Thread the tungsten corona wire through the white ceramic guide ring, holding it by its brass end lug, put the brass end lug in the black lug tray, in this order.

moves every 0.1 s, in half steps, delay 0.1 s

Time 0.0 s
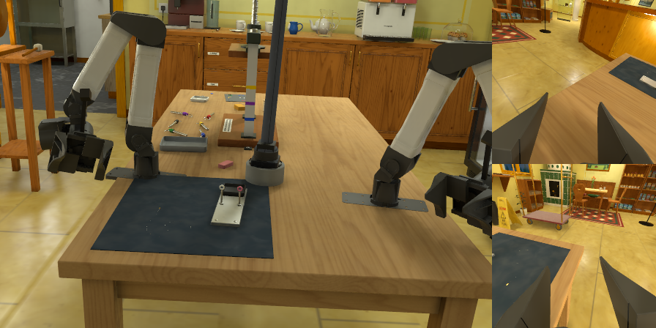C519 R419591502528523407410473467075 L598592468426528439436499577075

hold
R503502495500496508500 L495504497496504493500
R508504490504488522495 L485508491490510484496
R511506485504484532500 L480512487484514477500
R510506483503482536500 L476510486481516474500
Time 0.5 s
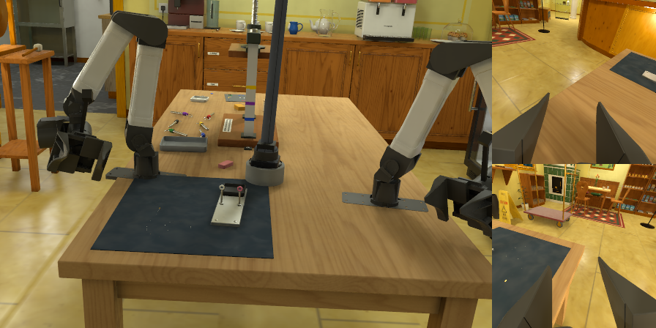C519 R420591500530526408414466462070 L596593467425530441439506579071

R510504483502482539500 L476508486479516474500
R508502482502480541496 L474506486479516474496
R508500482500482541500 L474506486479516474500
R507500480500482539497 L476504486479516476500
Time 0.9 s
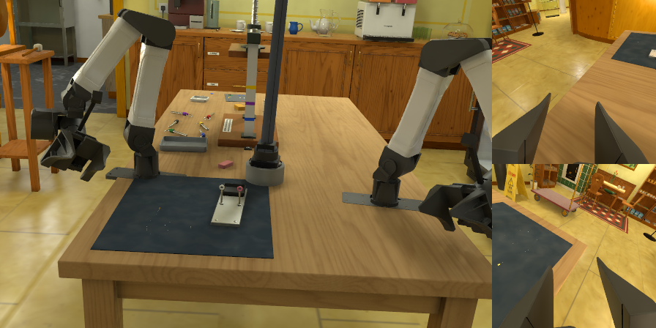C519 R423592497534535413430448451066 L591595465425535444451527583067

R507500480498482540500 L475504484479516476500
R505498478496482540497 L473504482479516476496
R504496476496482542500 L473502482478516477500
R506494476496482542500 L471500483478516479500
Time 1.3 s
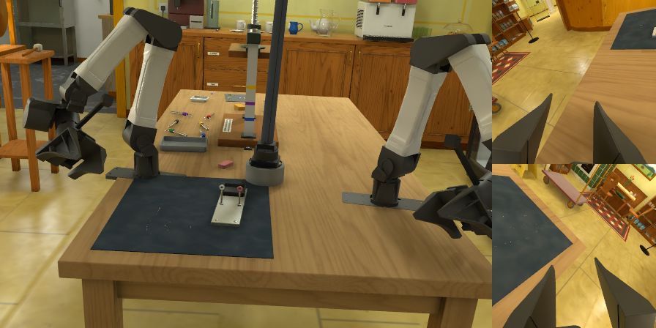C519 R425593494535543417451433444060 L586596461424538447466546582063

R506492474494482541500 L469500483479516481500
R506490474493484539494 L466500482477516481496
R508488473493484539500 L466498482477516481500
R511486472494482541497 L464496482475516482497
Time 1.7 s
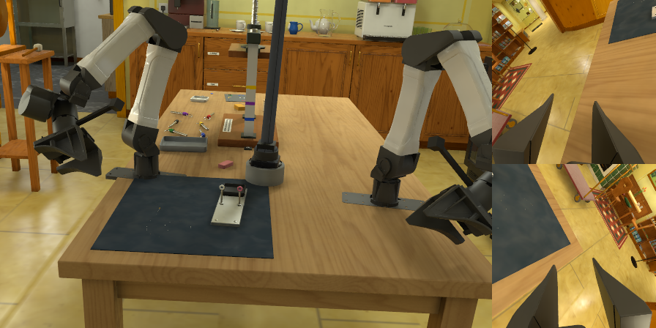C519 R427592489533550420475423442054 L580596457423540450483563576059

R513486472492480541500 L461494485475516482500
R515486471492480539496 L459494486475516484497
R517486471492482539500 L455492487473516484500
R520484472492482539496 L453490487474518486500
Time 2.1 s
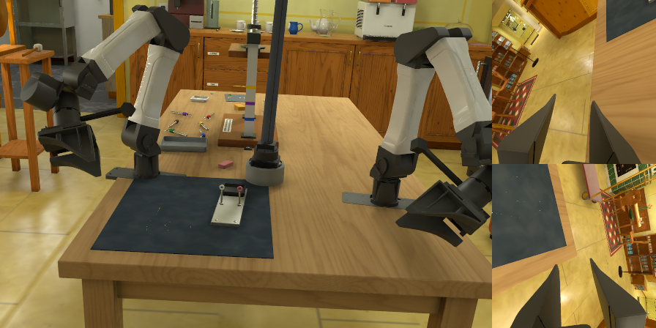C519 R430591485531555423503418443047 L573595454422540452499576565053

R524484473493480539500 L448490491472518487500
R527488477493478539496 L446490491472518489497
R532494481497476538500 L441488495473520490500
R537498484499476535495 L437488496473520490497
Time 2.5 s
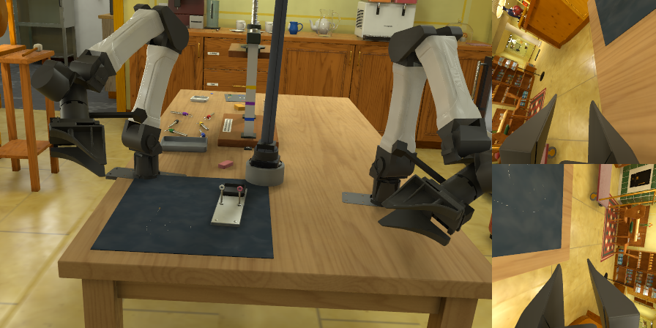C519 R436590480527560425531421447039 L563593452419537455513587548050

R541502490502476532500 L433488503473520492500
R542510495507476533496 L426488511474522494496
R542516504510476532500 L420490518476524496500
R540520510512476530496 L416494526479524497496
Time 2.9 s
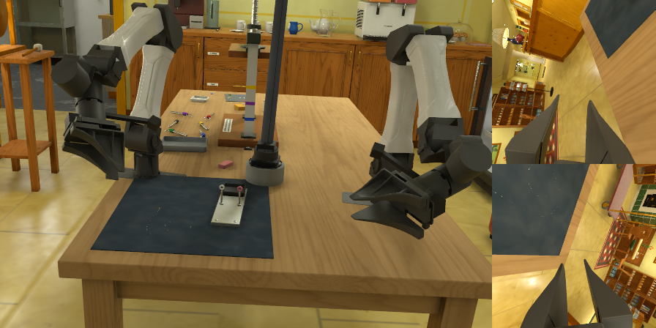C519 R444592479525568431555432452030 L549591454413533462523593529043

R537526517515474527500 L416496534481526499500
R535530522518474529497 L414498543481526499496
R530528527520474528500 L416504551484526500500
R524526531519476526497 L420510560490526501496
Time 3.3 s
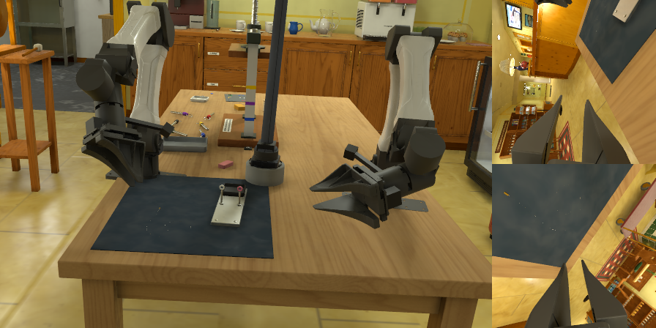C519 R451597483522580443574449457023 L532591461408530475527595512035

R523526533519476526500 L424514565494526501500
R520528536519474526497 L425522571496526501497
R515524535519474526500 L435530575500526498500
R511522536519474526497 L440536581503526497496
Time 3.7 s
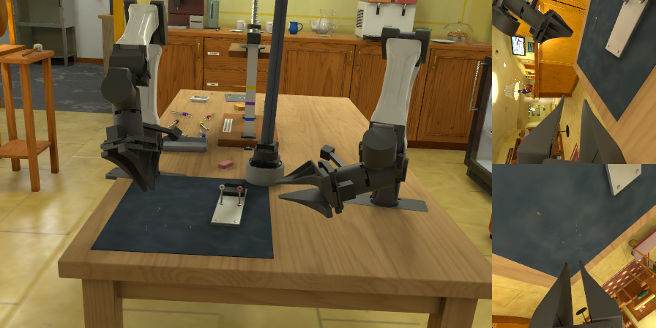C519 R456603490516589458588468465017 L517593474404527491527596502028

R509520537519474526500 L447536584503524497500
R506518538517474527497 L452536587503524497500
R503514536517472527500 L457534590505524495500
R501510537517472527500 L463532590507524494500
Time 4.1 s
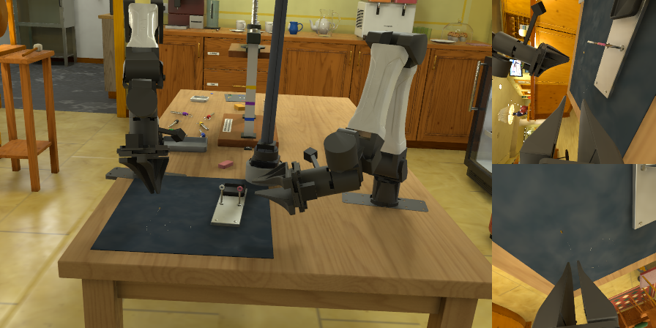C519 R457607498506596472597488478011 L507599491405529509529596498024

R501506527514480521500 L475526572505518497500
R499500513507490511500 L489518536
hold
L499506502
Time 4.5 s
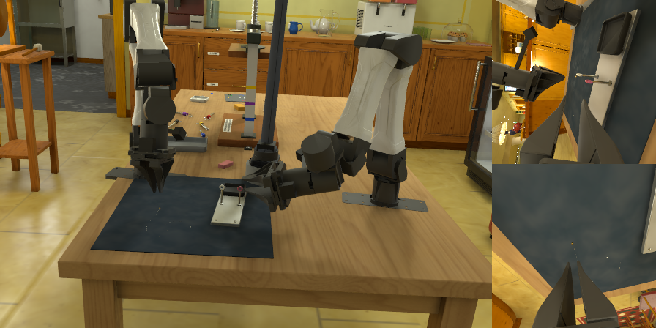C519 R457608502498598479599499488011 L503602502407530520530595497024

R501498498
R502512500507494502500
R502534501517488504500
R504546501521488503500
R506540499517490502500
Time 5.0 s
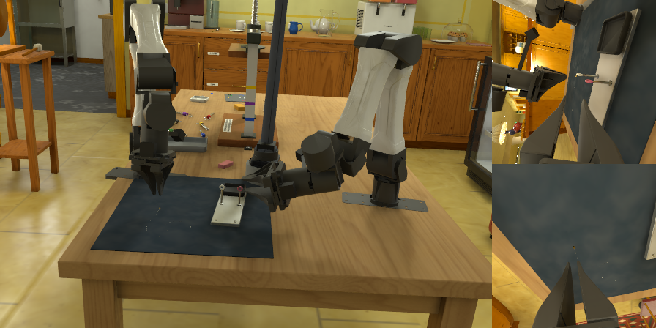C519 R457611503497599485600501492011 L503602502407530520530595497024

R505524497
R502512493
hold
hold
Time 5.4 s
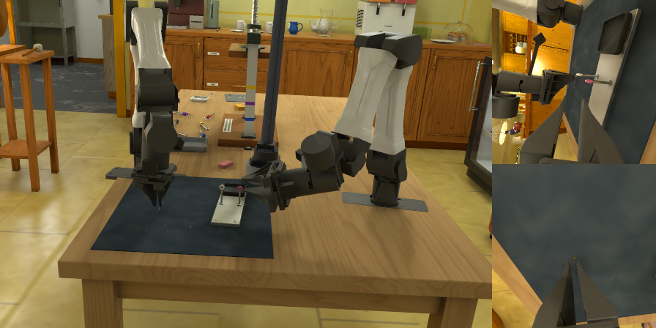C519 R458617503497600492600503495011 L503602502407530520530595497024

R504504499
R506510499500498498500
R507514496497498497500
hold
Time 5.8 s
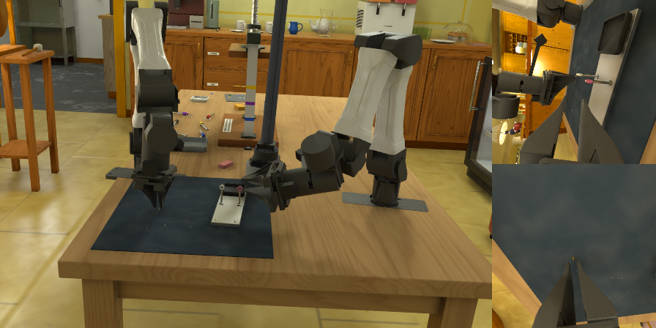C519 R458618502497600491600502496011 L503602502407530520530595497024

hold
hold
R502508508
R501510510504498499500
hold
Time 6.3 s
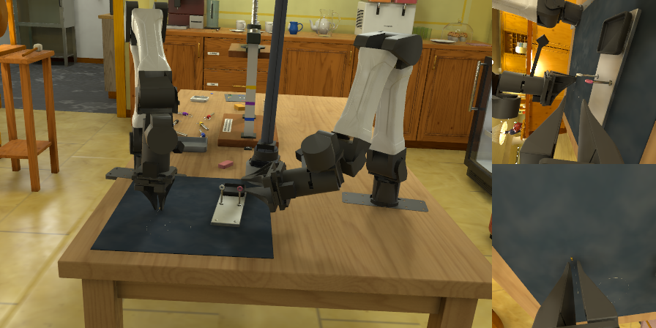C519 R458618502498599490600502496011 L503602502407530520530595497024

hold
R501506510
R498506515506500500500
hold
hold
R499504513
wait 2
R499504513506498500497
hold
R497506513
hold
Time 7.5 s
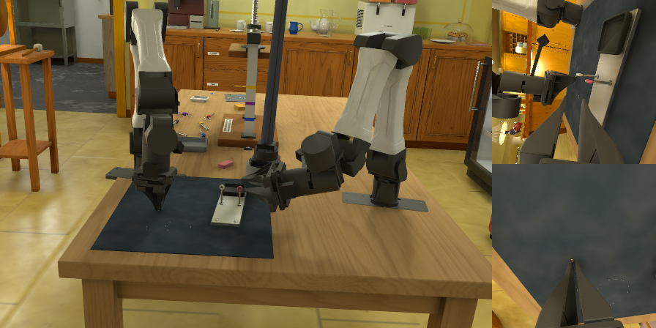C519 R458618503498600491600502496006 L503602502407530520530595497024

hold
hold
hold
R499506511504500499494
R500506508
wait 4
R498506509504498501508
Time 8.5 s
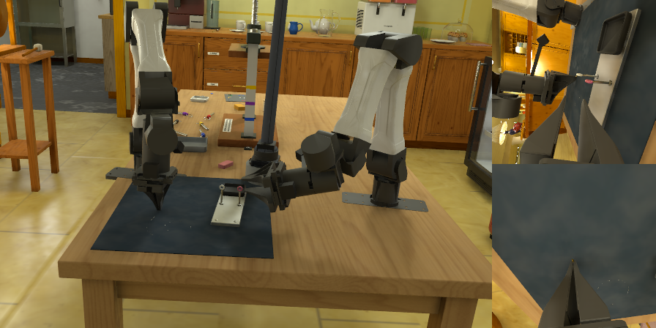C519 R458619503498600491600501496001 L503602502407530520530595497024

hold
R498506509
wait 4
R500490508504500499500
R503474505505500497500
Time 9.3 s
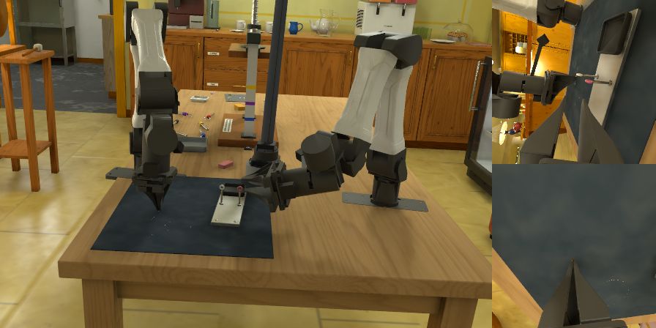C519 R458618503498600491600501496002 L503602502407530520530595497024

R522454498505498486500
R540444488502498475500
R550450487502498467500
R553464490505498464500
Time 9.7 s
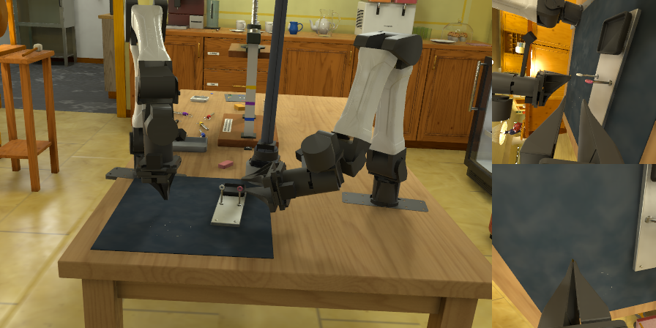C519 R463611503509599496600491497002 L503602502407530520530595497024

R556476492505496462500
R560484493507496461500
R564490494507498461500
R569492495507498463500
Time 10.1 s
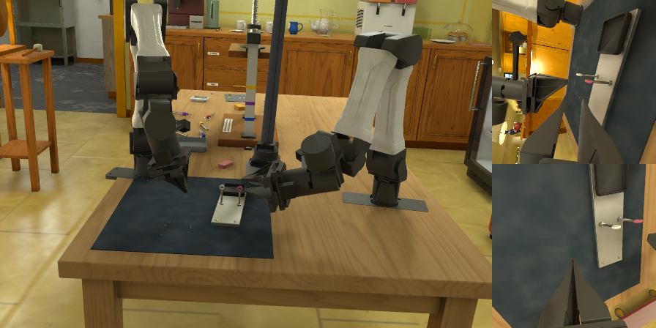C519 R475607503534594501594466498002 L503602502407530520530595497024

R570494499506498467500
R568498507506498474500
R557502512504498483500
R541508514504498491500
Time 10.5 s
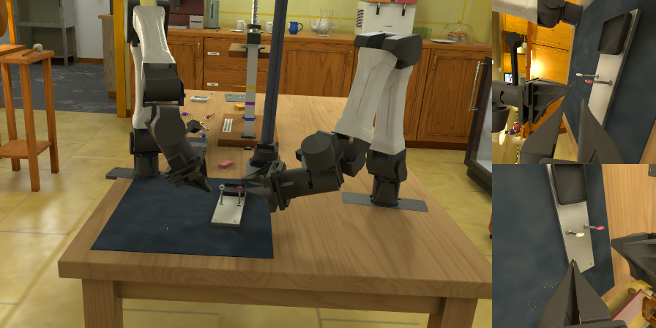C519 R488605502553585503585447498002 L503602502407530520530595497024

R524508512
R510508508503500497500
hold
hold
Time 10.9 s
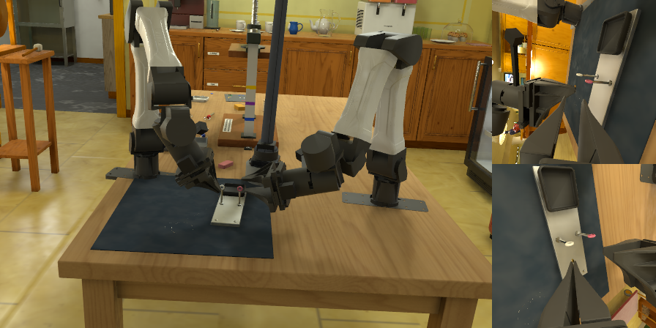C519 R491606503555583504583445498002 L503602502407530520530595497024

R504508522507496502500
R505512536509492504500
R505512534
hold
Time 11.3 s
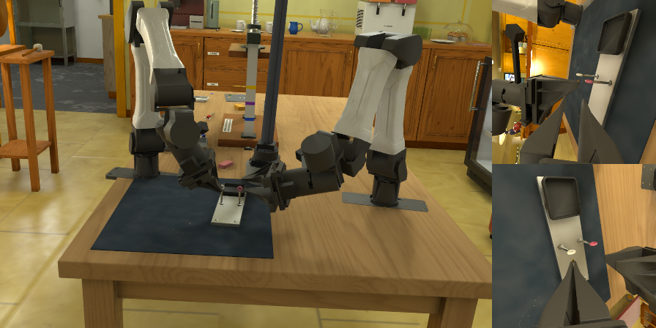C519 R492607507554584508584446499002 L503602502407530520530595497024

hold
hold
R503496503502500500500
R505492505503500497500
hold
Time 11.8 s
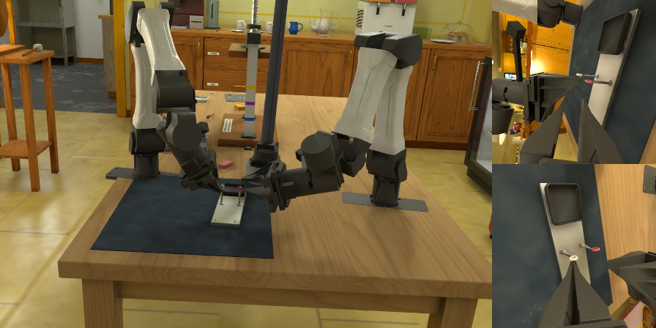C519 R492608508554584509584446499002 L503602502407530520530595497024

hold
R506490500
R508488498499500496500
R507488496
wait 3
R506490500501500498500 L487514499502498500500
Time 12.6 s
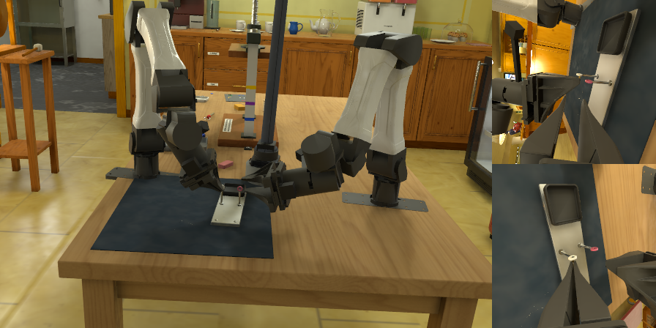C519 R492607508554584509584446499002 L503602502407530520530595497024

R507490502 L473524501504498501500
R507490502 L465528501505498503500
R507490502503498495500 L463524499503498503500
R505490505 L460522496501498504500
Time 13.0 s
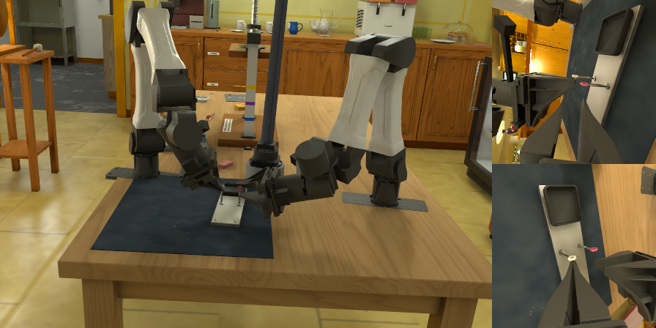C519 R492607508554584510584446498002 L499606503406529520530596500024

L460524496503498503500
L472516497503498503500
L487508499
hold
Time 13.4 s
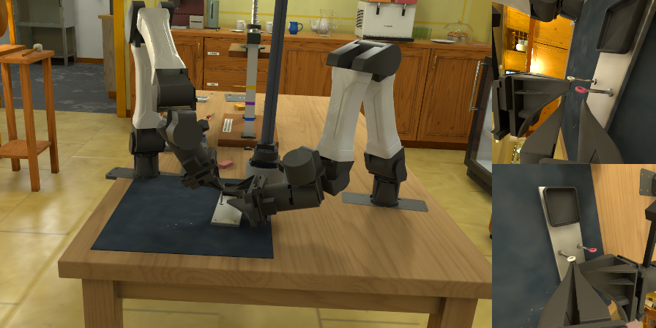C519 R492607509554583510584445499002 L493610502406527520528596502024

hold
R502494500501502498500
R499494496
R500494498
R500494498500502498500
hold
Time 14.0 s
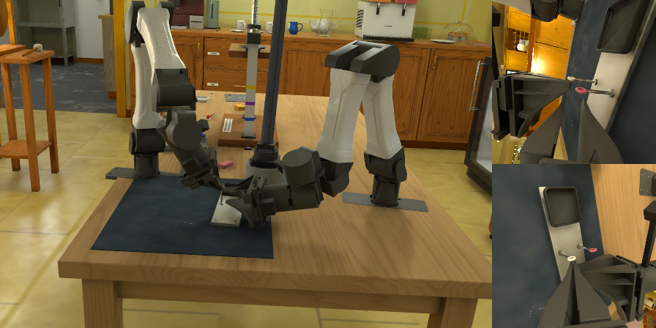C519 R492607508554583510584445498002 L493610502405526519527596502024

hold
R500498500
R500502502502502500500
R499502502
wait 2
R499502504502500500500 L487508499500500500496
R498502507 L480514501
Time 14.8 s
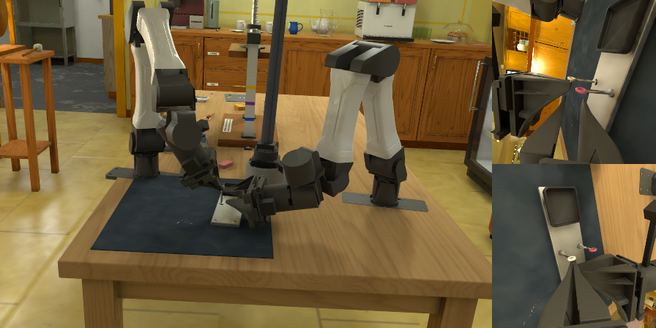C519 R492607508554583510584446497002 L493610502405526519527596502024

R498504507 L474514503
R498502509502500500500 L473508501499500502500
R500500506502500500500 L473506499
R500500506 L475506498
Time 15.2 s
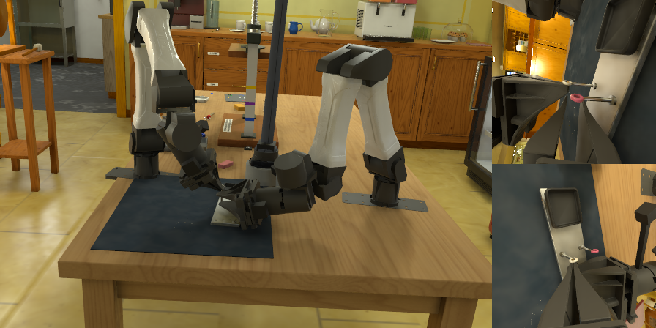C519 R492607509554583511584446497002 L488612503406526520527596501020

L484504500500500500500
hold
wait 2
L495496497500500500494
L497490497500500500489
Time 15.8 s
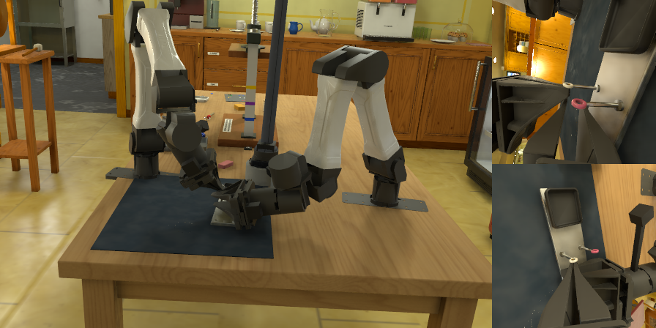C519 R492607509554583511584446497002 L486613503405526520526596501020

L497486497
L500480498499500502495
L499474496
L500474498497502503506
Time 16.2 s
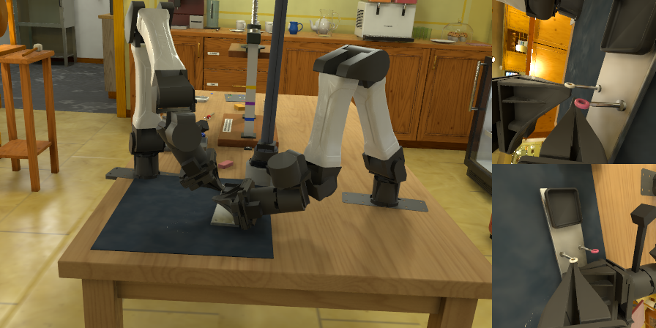C519 R492607509554583511584446497002 L486612503406526520527596502000

hold
hold
hold
hold
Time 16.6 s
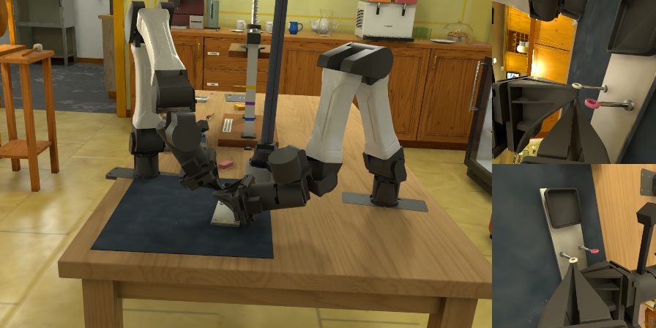C519 R492607509554583511584446497002 L486610503406526520527596501002

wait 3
R499500496 L498494492
R499500488500500500500 L498498486500500500500
R500498484 L499500482
R501494481 L502498483
R513482484 L511486487
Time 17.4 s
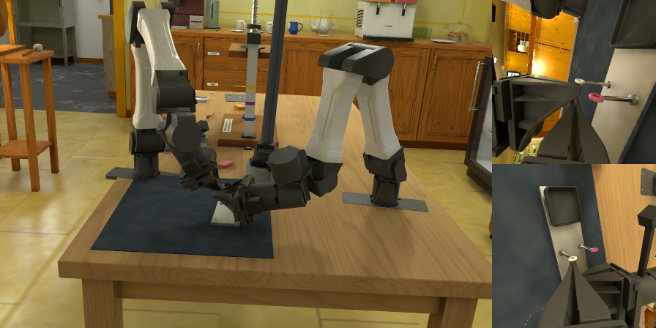C519 R492607508554583511584446498002 L486609501405526519526596501002

R525468492 L520472491
R530460496 L528456495
R528462503 L529456501
R507488504 L512484505
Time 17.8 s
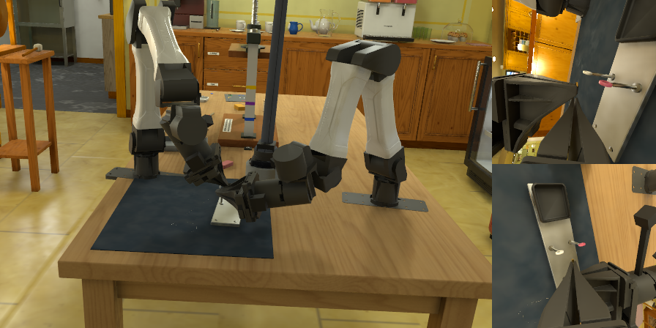C519 R496602506555583511584445497002 L489605498406526520527596501002

R486514503 L492516508
R477528506 L481534507
R474530505 L475536508
R481520505 L479528507
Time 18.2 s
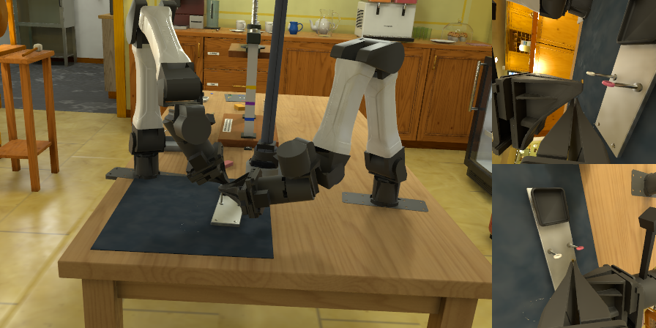C519 R495604507554583512584446497002 L489606499406526520527596501002

R488510503498500499500 L485520506500500500500
R495504503
L494504500
hold
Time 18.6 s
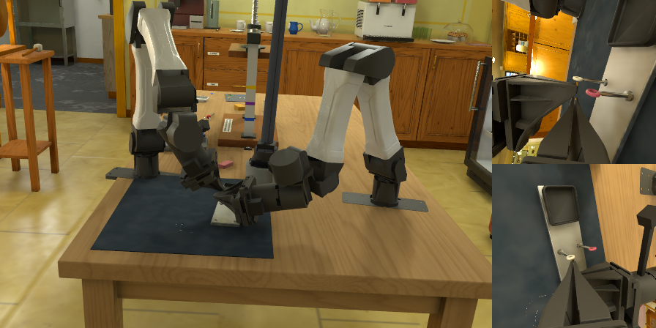C519 R492607508554584511584446497002 L487610501406527521528596501002

hold
R498498500 L496506499500500500518
R497498503500500498500 L497512503
R498498507502500500500 L491516504
R498500509 L485510506
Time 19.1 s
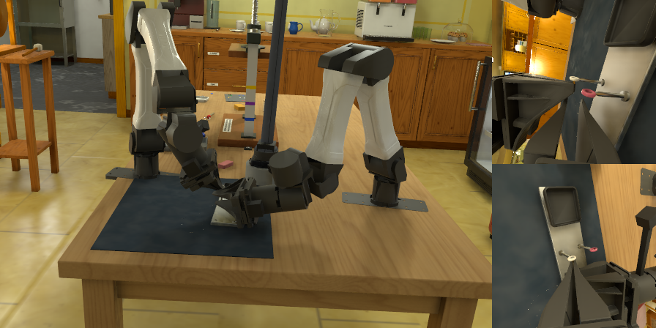C519 R492607508554583512584446497002 L487611502406527521528596502020

R496500509502500501500 L481512507
R496500509504500501500 L481510505
L484508502
hold
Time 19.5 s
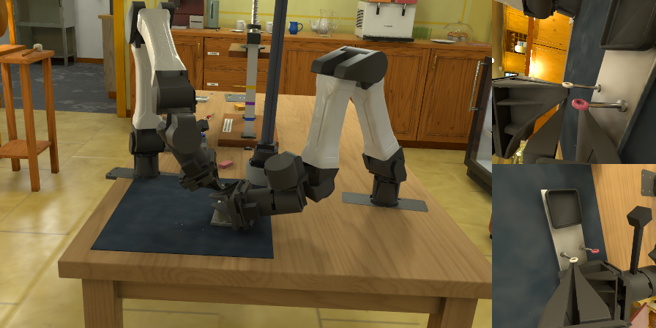C519 R492607509553584513585447496002 L485613503406527521528596501020

hold
hold
L495496497500498500494
L497488497500500500489
L497482497
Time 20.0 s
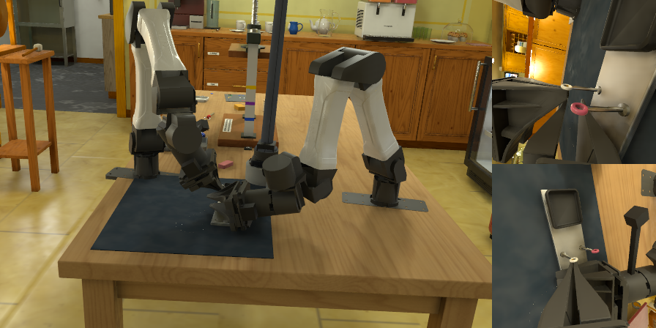C519 R492607509553584513585447496002 L484614503406527521528596501018

L497474495499500502495
L496470493497500505500
L497470495497502505506
L497476495
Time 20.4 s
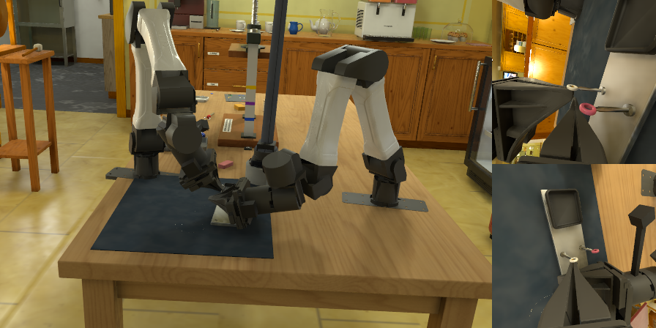C519 R492607509553584513585447496002 L484612503406527521528596501000

hold
hold
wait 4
R499500504502500500510
R500500502500500500507
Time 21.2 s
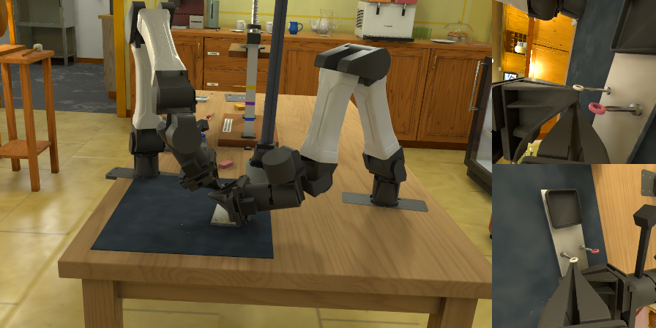C519 R492607509553584513584447496002 L484610503406527521528596501002

hold
hold
hold
hold
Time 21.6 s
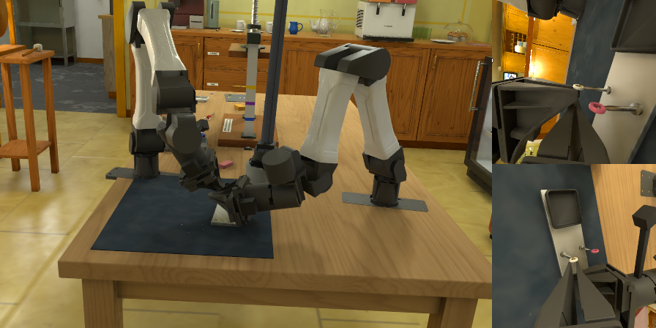C519 R492607509554583513584446496008 L484610502406527521528596502002

hold
R495494497
R490488494498502500504
R487480499486506503500
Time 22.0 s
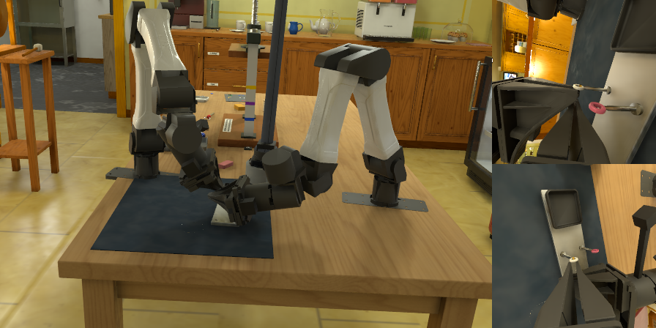C519 R492607509554583513584447496008 L484610502406527521528596501002

R487474505473512507500
R489478515463518509500
R496488524464518511500
R499498527466518511500
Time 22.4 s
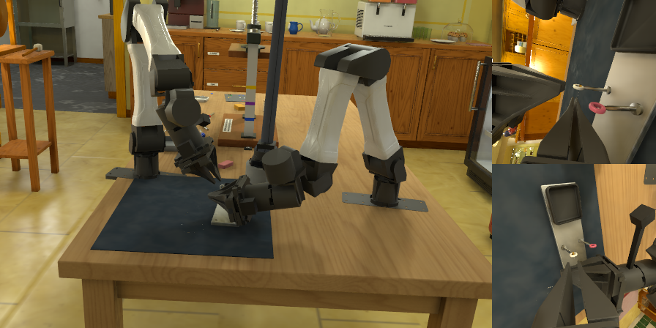C519 R490602510550586492586450498012 L484610502406527521528596501002

R502504524466518511500
R505510519466518511500
R508516515464518511500
R510520508463518509500
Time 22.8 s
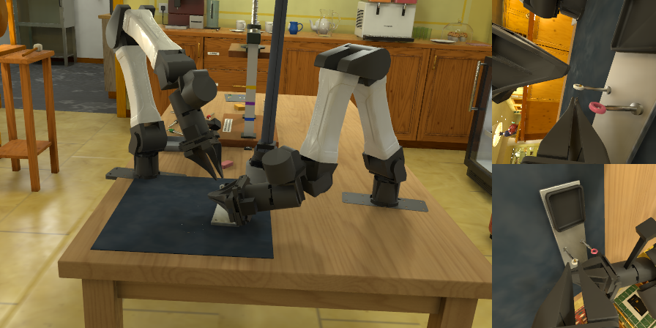C519 R491603515541585467590456499012 L484610502406527521528596501002

R509520504463518509500
R510516498465518509500
R507514494465518509500
R504512493463518509500
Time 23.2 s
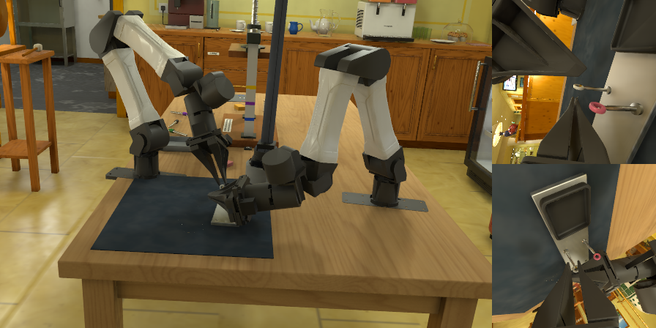C519 R492606515530576443593462498012 L484610502406527521528596501002

R501514496466516511500
R501510498477512508500
R500506500
hold
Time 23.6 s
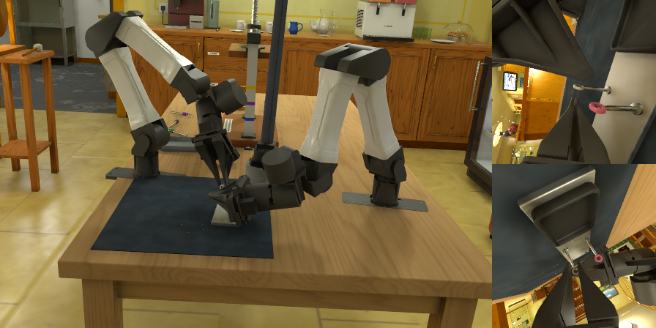C519 R493608514519565427594467496012 L484610502406527521528596501002

hold
R501504498503502497500 L498484499
R500506494507504494500 L498484500497502505500
R502506493508504492500 L500486500
R502504491506504492500
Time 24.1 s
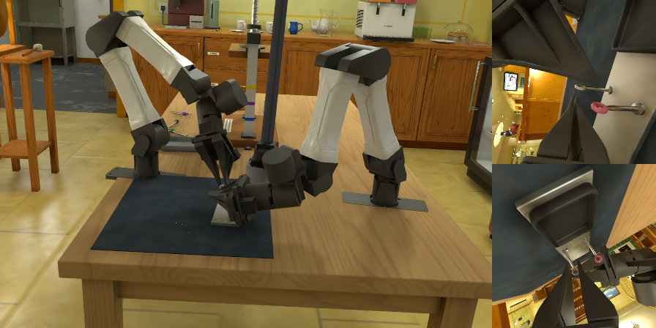C519 R493608514520566428594466494012 L484610503406527521528596501002

R500504494505504495500
L500490502499504502500
hold
hold
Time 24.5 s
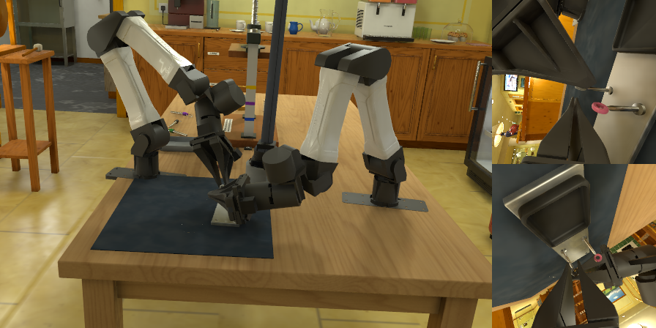C519 R493608512520568429592463491012 L484610503406527522528596501002

hold
hold
hold
hold
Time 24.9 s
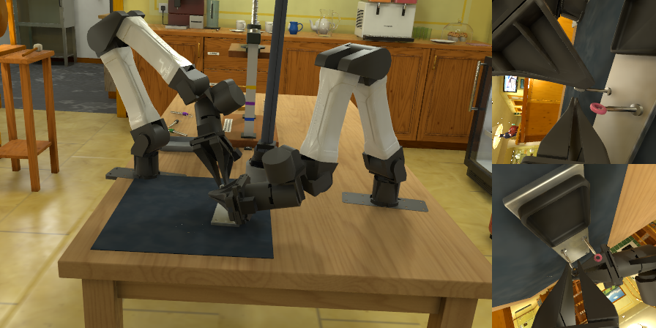C519 R493608512520568429592463491012 L484610503406527522528596501002

hold
R500506498501500498500
hold
R498506499
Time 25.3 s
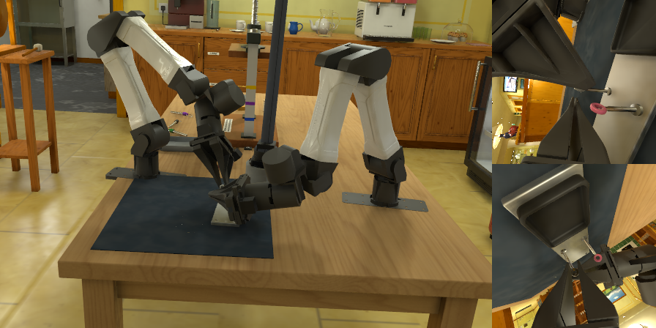C519 R493609512521568429592462491012 L484610503406527522528596501002

hold
R498504500
hold
R498502500500500498497
R500502500
R500500500500500498497
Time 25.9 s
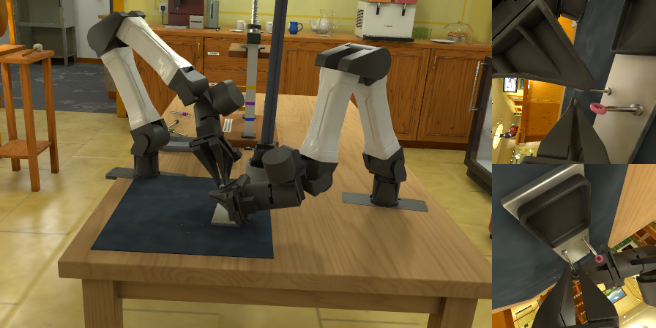C519 R493609512521568429592462491008 L484610503406527522528596501002

hold
hold
hold
R502500500500500500497
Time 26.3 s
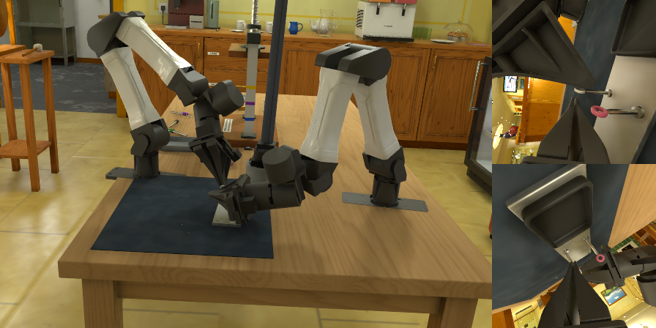C519 R493609512521568429592462491002 L484610503406527522528596501002

hold
hold
R501498498500502498507
hold
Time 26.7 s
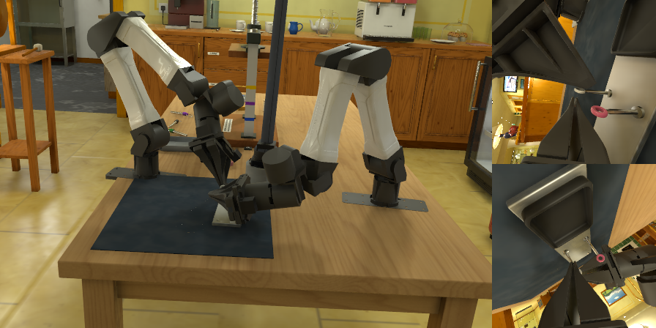C519 R493609512521568429592462491001 L484610503406527522528596501002

hold
R502498508506498499500 L503488495499500502518
R504498517510494498500 L509488494
R508494531517490496500 L515490492
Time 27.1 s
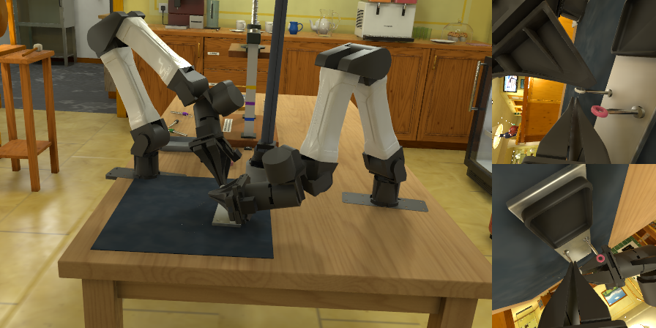C519 R493609513521569430592462491002 L484610503406527522528596501013

R510488539523488494500 L521494495
R514486548529484493500 L526494497499500496500
R516490554533484493500 L530492496500500494500
R515492552535484493500 L536488495500502494500
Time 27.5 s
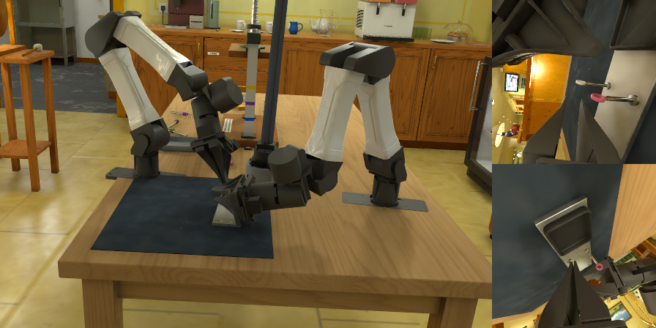C519 R494609521528578444592462493002 L487609501406527521528596501020

R517494549535482493500 L542486493500500494500
R515500542536482495500 L544482493500500492500
R515506533536482495500 L540480494500500492500
R510512514534482495500 L536480495500500494500
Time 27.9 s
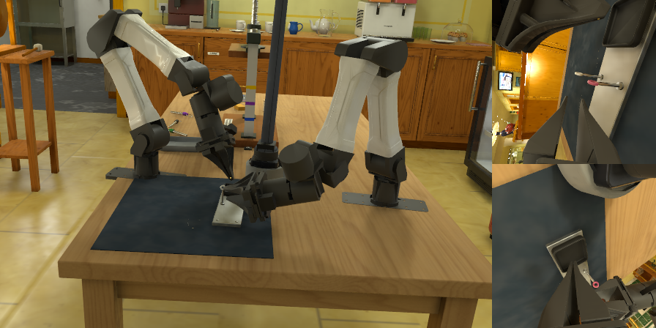C519 R497609531537587468591459495002 L494607499408532521533594501020

R503516497530484494500 L534482497500500494500
R502514483521488495500 L531486498500502494500
R501510479513492495500 L527488499
R504504483 L515490500500502498500
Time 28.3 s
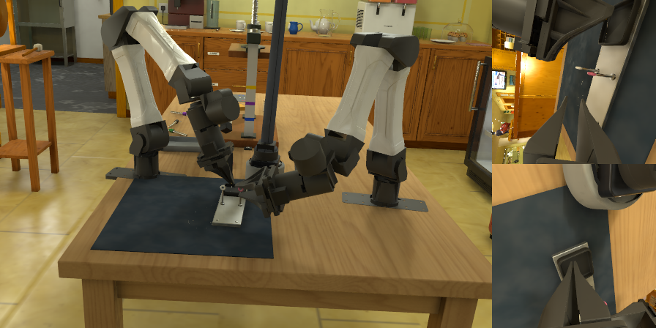C519 R497613532541591491591458496002 L501604498409537521538593501020

L506488499498500500500
L501490498
hold
R505494495
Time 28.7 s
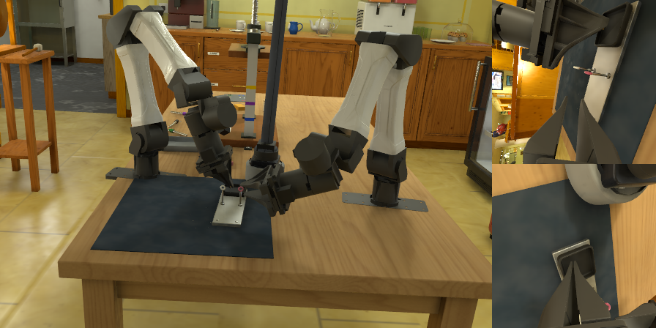C519 R497614531542591494591458496002 L503604498410538521539592501020

R499482494503502495500
R488464493509508494500
R478440487514516488500
R474424480515520486500
R473418468518524483500
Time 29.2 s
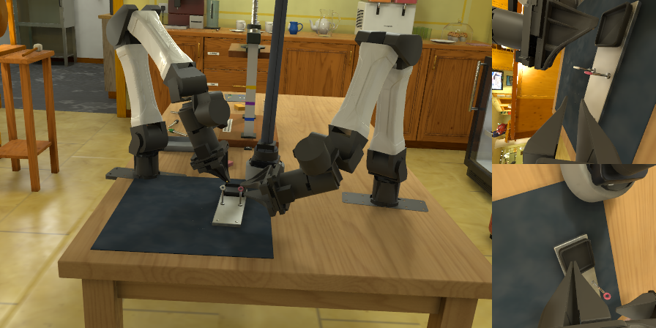C519 R494609530544590497589456488002 L503604498410538521539592501020

R474418457518528483500
R476422446518530481500
R482424437518530481500
R488432431518530481500
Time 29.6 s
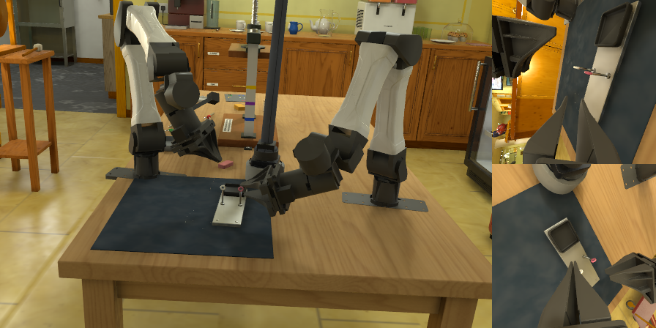C519 R489593521554584498579449466002 L503604498410538521539592501020

R495432425518532481500
R509432421515532480500
R526432415515532480500
R539434411513528480500
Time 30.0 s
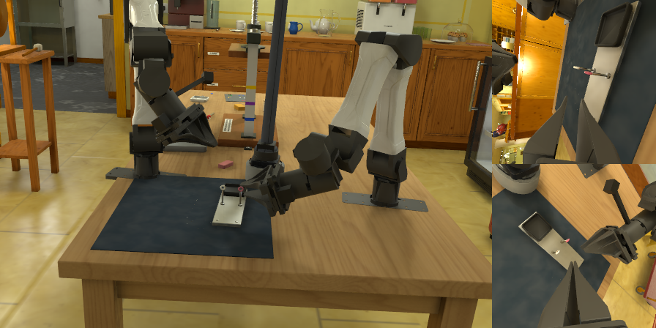C519 R488580507563577495563445445002 L503603498410538521539592501020

R549438411512526481500
R560440412510524481500
R570444420508522482500
R578446426504518483500
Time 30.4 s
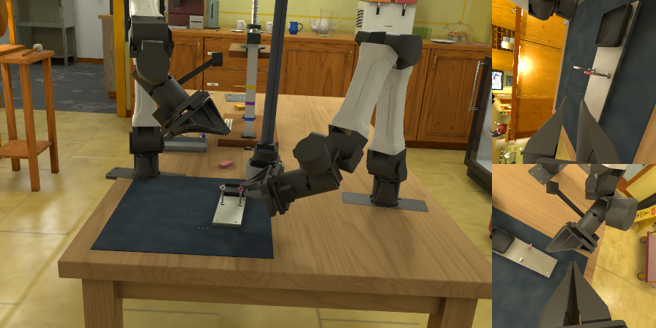C519 R497569490571570488544444430002 L503603498410538521539592501020

R581452430502514485500
R578472434497506495500
R567500448493498506500
R534530479490486517500
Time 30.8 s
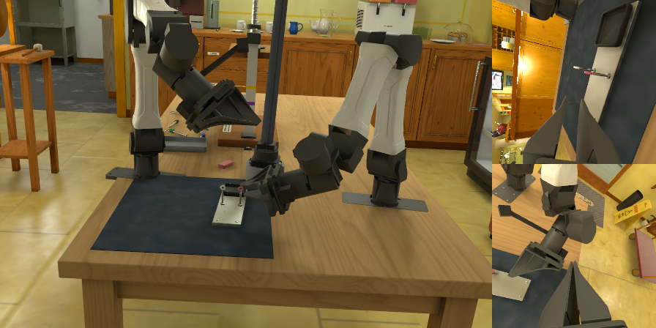C519 R511560477575563482532442425002 L503603498410538521539592501020

R501552510490478525500
R473568532489474530500
R465572540489474530500
R460578545491474531500
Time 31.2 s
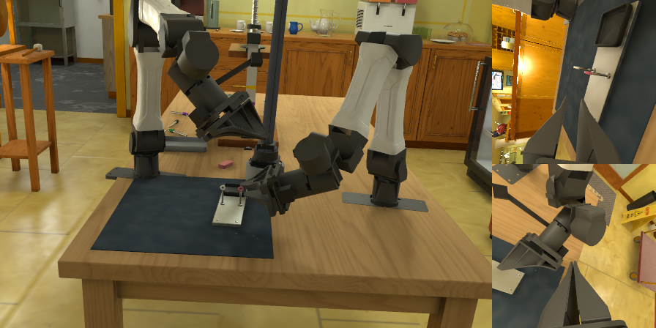C519 R513568477567572486549442435002 L503603498410538521539592501020

R457576550491474531500
R458566552489472530500
R460558552489472530500
R461558549489472530500
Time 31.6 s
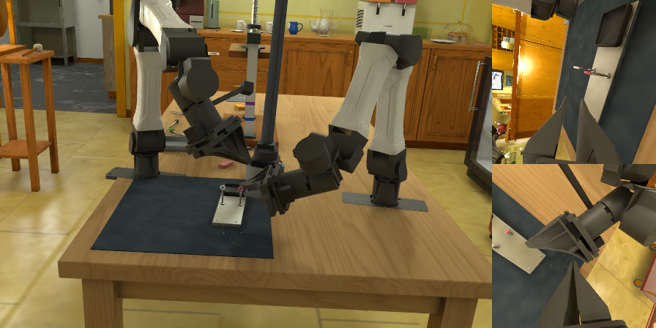C519 R505583485553584492570451448002 L503603498410538521539592501020

R464558544491474529500
R467560541491472529500
R473558540491472531500
R479556538491472531500
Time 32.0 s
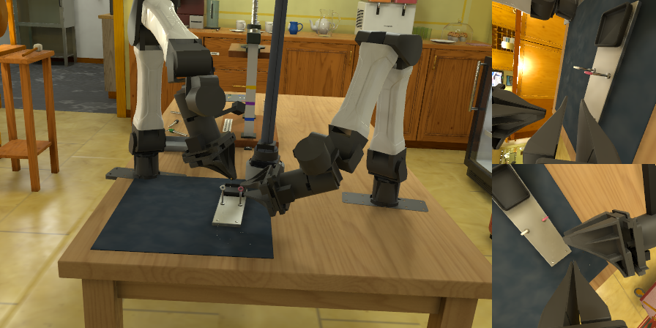C519 R498595493537593495587464466002 L503603498410538521539592501020

R483556537491474529500
R487556536493474529500
R490552534493476529500
R492546527494478526500
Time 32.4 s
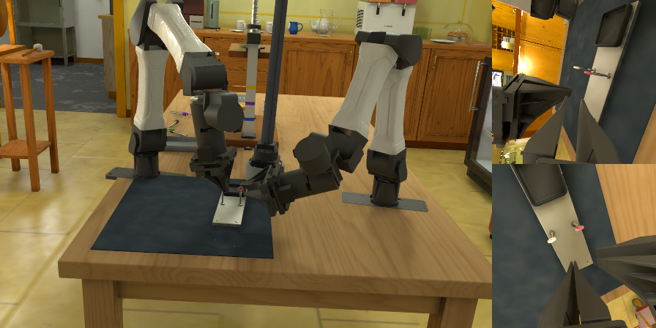C519 R495606501518598495597481483002 L503603498410538521539592501020

R493540520497484521500
R495528514499490513500
hold
hold
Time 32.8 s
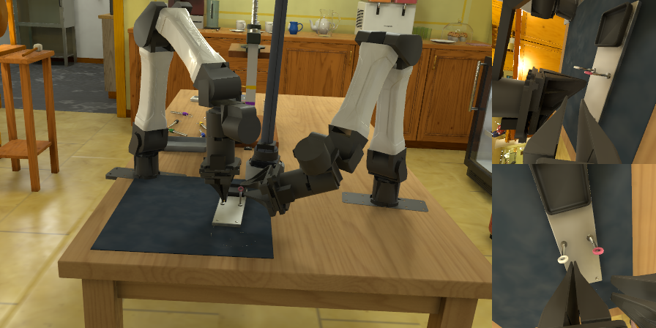C519 R494612504506600493600494494002 L503603498410538521539592501020

hold
R498512500
R498516500500500500500
R496518501
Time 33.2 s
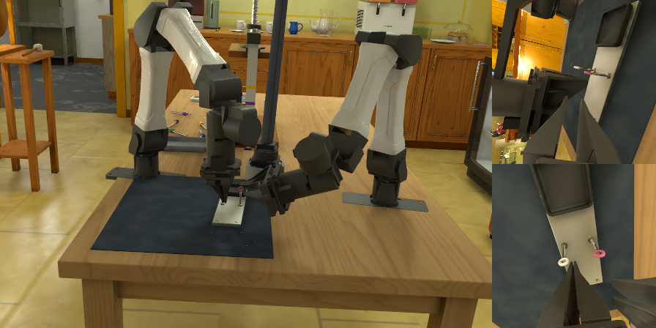C519 R494613504506600493600494494002 L503603498410538521539592501020

R497518503
R497518503
R497516503502500501510
R497514503503500503509
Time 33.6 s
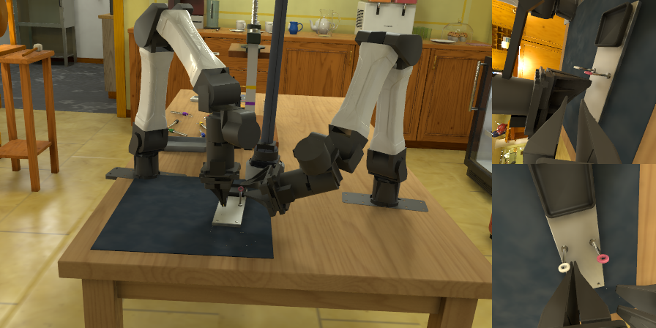C519 R494615504506600492600493494002 L503603498410538521539592501020

hold
R496508501500500502500
R498504500
R497500495500500500500
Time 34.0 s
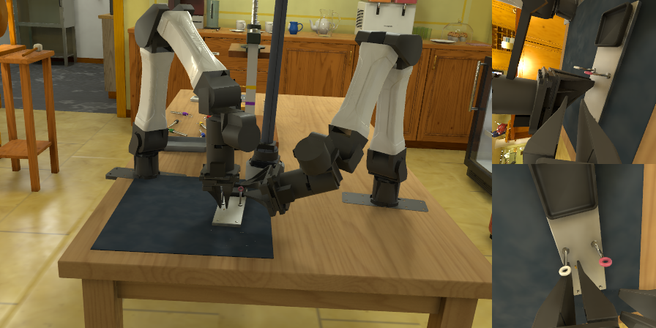C519 R494616505505600493600494494011 L503603498410538521539592501020

R495498489
R498498484
R499498480
R500500484
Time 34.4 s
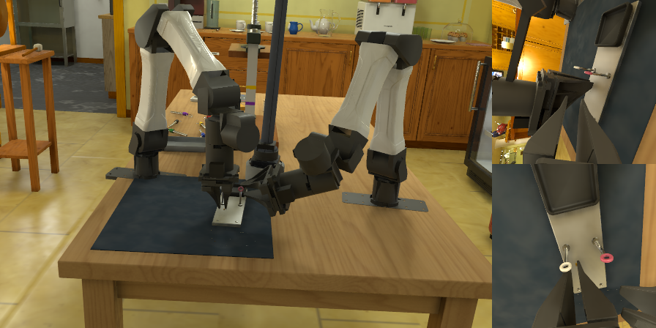C519 R493616503505600493600494494011 L503603498410538521539592501020

hold
hold
hold
hold
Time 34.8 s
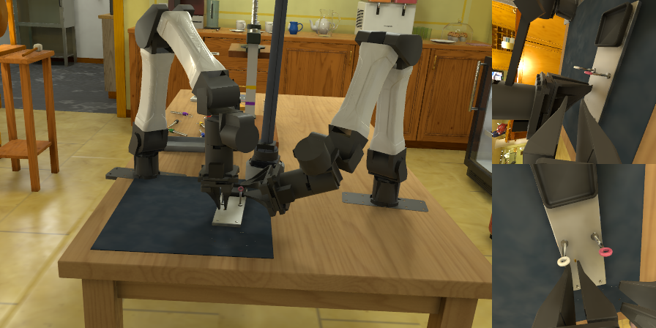C519 R493615502505600493600494494011 L503603498410538521539592501020

hold
hold
hold
hold
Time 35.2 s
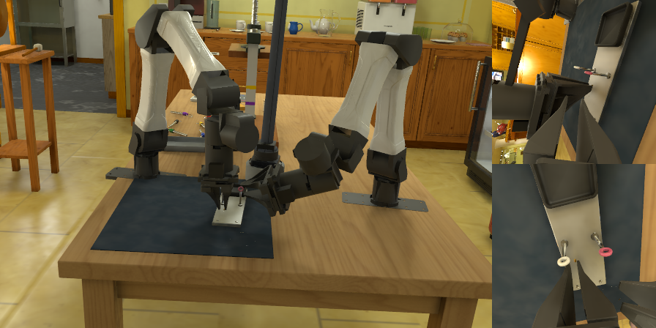C519 R493615502505600493600494494011 L503603498410538521539592501020

hold
hold
hold
hold
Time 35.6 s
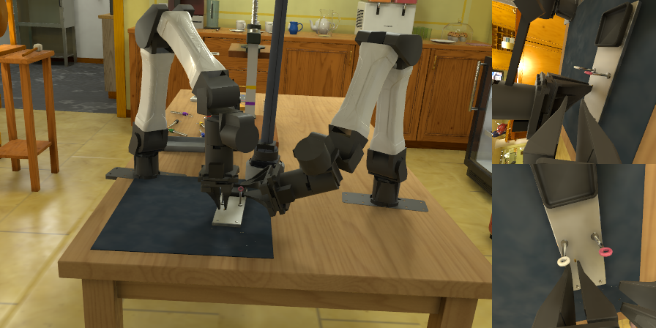C519 R493615502505600493600494494011 L503603498410538521539592501020

hold
hold
hold
hold
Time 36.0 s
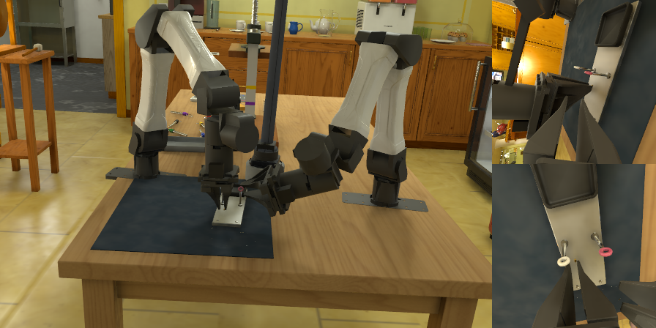C519 R493615502505600493600494494011 L503603498410538521539592501020

hold
hold
hold
R500510498
R502516500498500499500
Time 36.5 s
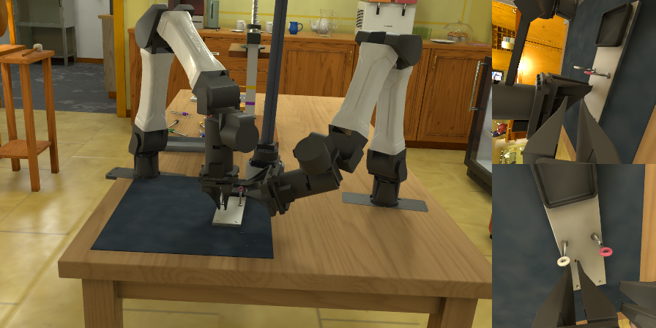C519 R493615502505600493600494494011 L503603498410538521539592501020

hold
R496512501
hold
hold
R499510504502500500497
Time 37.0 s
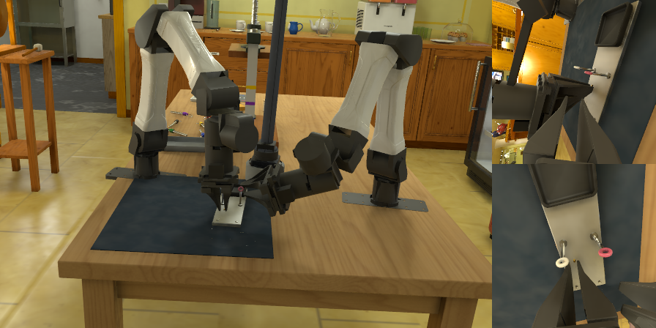C519 R493616501506599491600493494011 L503603498410538521539592501020

hold
hold
R499510504
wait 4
R498508500500500500503
R498508499
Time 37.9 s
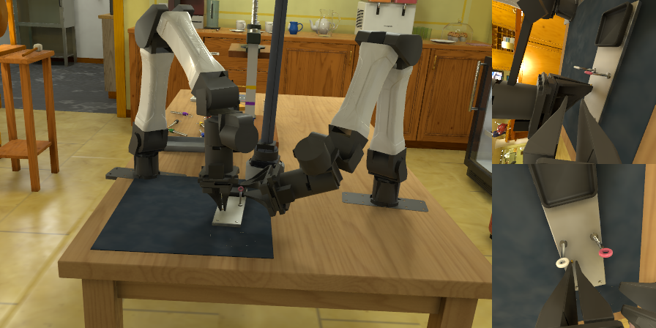C519 R493616502507599492600493494006 L503603498410538521539592501020

R498508499
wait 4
R502502491498500500500
R505496486498500499500
R505496486
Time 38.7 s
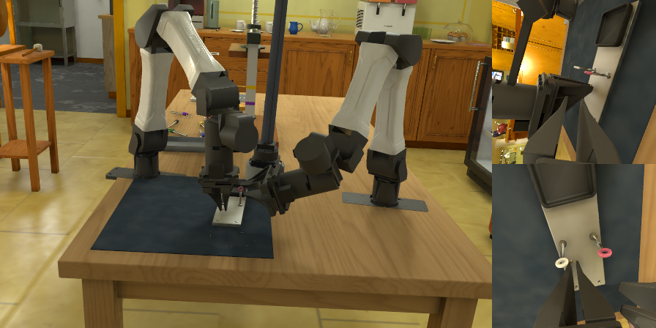C519 R493616501507599491600493494008 L503603498410538521539592501020

R504498491498500499500
R496506501500500502500
R490512509503500503500
R488514509
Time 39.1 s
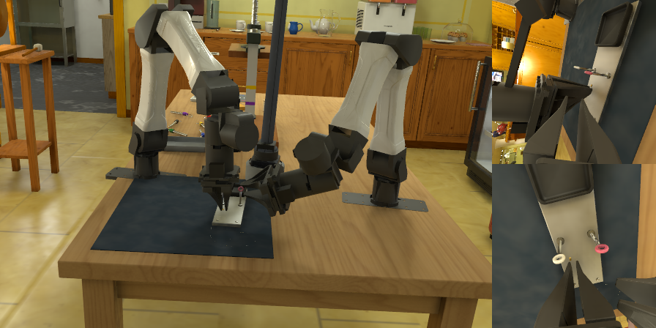C519 R494615501507599491600492494008 L503603498410538521539592501020

hold
hold
R495508503502500501497
R496506501
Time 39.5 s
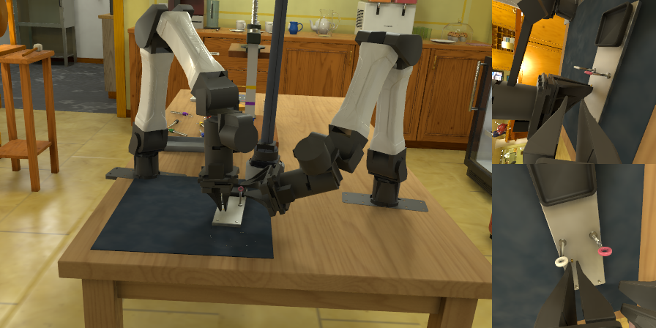C519 R493616501507599491600492494006 L503603498410538521539592501020

R498506500
R498506500500500500500
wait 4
R498496500501500498500
R498482500500498492500
R499460502501498481500
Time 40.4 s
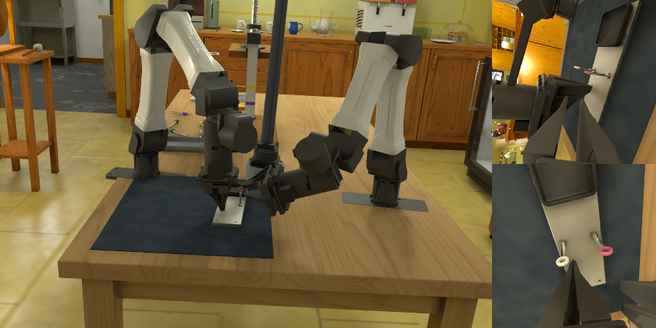C519 R493616501508599492599492494002 L503603498410538521539592501020

R500438506503496470500
R496428516503496464500
R492426527505494464500 L500496498
R489430536506494466500 L492500500497500505500
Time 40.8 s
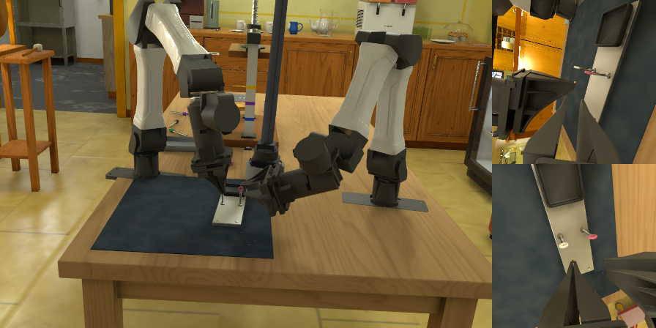C519 R493604503527596494596472496002 L503603498410538521539592501020

R489442538506494466500 L484506502498500507500
R493480520506496467500 L483514504500498508500
R498518499507496471500 L484522508501498506500
R501542487506496476500 L484524510501498506500
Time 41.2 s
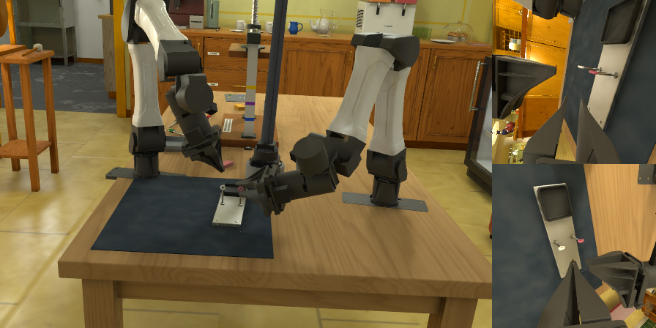C519 R492596507548588498588452498002 L500604498408533520534594500020

R503546489503498481500 L484522508501498506500
R503540495 L484520508501498506500
R500534502501498496500 L482520509500498506500
R500522506 L482522509500498506500
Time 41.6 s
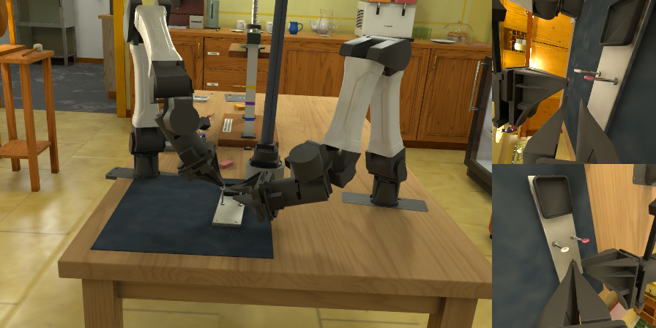C519 R493604505557582500582443498002 L496607499406529519529596500020

R500514508 L482524511501498506500
R499508504 L490518509
R499506502
L500506502
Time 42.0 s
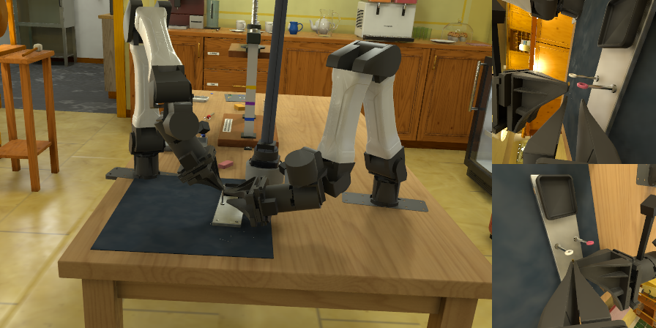C519 R493606506557582500582443499002 L493610501405525519526597500020

hold
R501504504
R501506510502498500500
R500508515504498501500
R499506513
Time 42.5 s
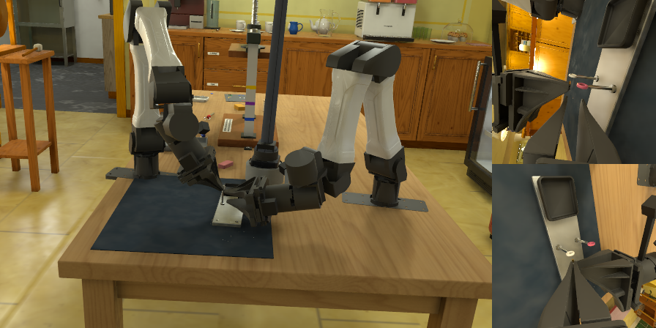C519 R492606507557582501582443498002 L493610501405525519526597500020

hold
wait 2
R502502508502498501500 L495510503
R501504510 L488514503500500500500
R501504510502498501500 L481516505
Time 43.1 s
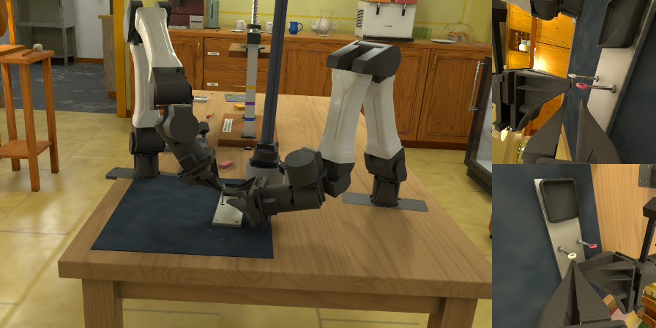C519 R493607507557582502582443498002 L493610501405525519526597500020

R501504510502498501500 L472512503
R501504510 L468506502
R499504511504498501500 L468502502
R499504511 L471506501
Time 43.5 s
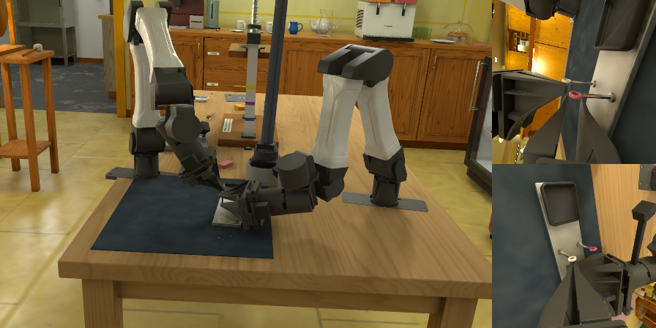C519 R493607508556583503583444499002 L489612502405526519526597500020

R499504513504498501500 L475510500500498500500
L483508498
hold
L493500498
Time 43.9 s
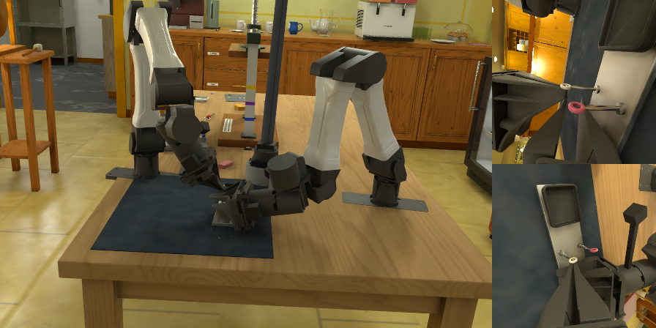C519 R493607509556583503583444499002 L485614503405526518526596500020

hold
L495500497500500500494
L497494497
L497488497500500500493
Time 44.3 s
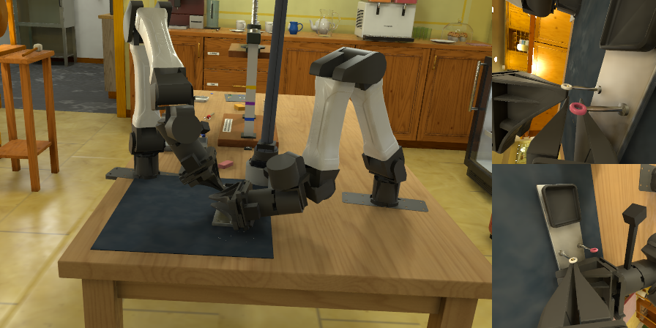C519 R493607509556583503583444499002 L485613502405526518526597500014

L499482496
L499474496497500503497
L499470494
L500472494497502503506
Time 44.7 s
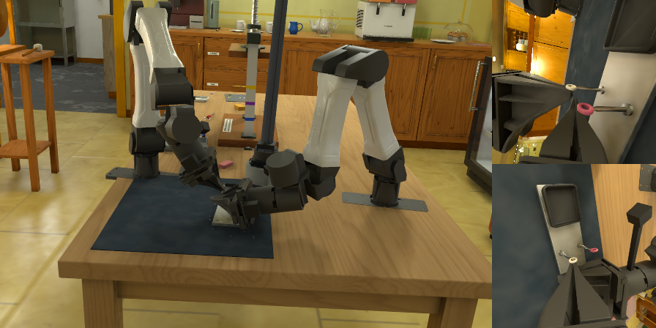C519 R493607509556583503583444499002 L485611502405526518527596500000

L501482496499502502500
hold
hold
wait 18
R500502506502500501506 L500492498
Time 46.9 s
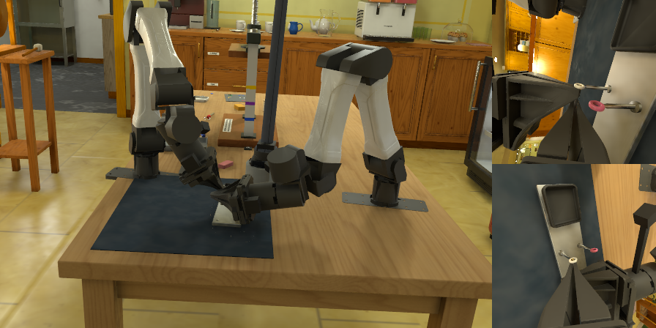C519 R493607509556583503583444499002 L485610502405526518526596500002

R499500502 L500494500500502502500
hold
hold
hold
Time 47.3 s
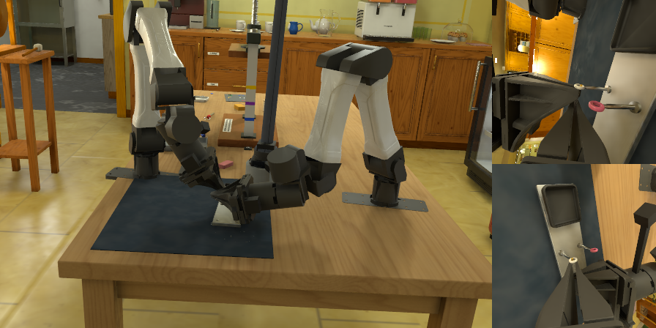C519 R493607509556583503583444498006 L485610502405526519526597500002

hold
hold
R495494497500500500500
R490486494498500500506
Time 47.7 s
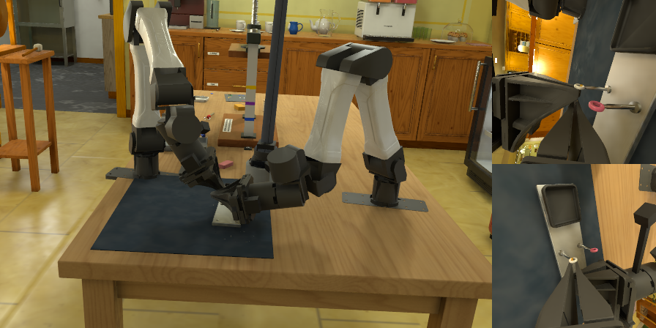C519 R493607509556583503583444499006 L485610502405526519526597500002

R488478501488506503500
R487472505475512506500
R489478513468516510500
R495494520470516510500
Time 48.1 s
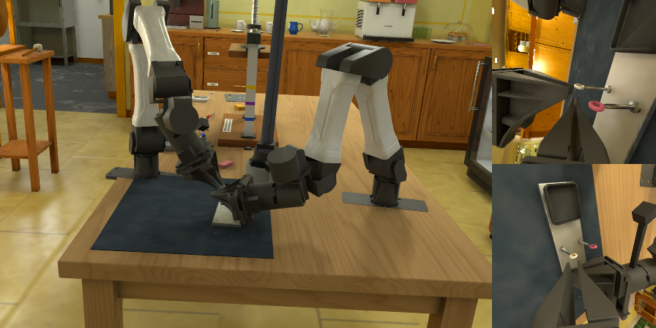C519 R491604509554584495584446499012 L485610502405526519526597500002

R498506525472518511500 L500496500
R501510527470518512500
R505510521468518510500 L500496502500502502500
R508512515468518510500
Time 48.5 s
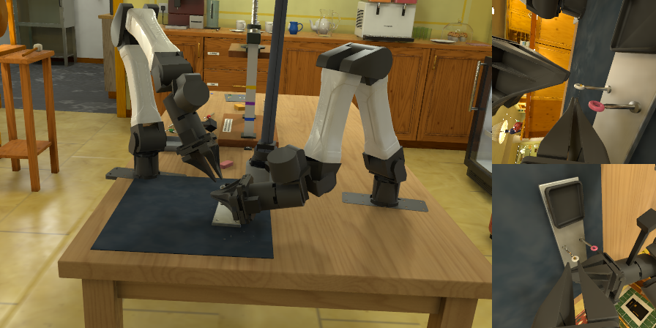C519 R490603513546584472588452500012 L485610502405526519526597500002

R508518508468518510500 L500498502500502500500
R509522502468516510500 L500498502
R510522498467516508500 L500498502
R509518494467518508500 L501496504500502502500
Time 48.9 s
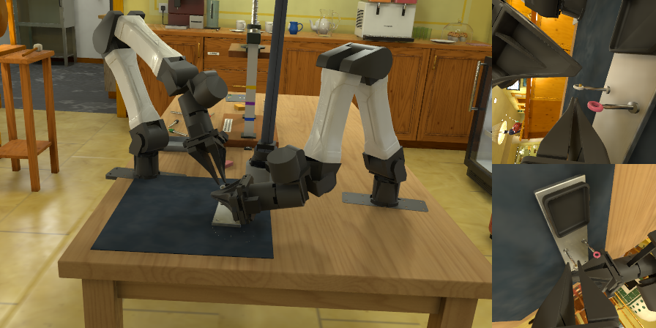C519 R492606515535578449591459500012 L486610502405526520526596500002

R506516490467518508500 L501498504
R502514491471516509500
R499512494481510507500 L501500504500502500500
hold
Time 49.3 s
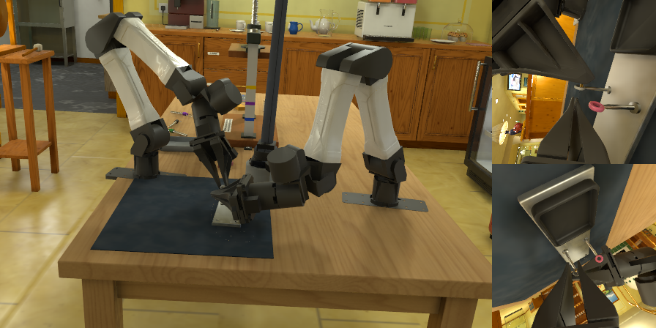C519 R493609513523567429593465498012 L485609503405525520526597500002

hold
hold
hold
R502502500 L501500506
R506500499501502498500 L501500506502504500500
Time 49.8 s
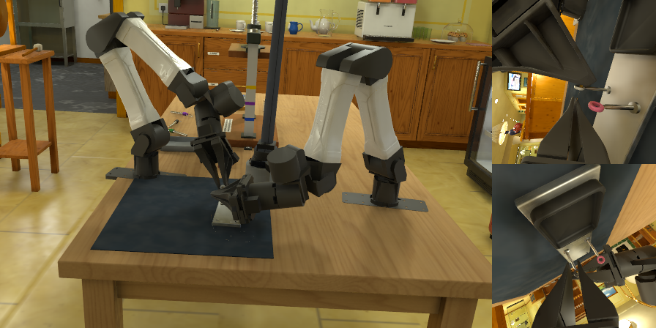C519 R493609513521565427594466497012 L485609503405525520526597500002

R507498496502502493500 L502500508
R509494496
R509492494500500494500
R505494495
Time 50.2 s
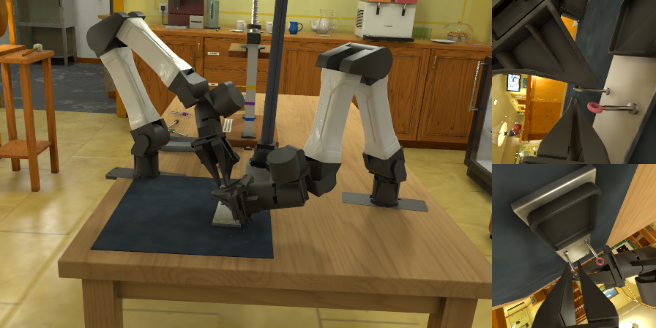C519 R494609512522565427593464496012 L486609503406525521526597500002

hold
hold
L500498506500504502500
R503494495
R503494495499502496500 L500498506
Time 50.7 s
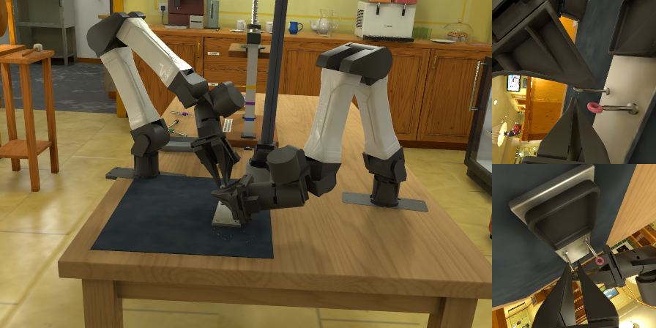C519 R494609512522565428593464496012 L486609504406525522526597500002

R503494495 L500500506
hold
hold
hold
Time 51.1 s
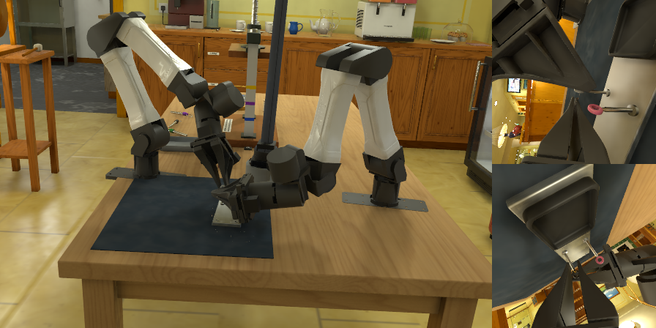C519 R493609512522565427593463495012 L486609504406525522526597500002

hold
hold
hold
hold
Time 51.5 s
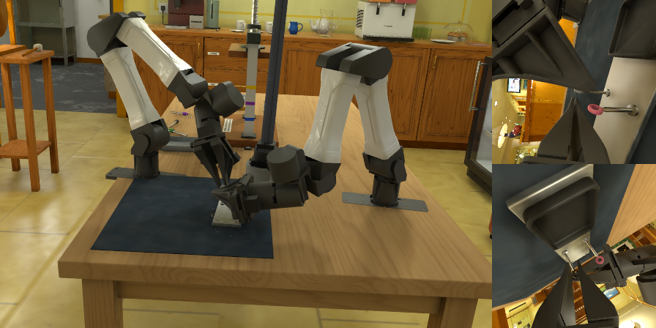C519 R493609512522565427593463495012 L486609504406525522526597500002

hold
hold
hold
hold
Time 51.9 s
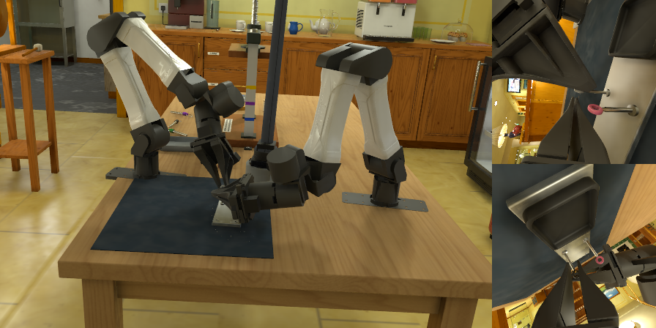C519 R493609512522565427593463495012 L486609504406525522526597500002

hold
hold
R501496498500500498497
R501498498
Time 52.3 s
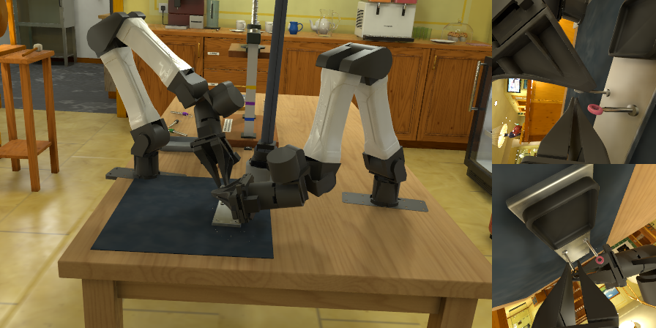C519 R493609512522565427593463495012 L486609504406525522526597500002

R502498500
hold
R500498498500500500500
R500498498
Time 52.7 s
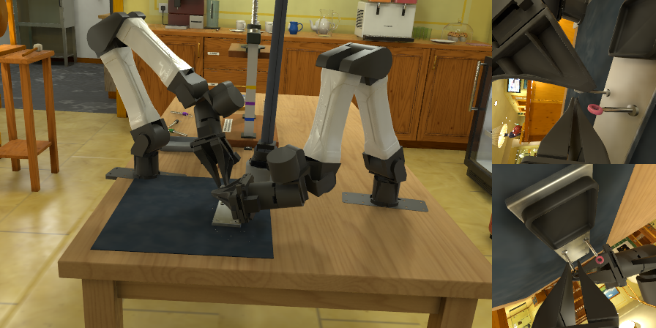C519 R494609512522565427593463495012 L486609504406525522526597500002

R500498500500500500497
hold
hold
R503496503
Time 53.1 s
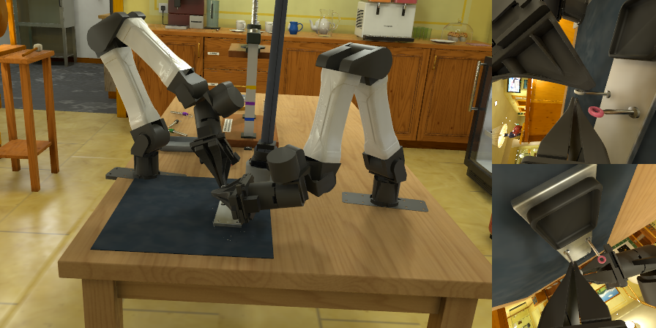C519 R493609512522565428593464495002 L486609504406525522526597500002

R504494507500500500500
R505492511502498500500
R507490513504498499497
R508490516508496498500
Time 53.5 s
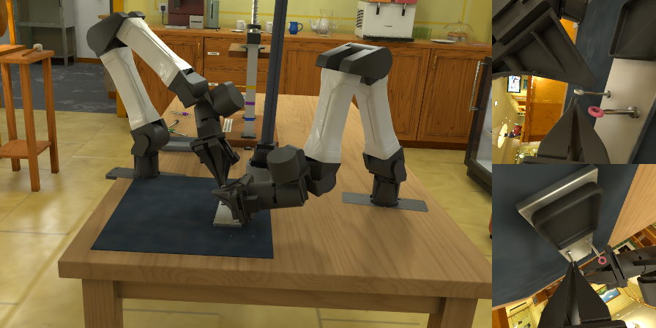C519 R493610513522566428593465495002 L486609504406525522526597500002

R509490518512494497500
R508492523515492496507
R508492525519492495500
R506492525521492495500
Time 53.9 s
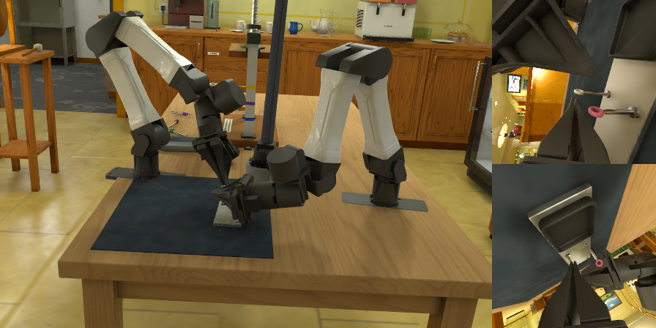C519 R494609517524571434593465496002 L486609504406525522526597500002

R506492523521492495500
R505490521519492495500
R503490520517492496500
R503490514
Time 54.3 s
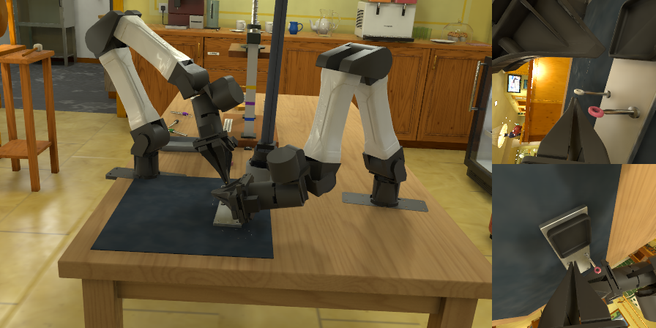C519 R495609522530579446593463497002 L486609504406525522526597500002

R501492506504498499500
R502492500
hold
R504494501501498498500
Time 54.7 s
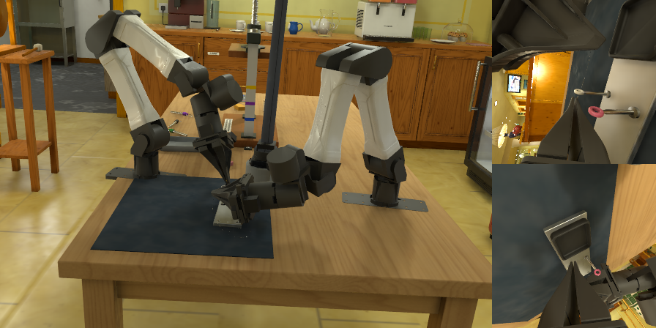C519 R495608523531581451593463497002 L486609504406525522526597500002

R508492506506496499500
R509492510510496498500
R512490515512496499500
R511492520514496498500
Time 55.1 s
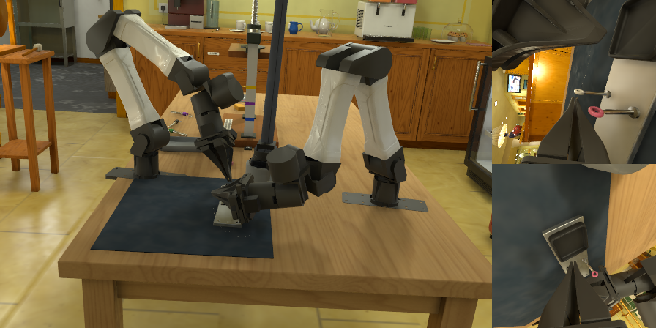C519 R496608525533583455592462497002 L486609504406525522526597500002

R511492520514494497500
R510492522514494497500
R510492522514494497500
R507492521514494497500
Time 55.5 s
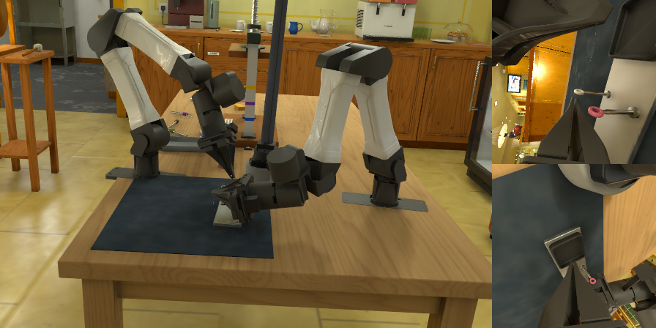C519 R498607529536586464592461497002 L486609504406525522526597500002

R507494519514494497500
R506496515512496497500
R504496507508498498500
hold
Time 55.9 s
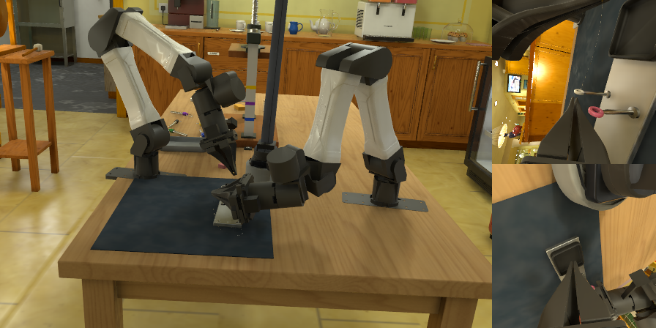C519 R499606533539588472591459497002 L486609504406525522526597500002

hold
hold
R501502496505498503500 L500500500500500500506
R499508494 L498502499500500500509
R499510494507498504500 L496504499
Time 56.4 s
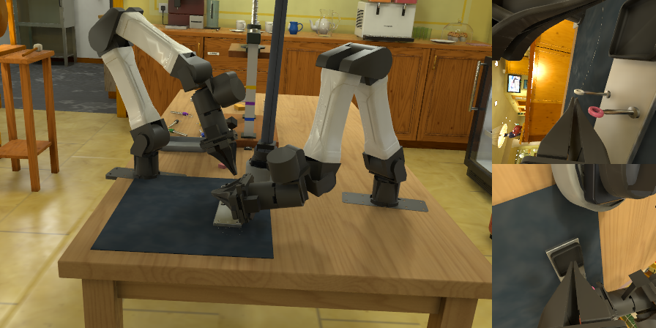C519 R499607533539588474591459497002 L486609504406525522526597500005

R500510494507496504500 L496506499500500500507
R502514491510496506500 L496508499
R504510491509496504500 L496512499500500500506
R506506490509496504500 L498514499
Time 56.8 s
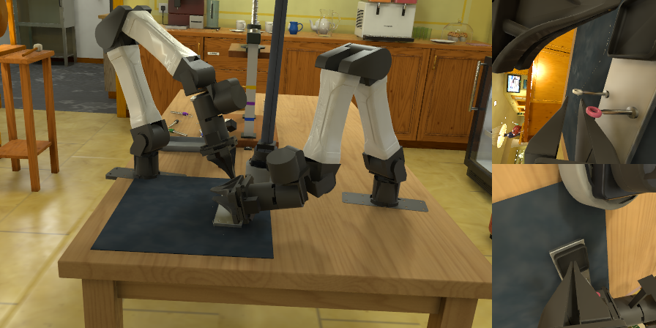C519 R498610532535591479593463497002 L486610504406525522526597500018

R505506488507496504500 L499512496
R503508489507496504500 L503508497
R502510491509496504500 L510506498
R502508493509498504500 L518504499
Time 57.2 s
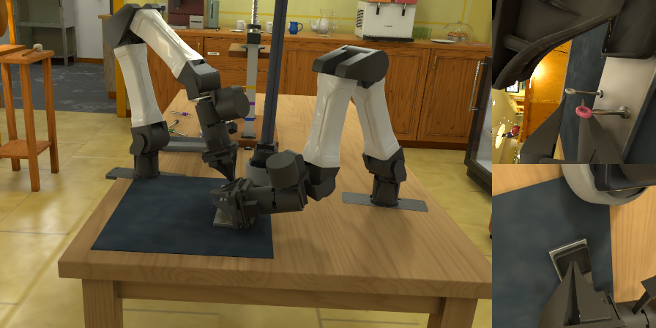C519 R498612530533593485594467497002 L486612504406526522526596500024

R502506493507498504500 L527502499
R503504495505498503500 L533494500
R503504495505498503500 L536480497
R501502498504498501500 L540472496
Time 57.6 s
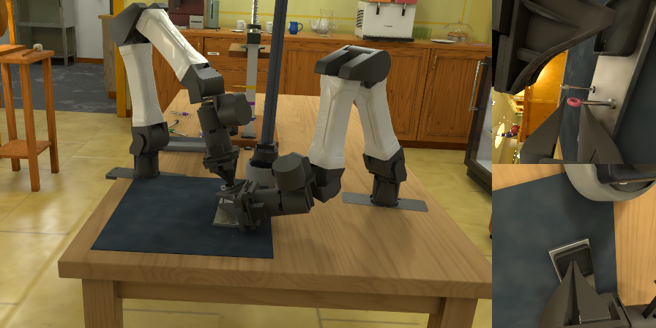C519 R498614529530595490595469496002 L490613503406526522527596501024

R501500498504498501500 L542468495
R501500498 L540472496
L532478498
L521486501
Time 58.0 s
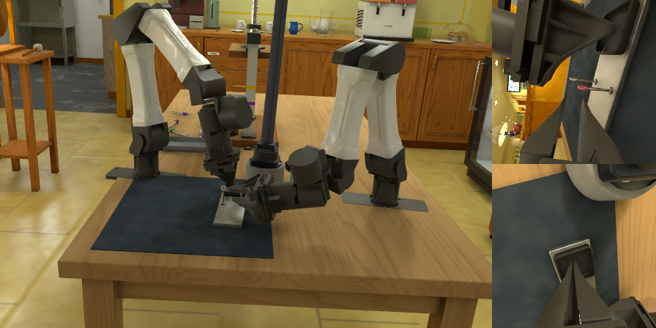C519 R498614529529595493596471497002 L497608502406525522526597500024

hold
hold
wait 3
R500504498
R500506500500500502510
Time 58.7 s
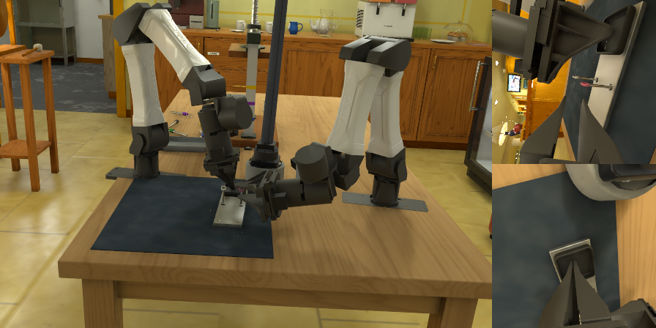C519 R498615529529595493596471497002 L499606501406525522526597500024

R498506500500500502508
hold
hold
hold
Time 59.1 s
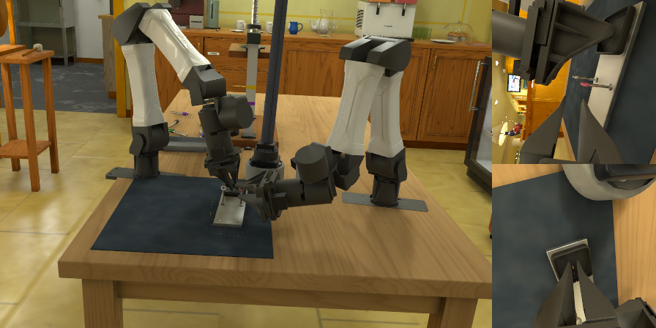C519 R499614529530595492595470497010 L499606501406525522526597500024

hold
hold
R493496504 L507494502
R493482504500500502500 L513490501
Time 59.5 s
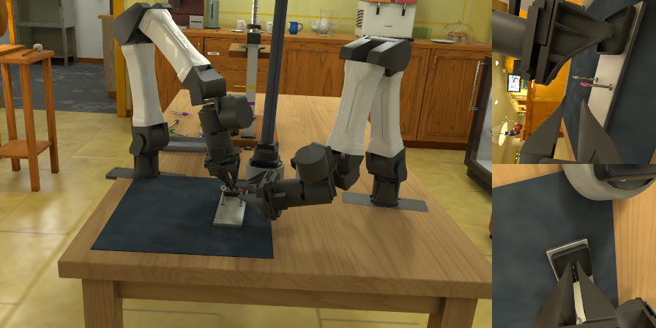C519 R499614529530595492595470497010 L499606501406525522526597500024

R493464504500500498500 L518486499
R495446503498500490500 L523482500
R490430501497500480500 L525478502
R482422501497500472500 L525476502
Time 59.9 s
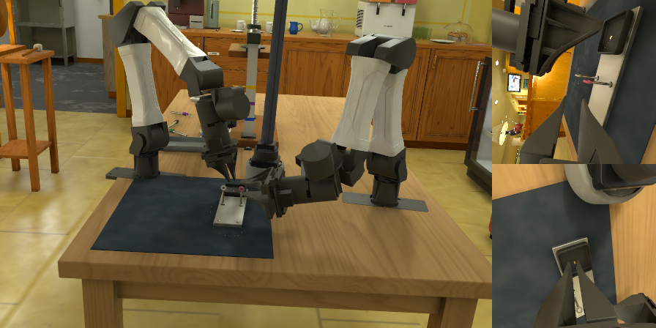C519 R497608531532595493595468496010 L503604501406525522526597500024

R473428501498498468500 L525478500
R470440504499498471500 L521482503
R470462504499500480500 L517486504
R477482506501500487500 L513490503
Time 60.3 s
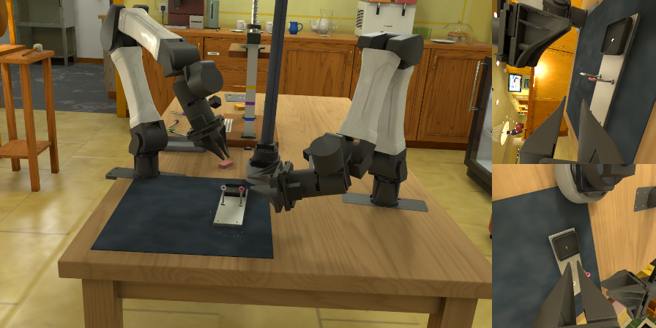C519 R492595530550586491586450498010 L506600500406525522526597500024

R485496506
hold
hold
hold
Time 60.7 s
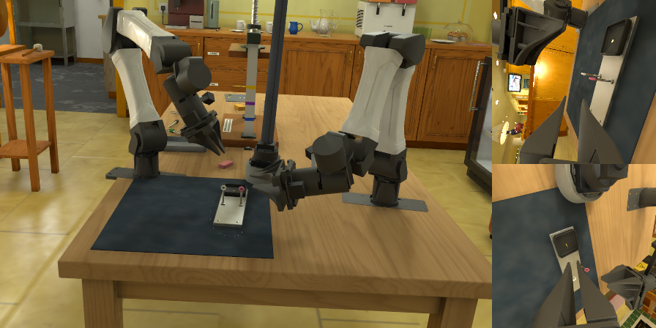C519 R490593530553584491584446497010 L507599500406525522526597500024

hold
hold
hold
hold
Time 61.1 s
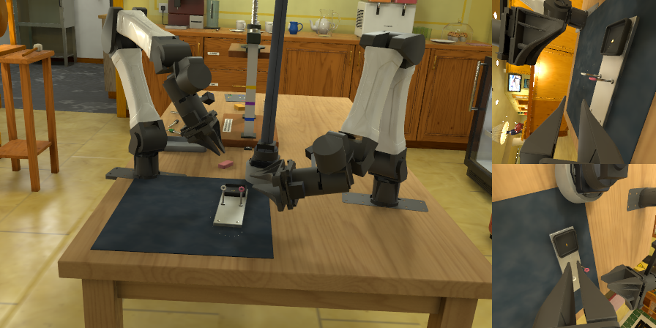C519 R490593530553584491584447497010 L507599500406525522526597500024

hold
hold
hold
hold
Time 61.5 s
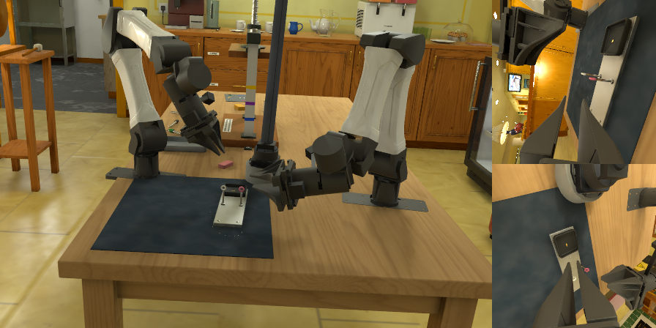C519 R490593530553584491584447497010 L507599500406525522526597500024

hold
hold
hold
hold
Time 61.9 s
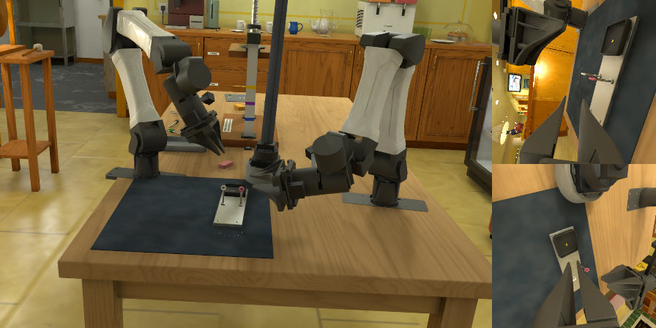C519 R490593530553584491584447497010 L507599500406525522526597500024

hold
hold
hold
hold
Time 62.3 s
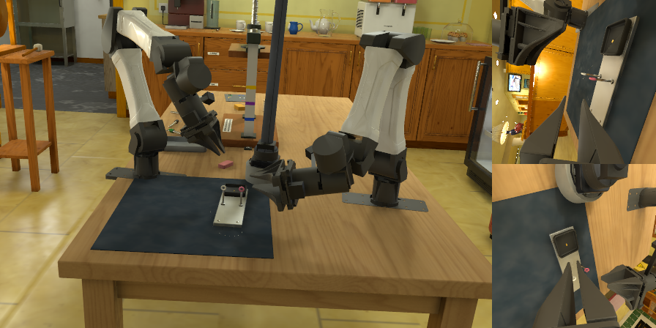C519 R490593530553584491584447497010 L507599500406525522526597500024

hold
hold
hold
hold
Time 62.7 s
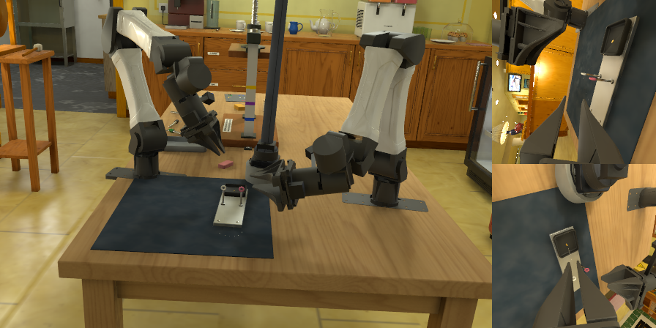C519 R490593530553584491584447497010 L507599500406525522526597500024

done
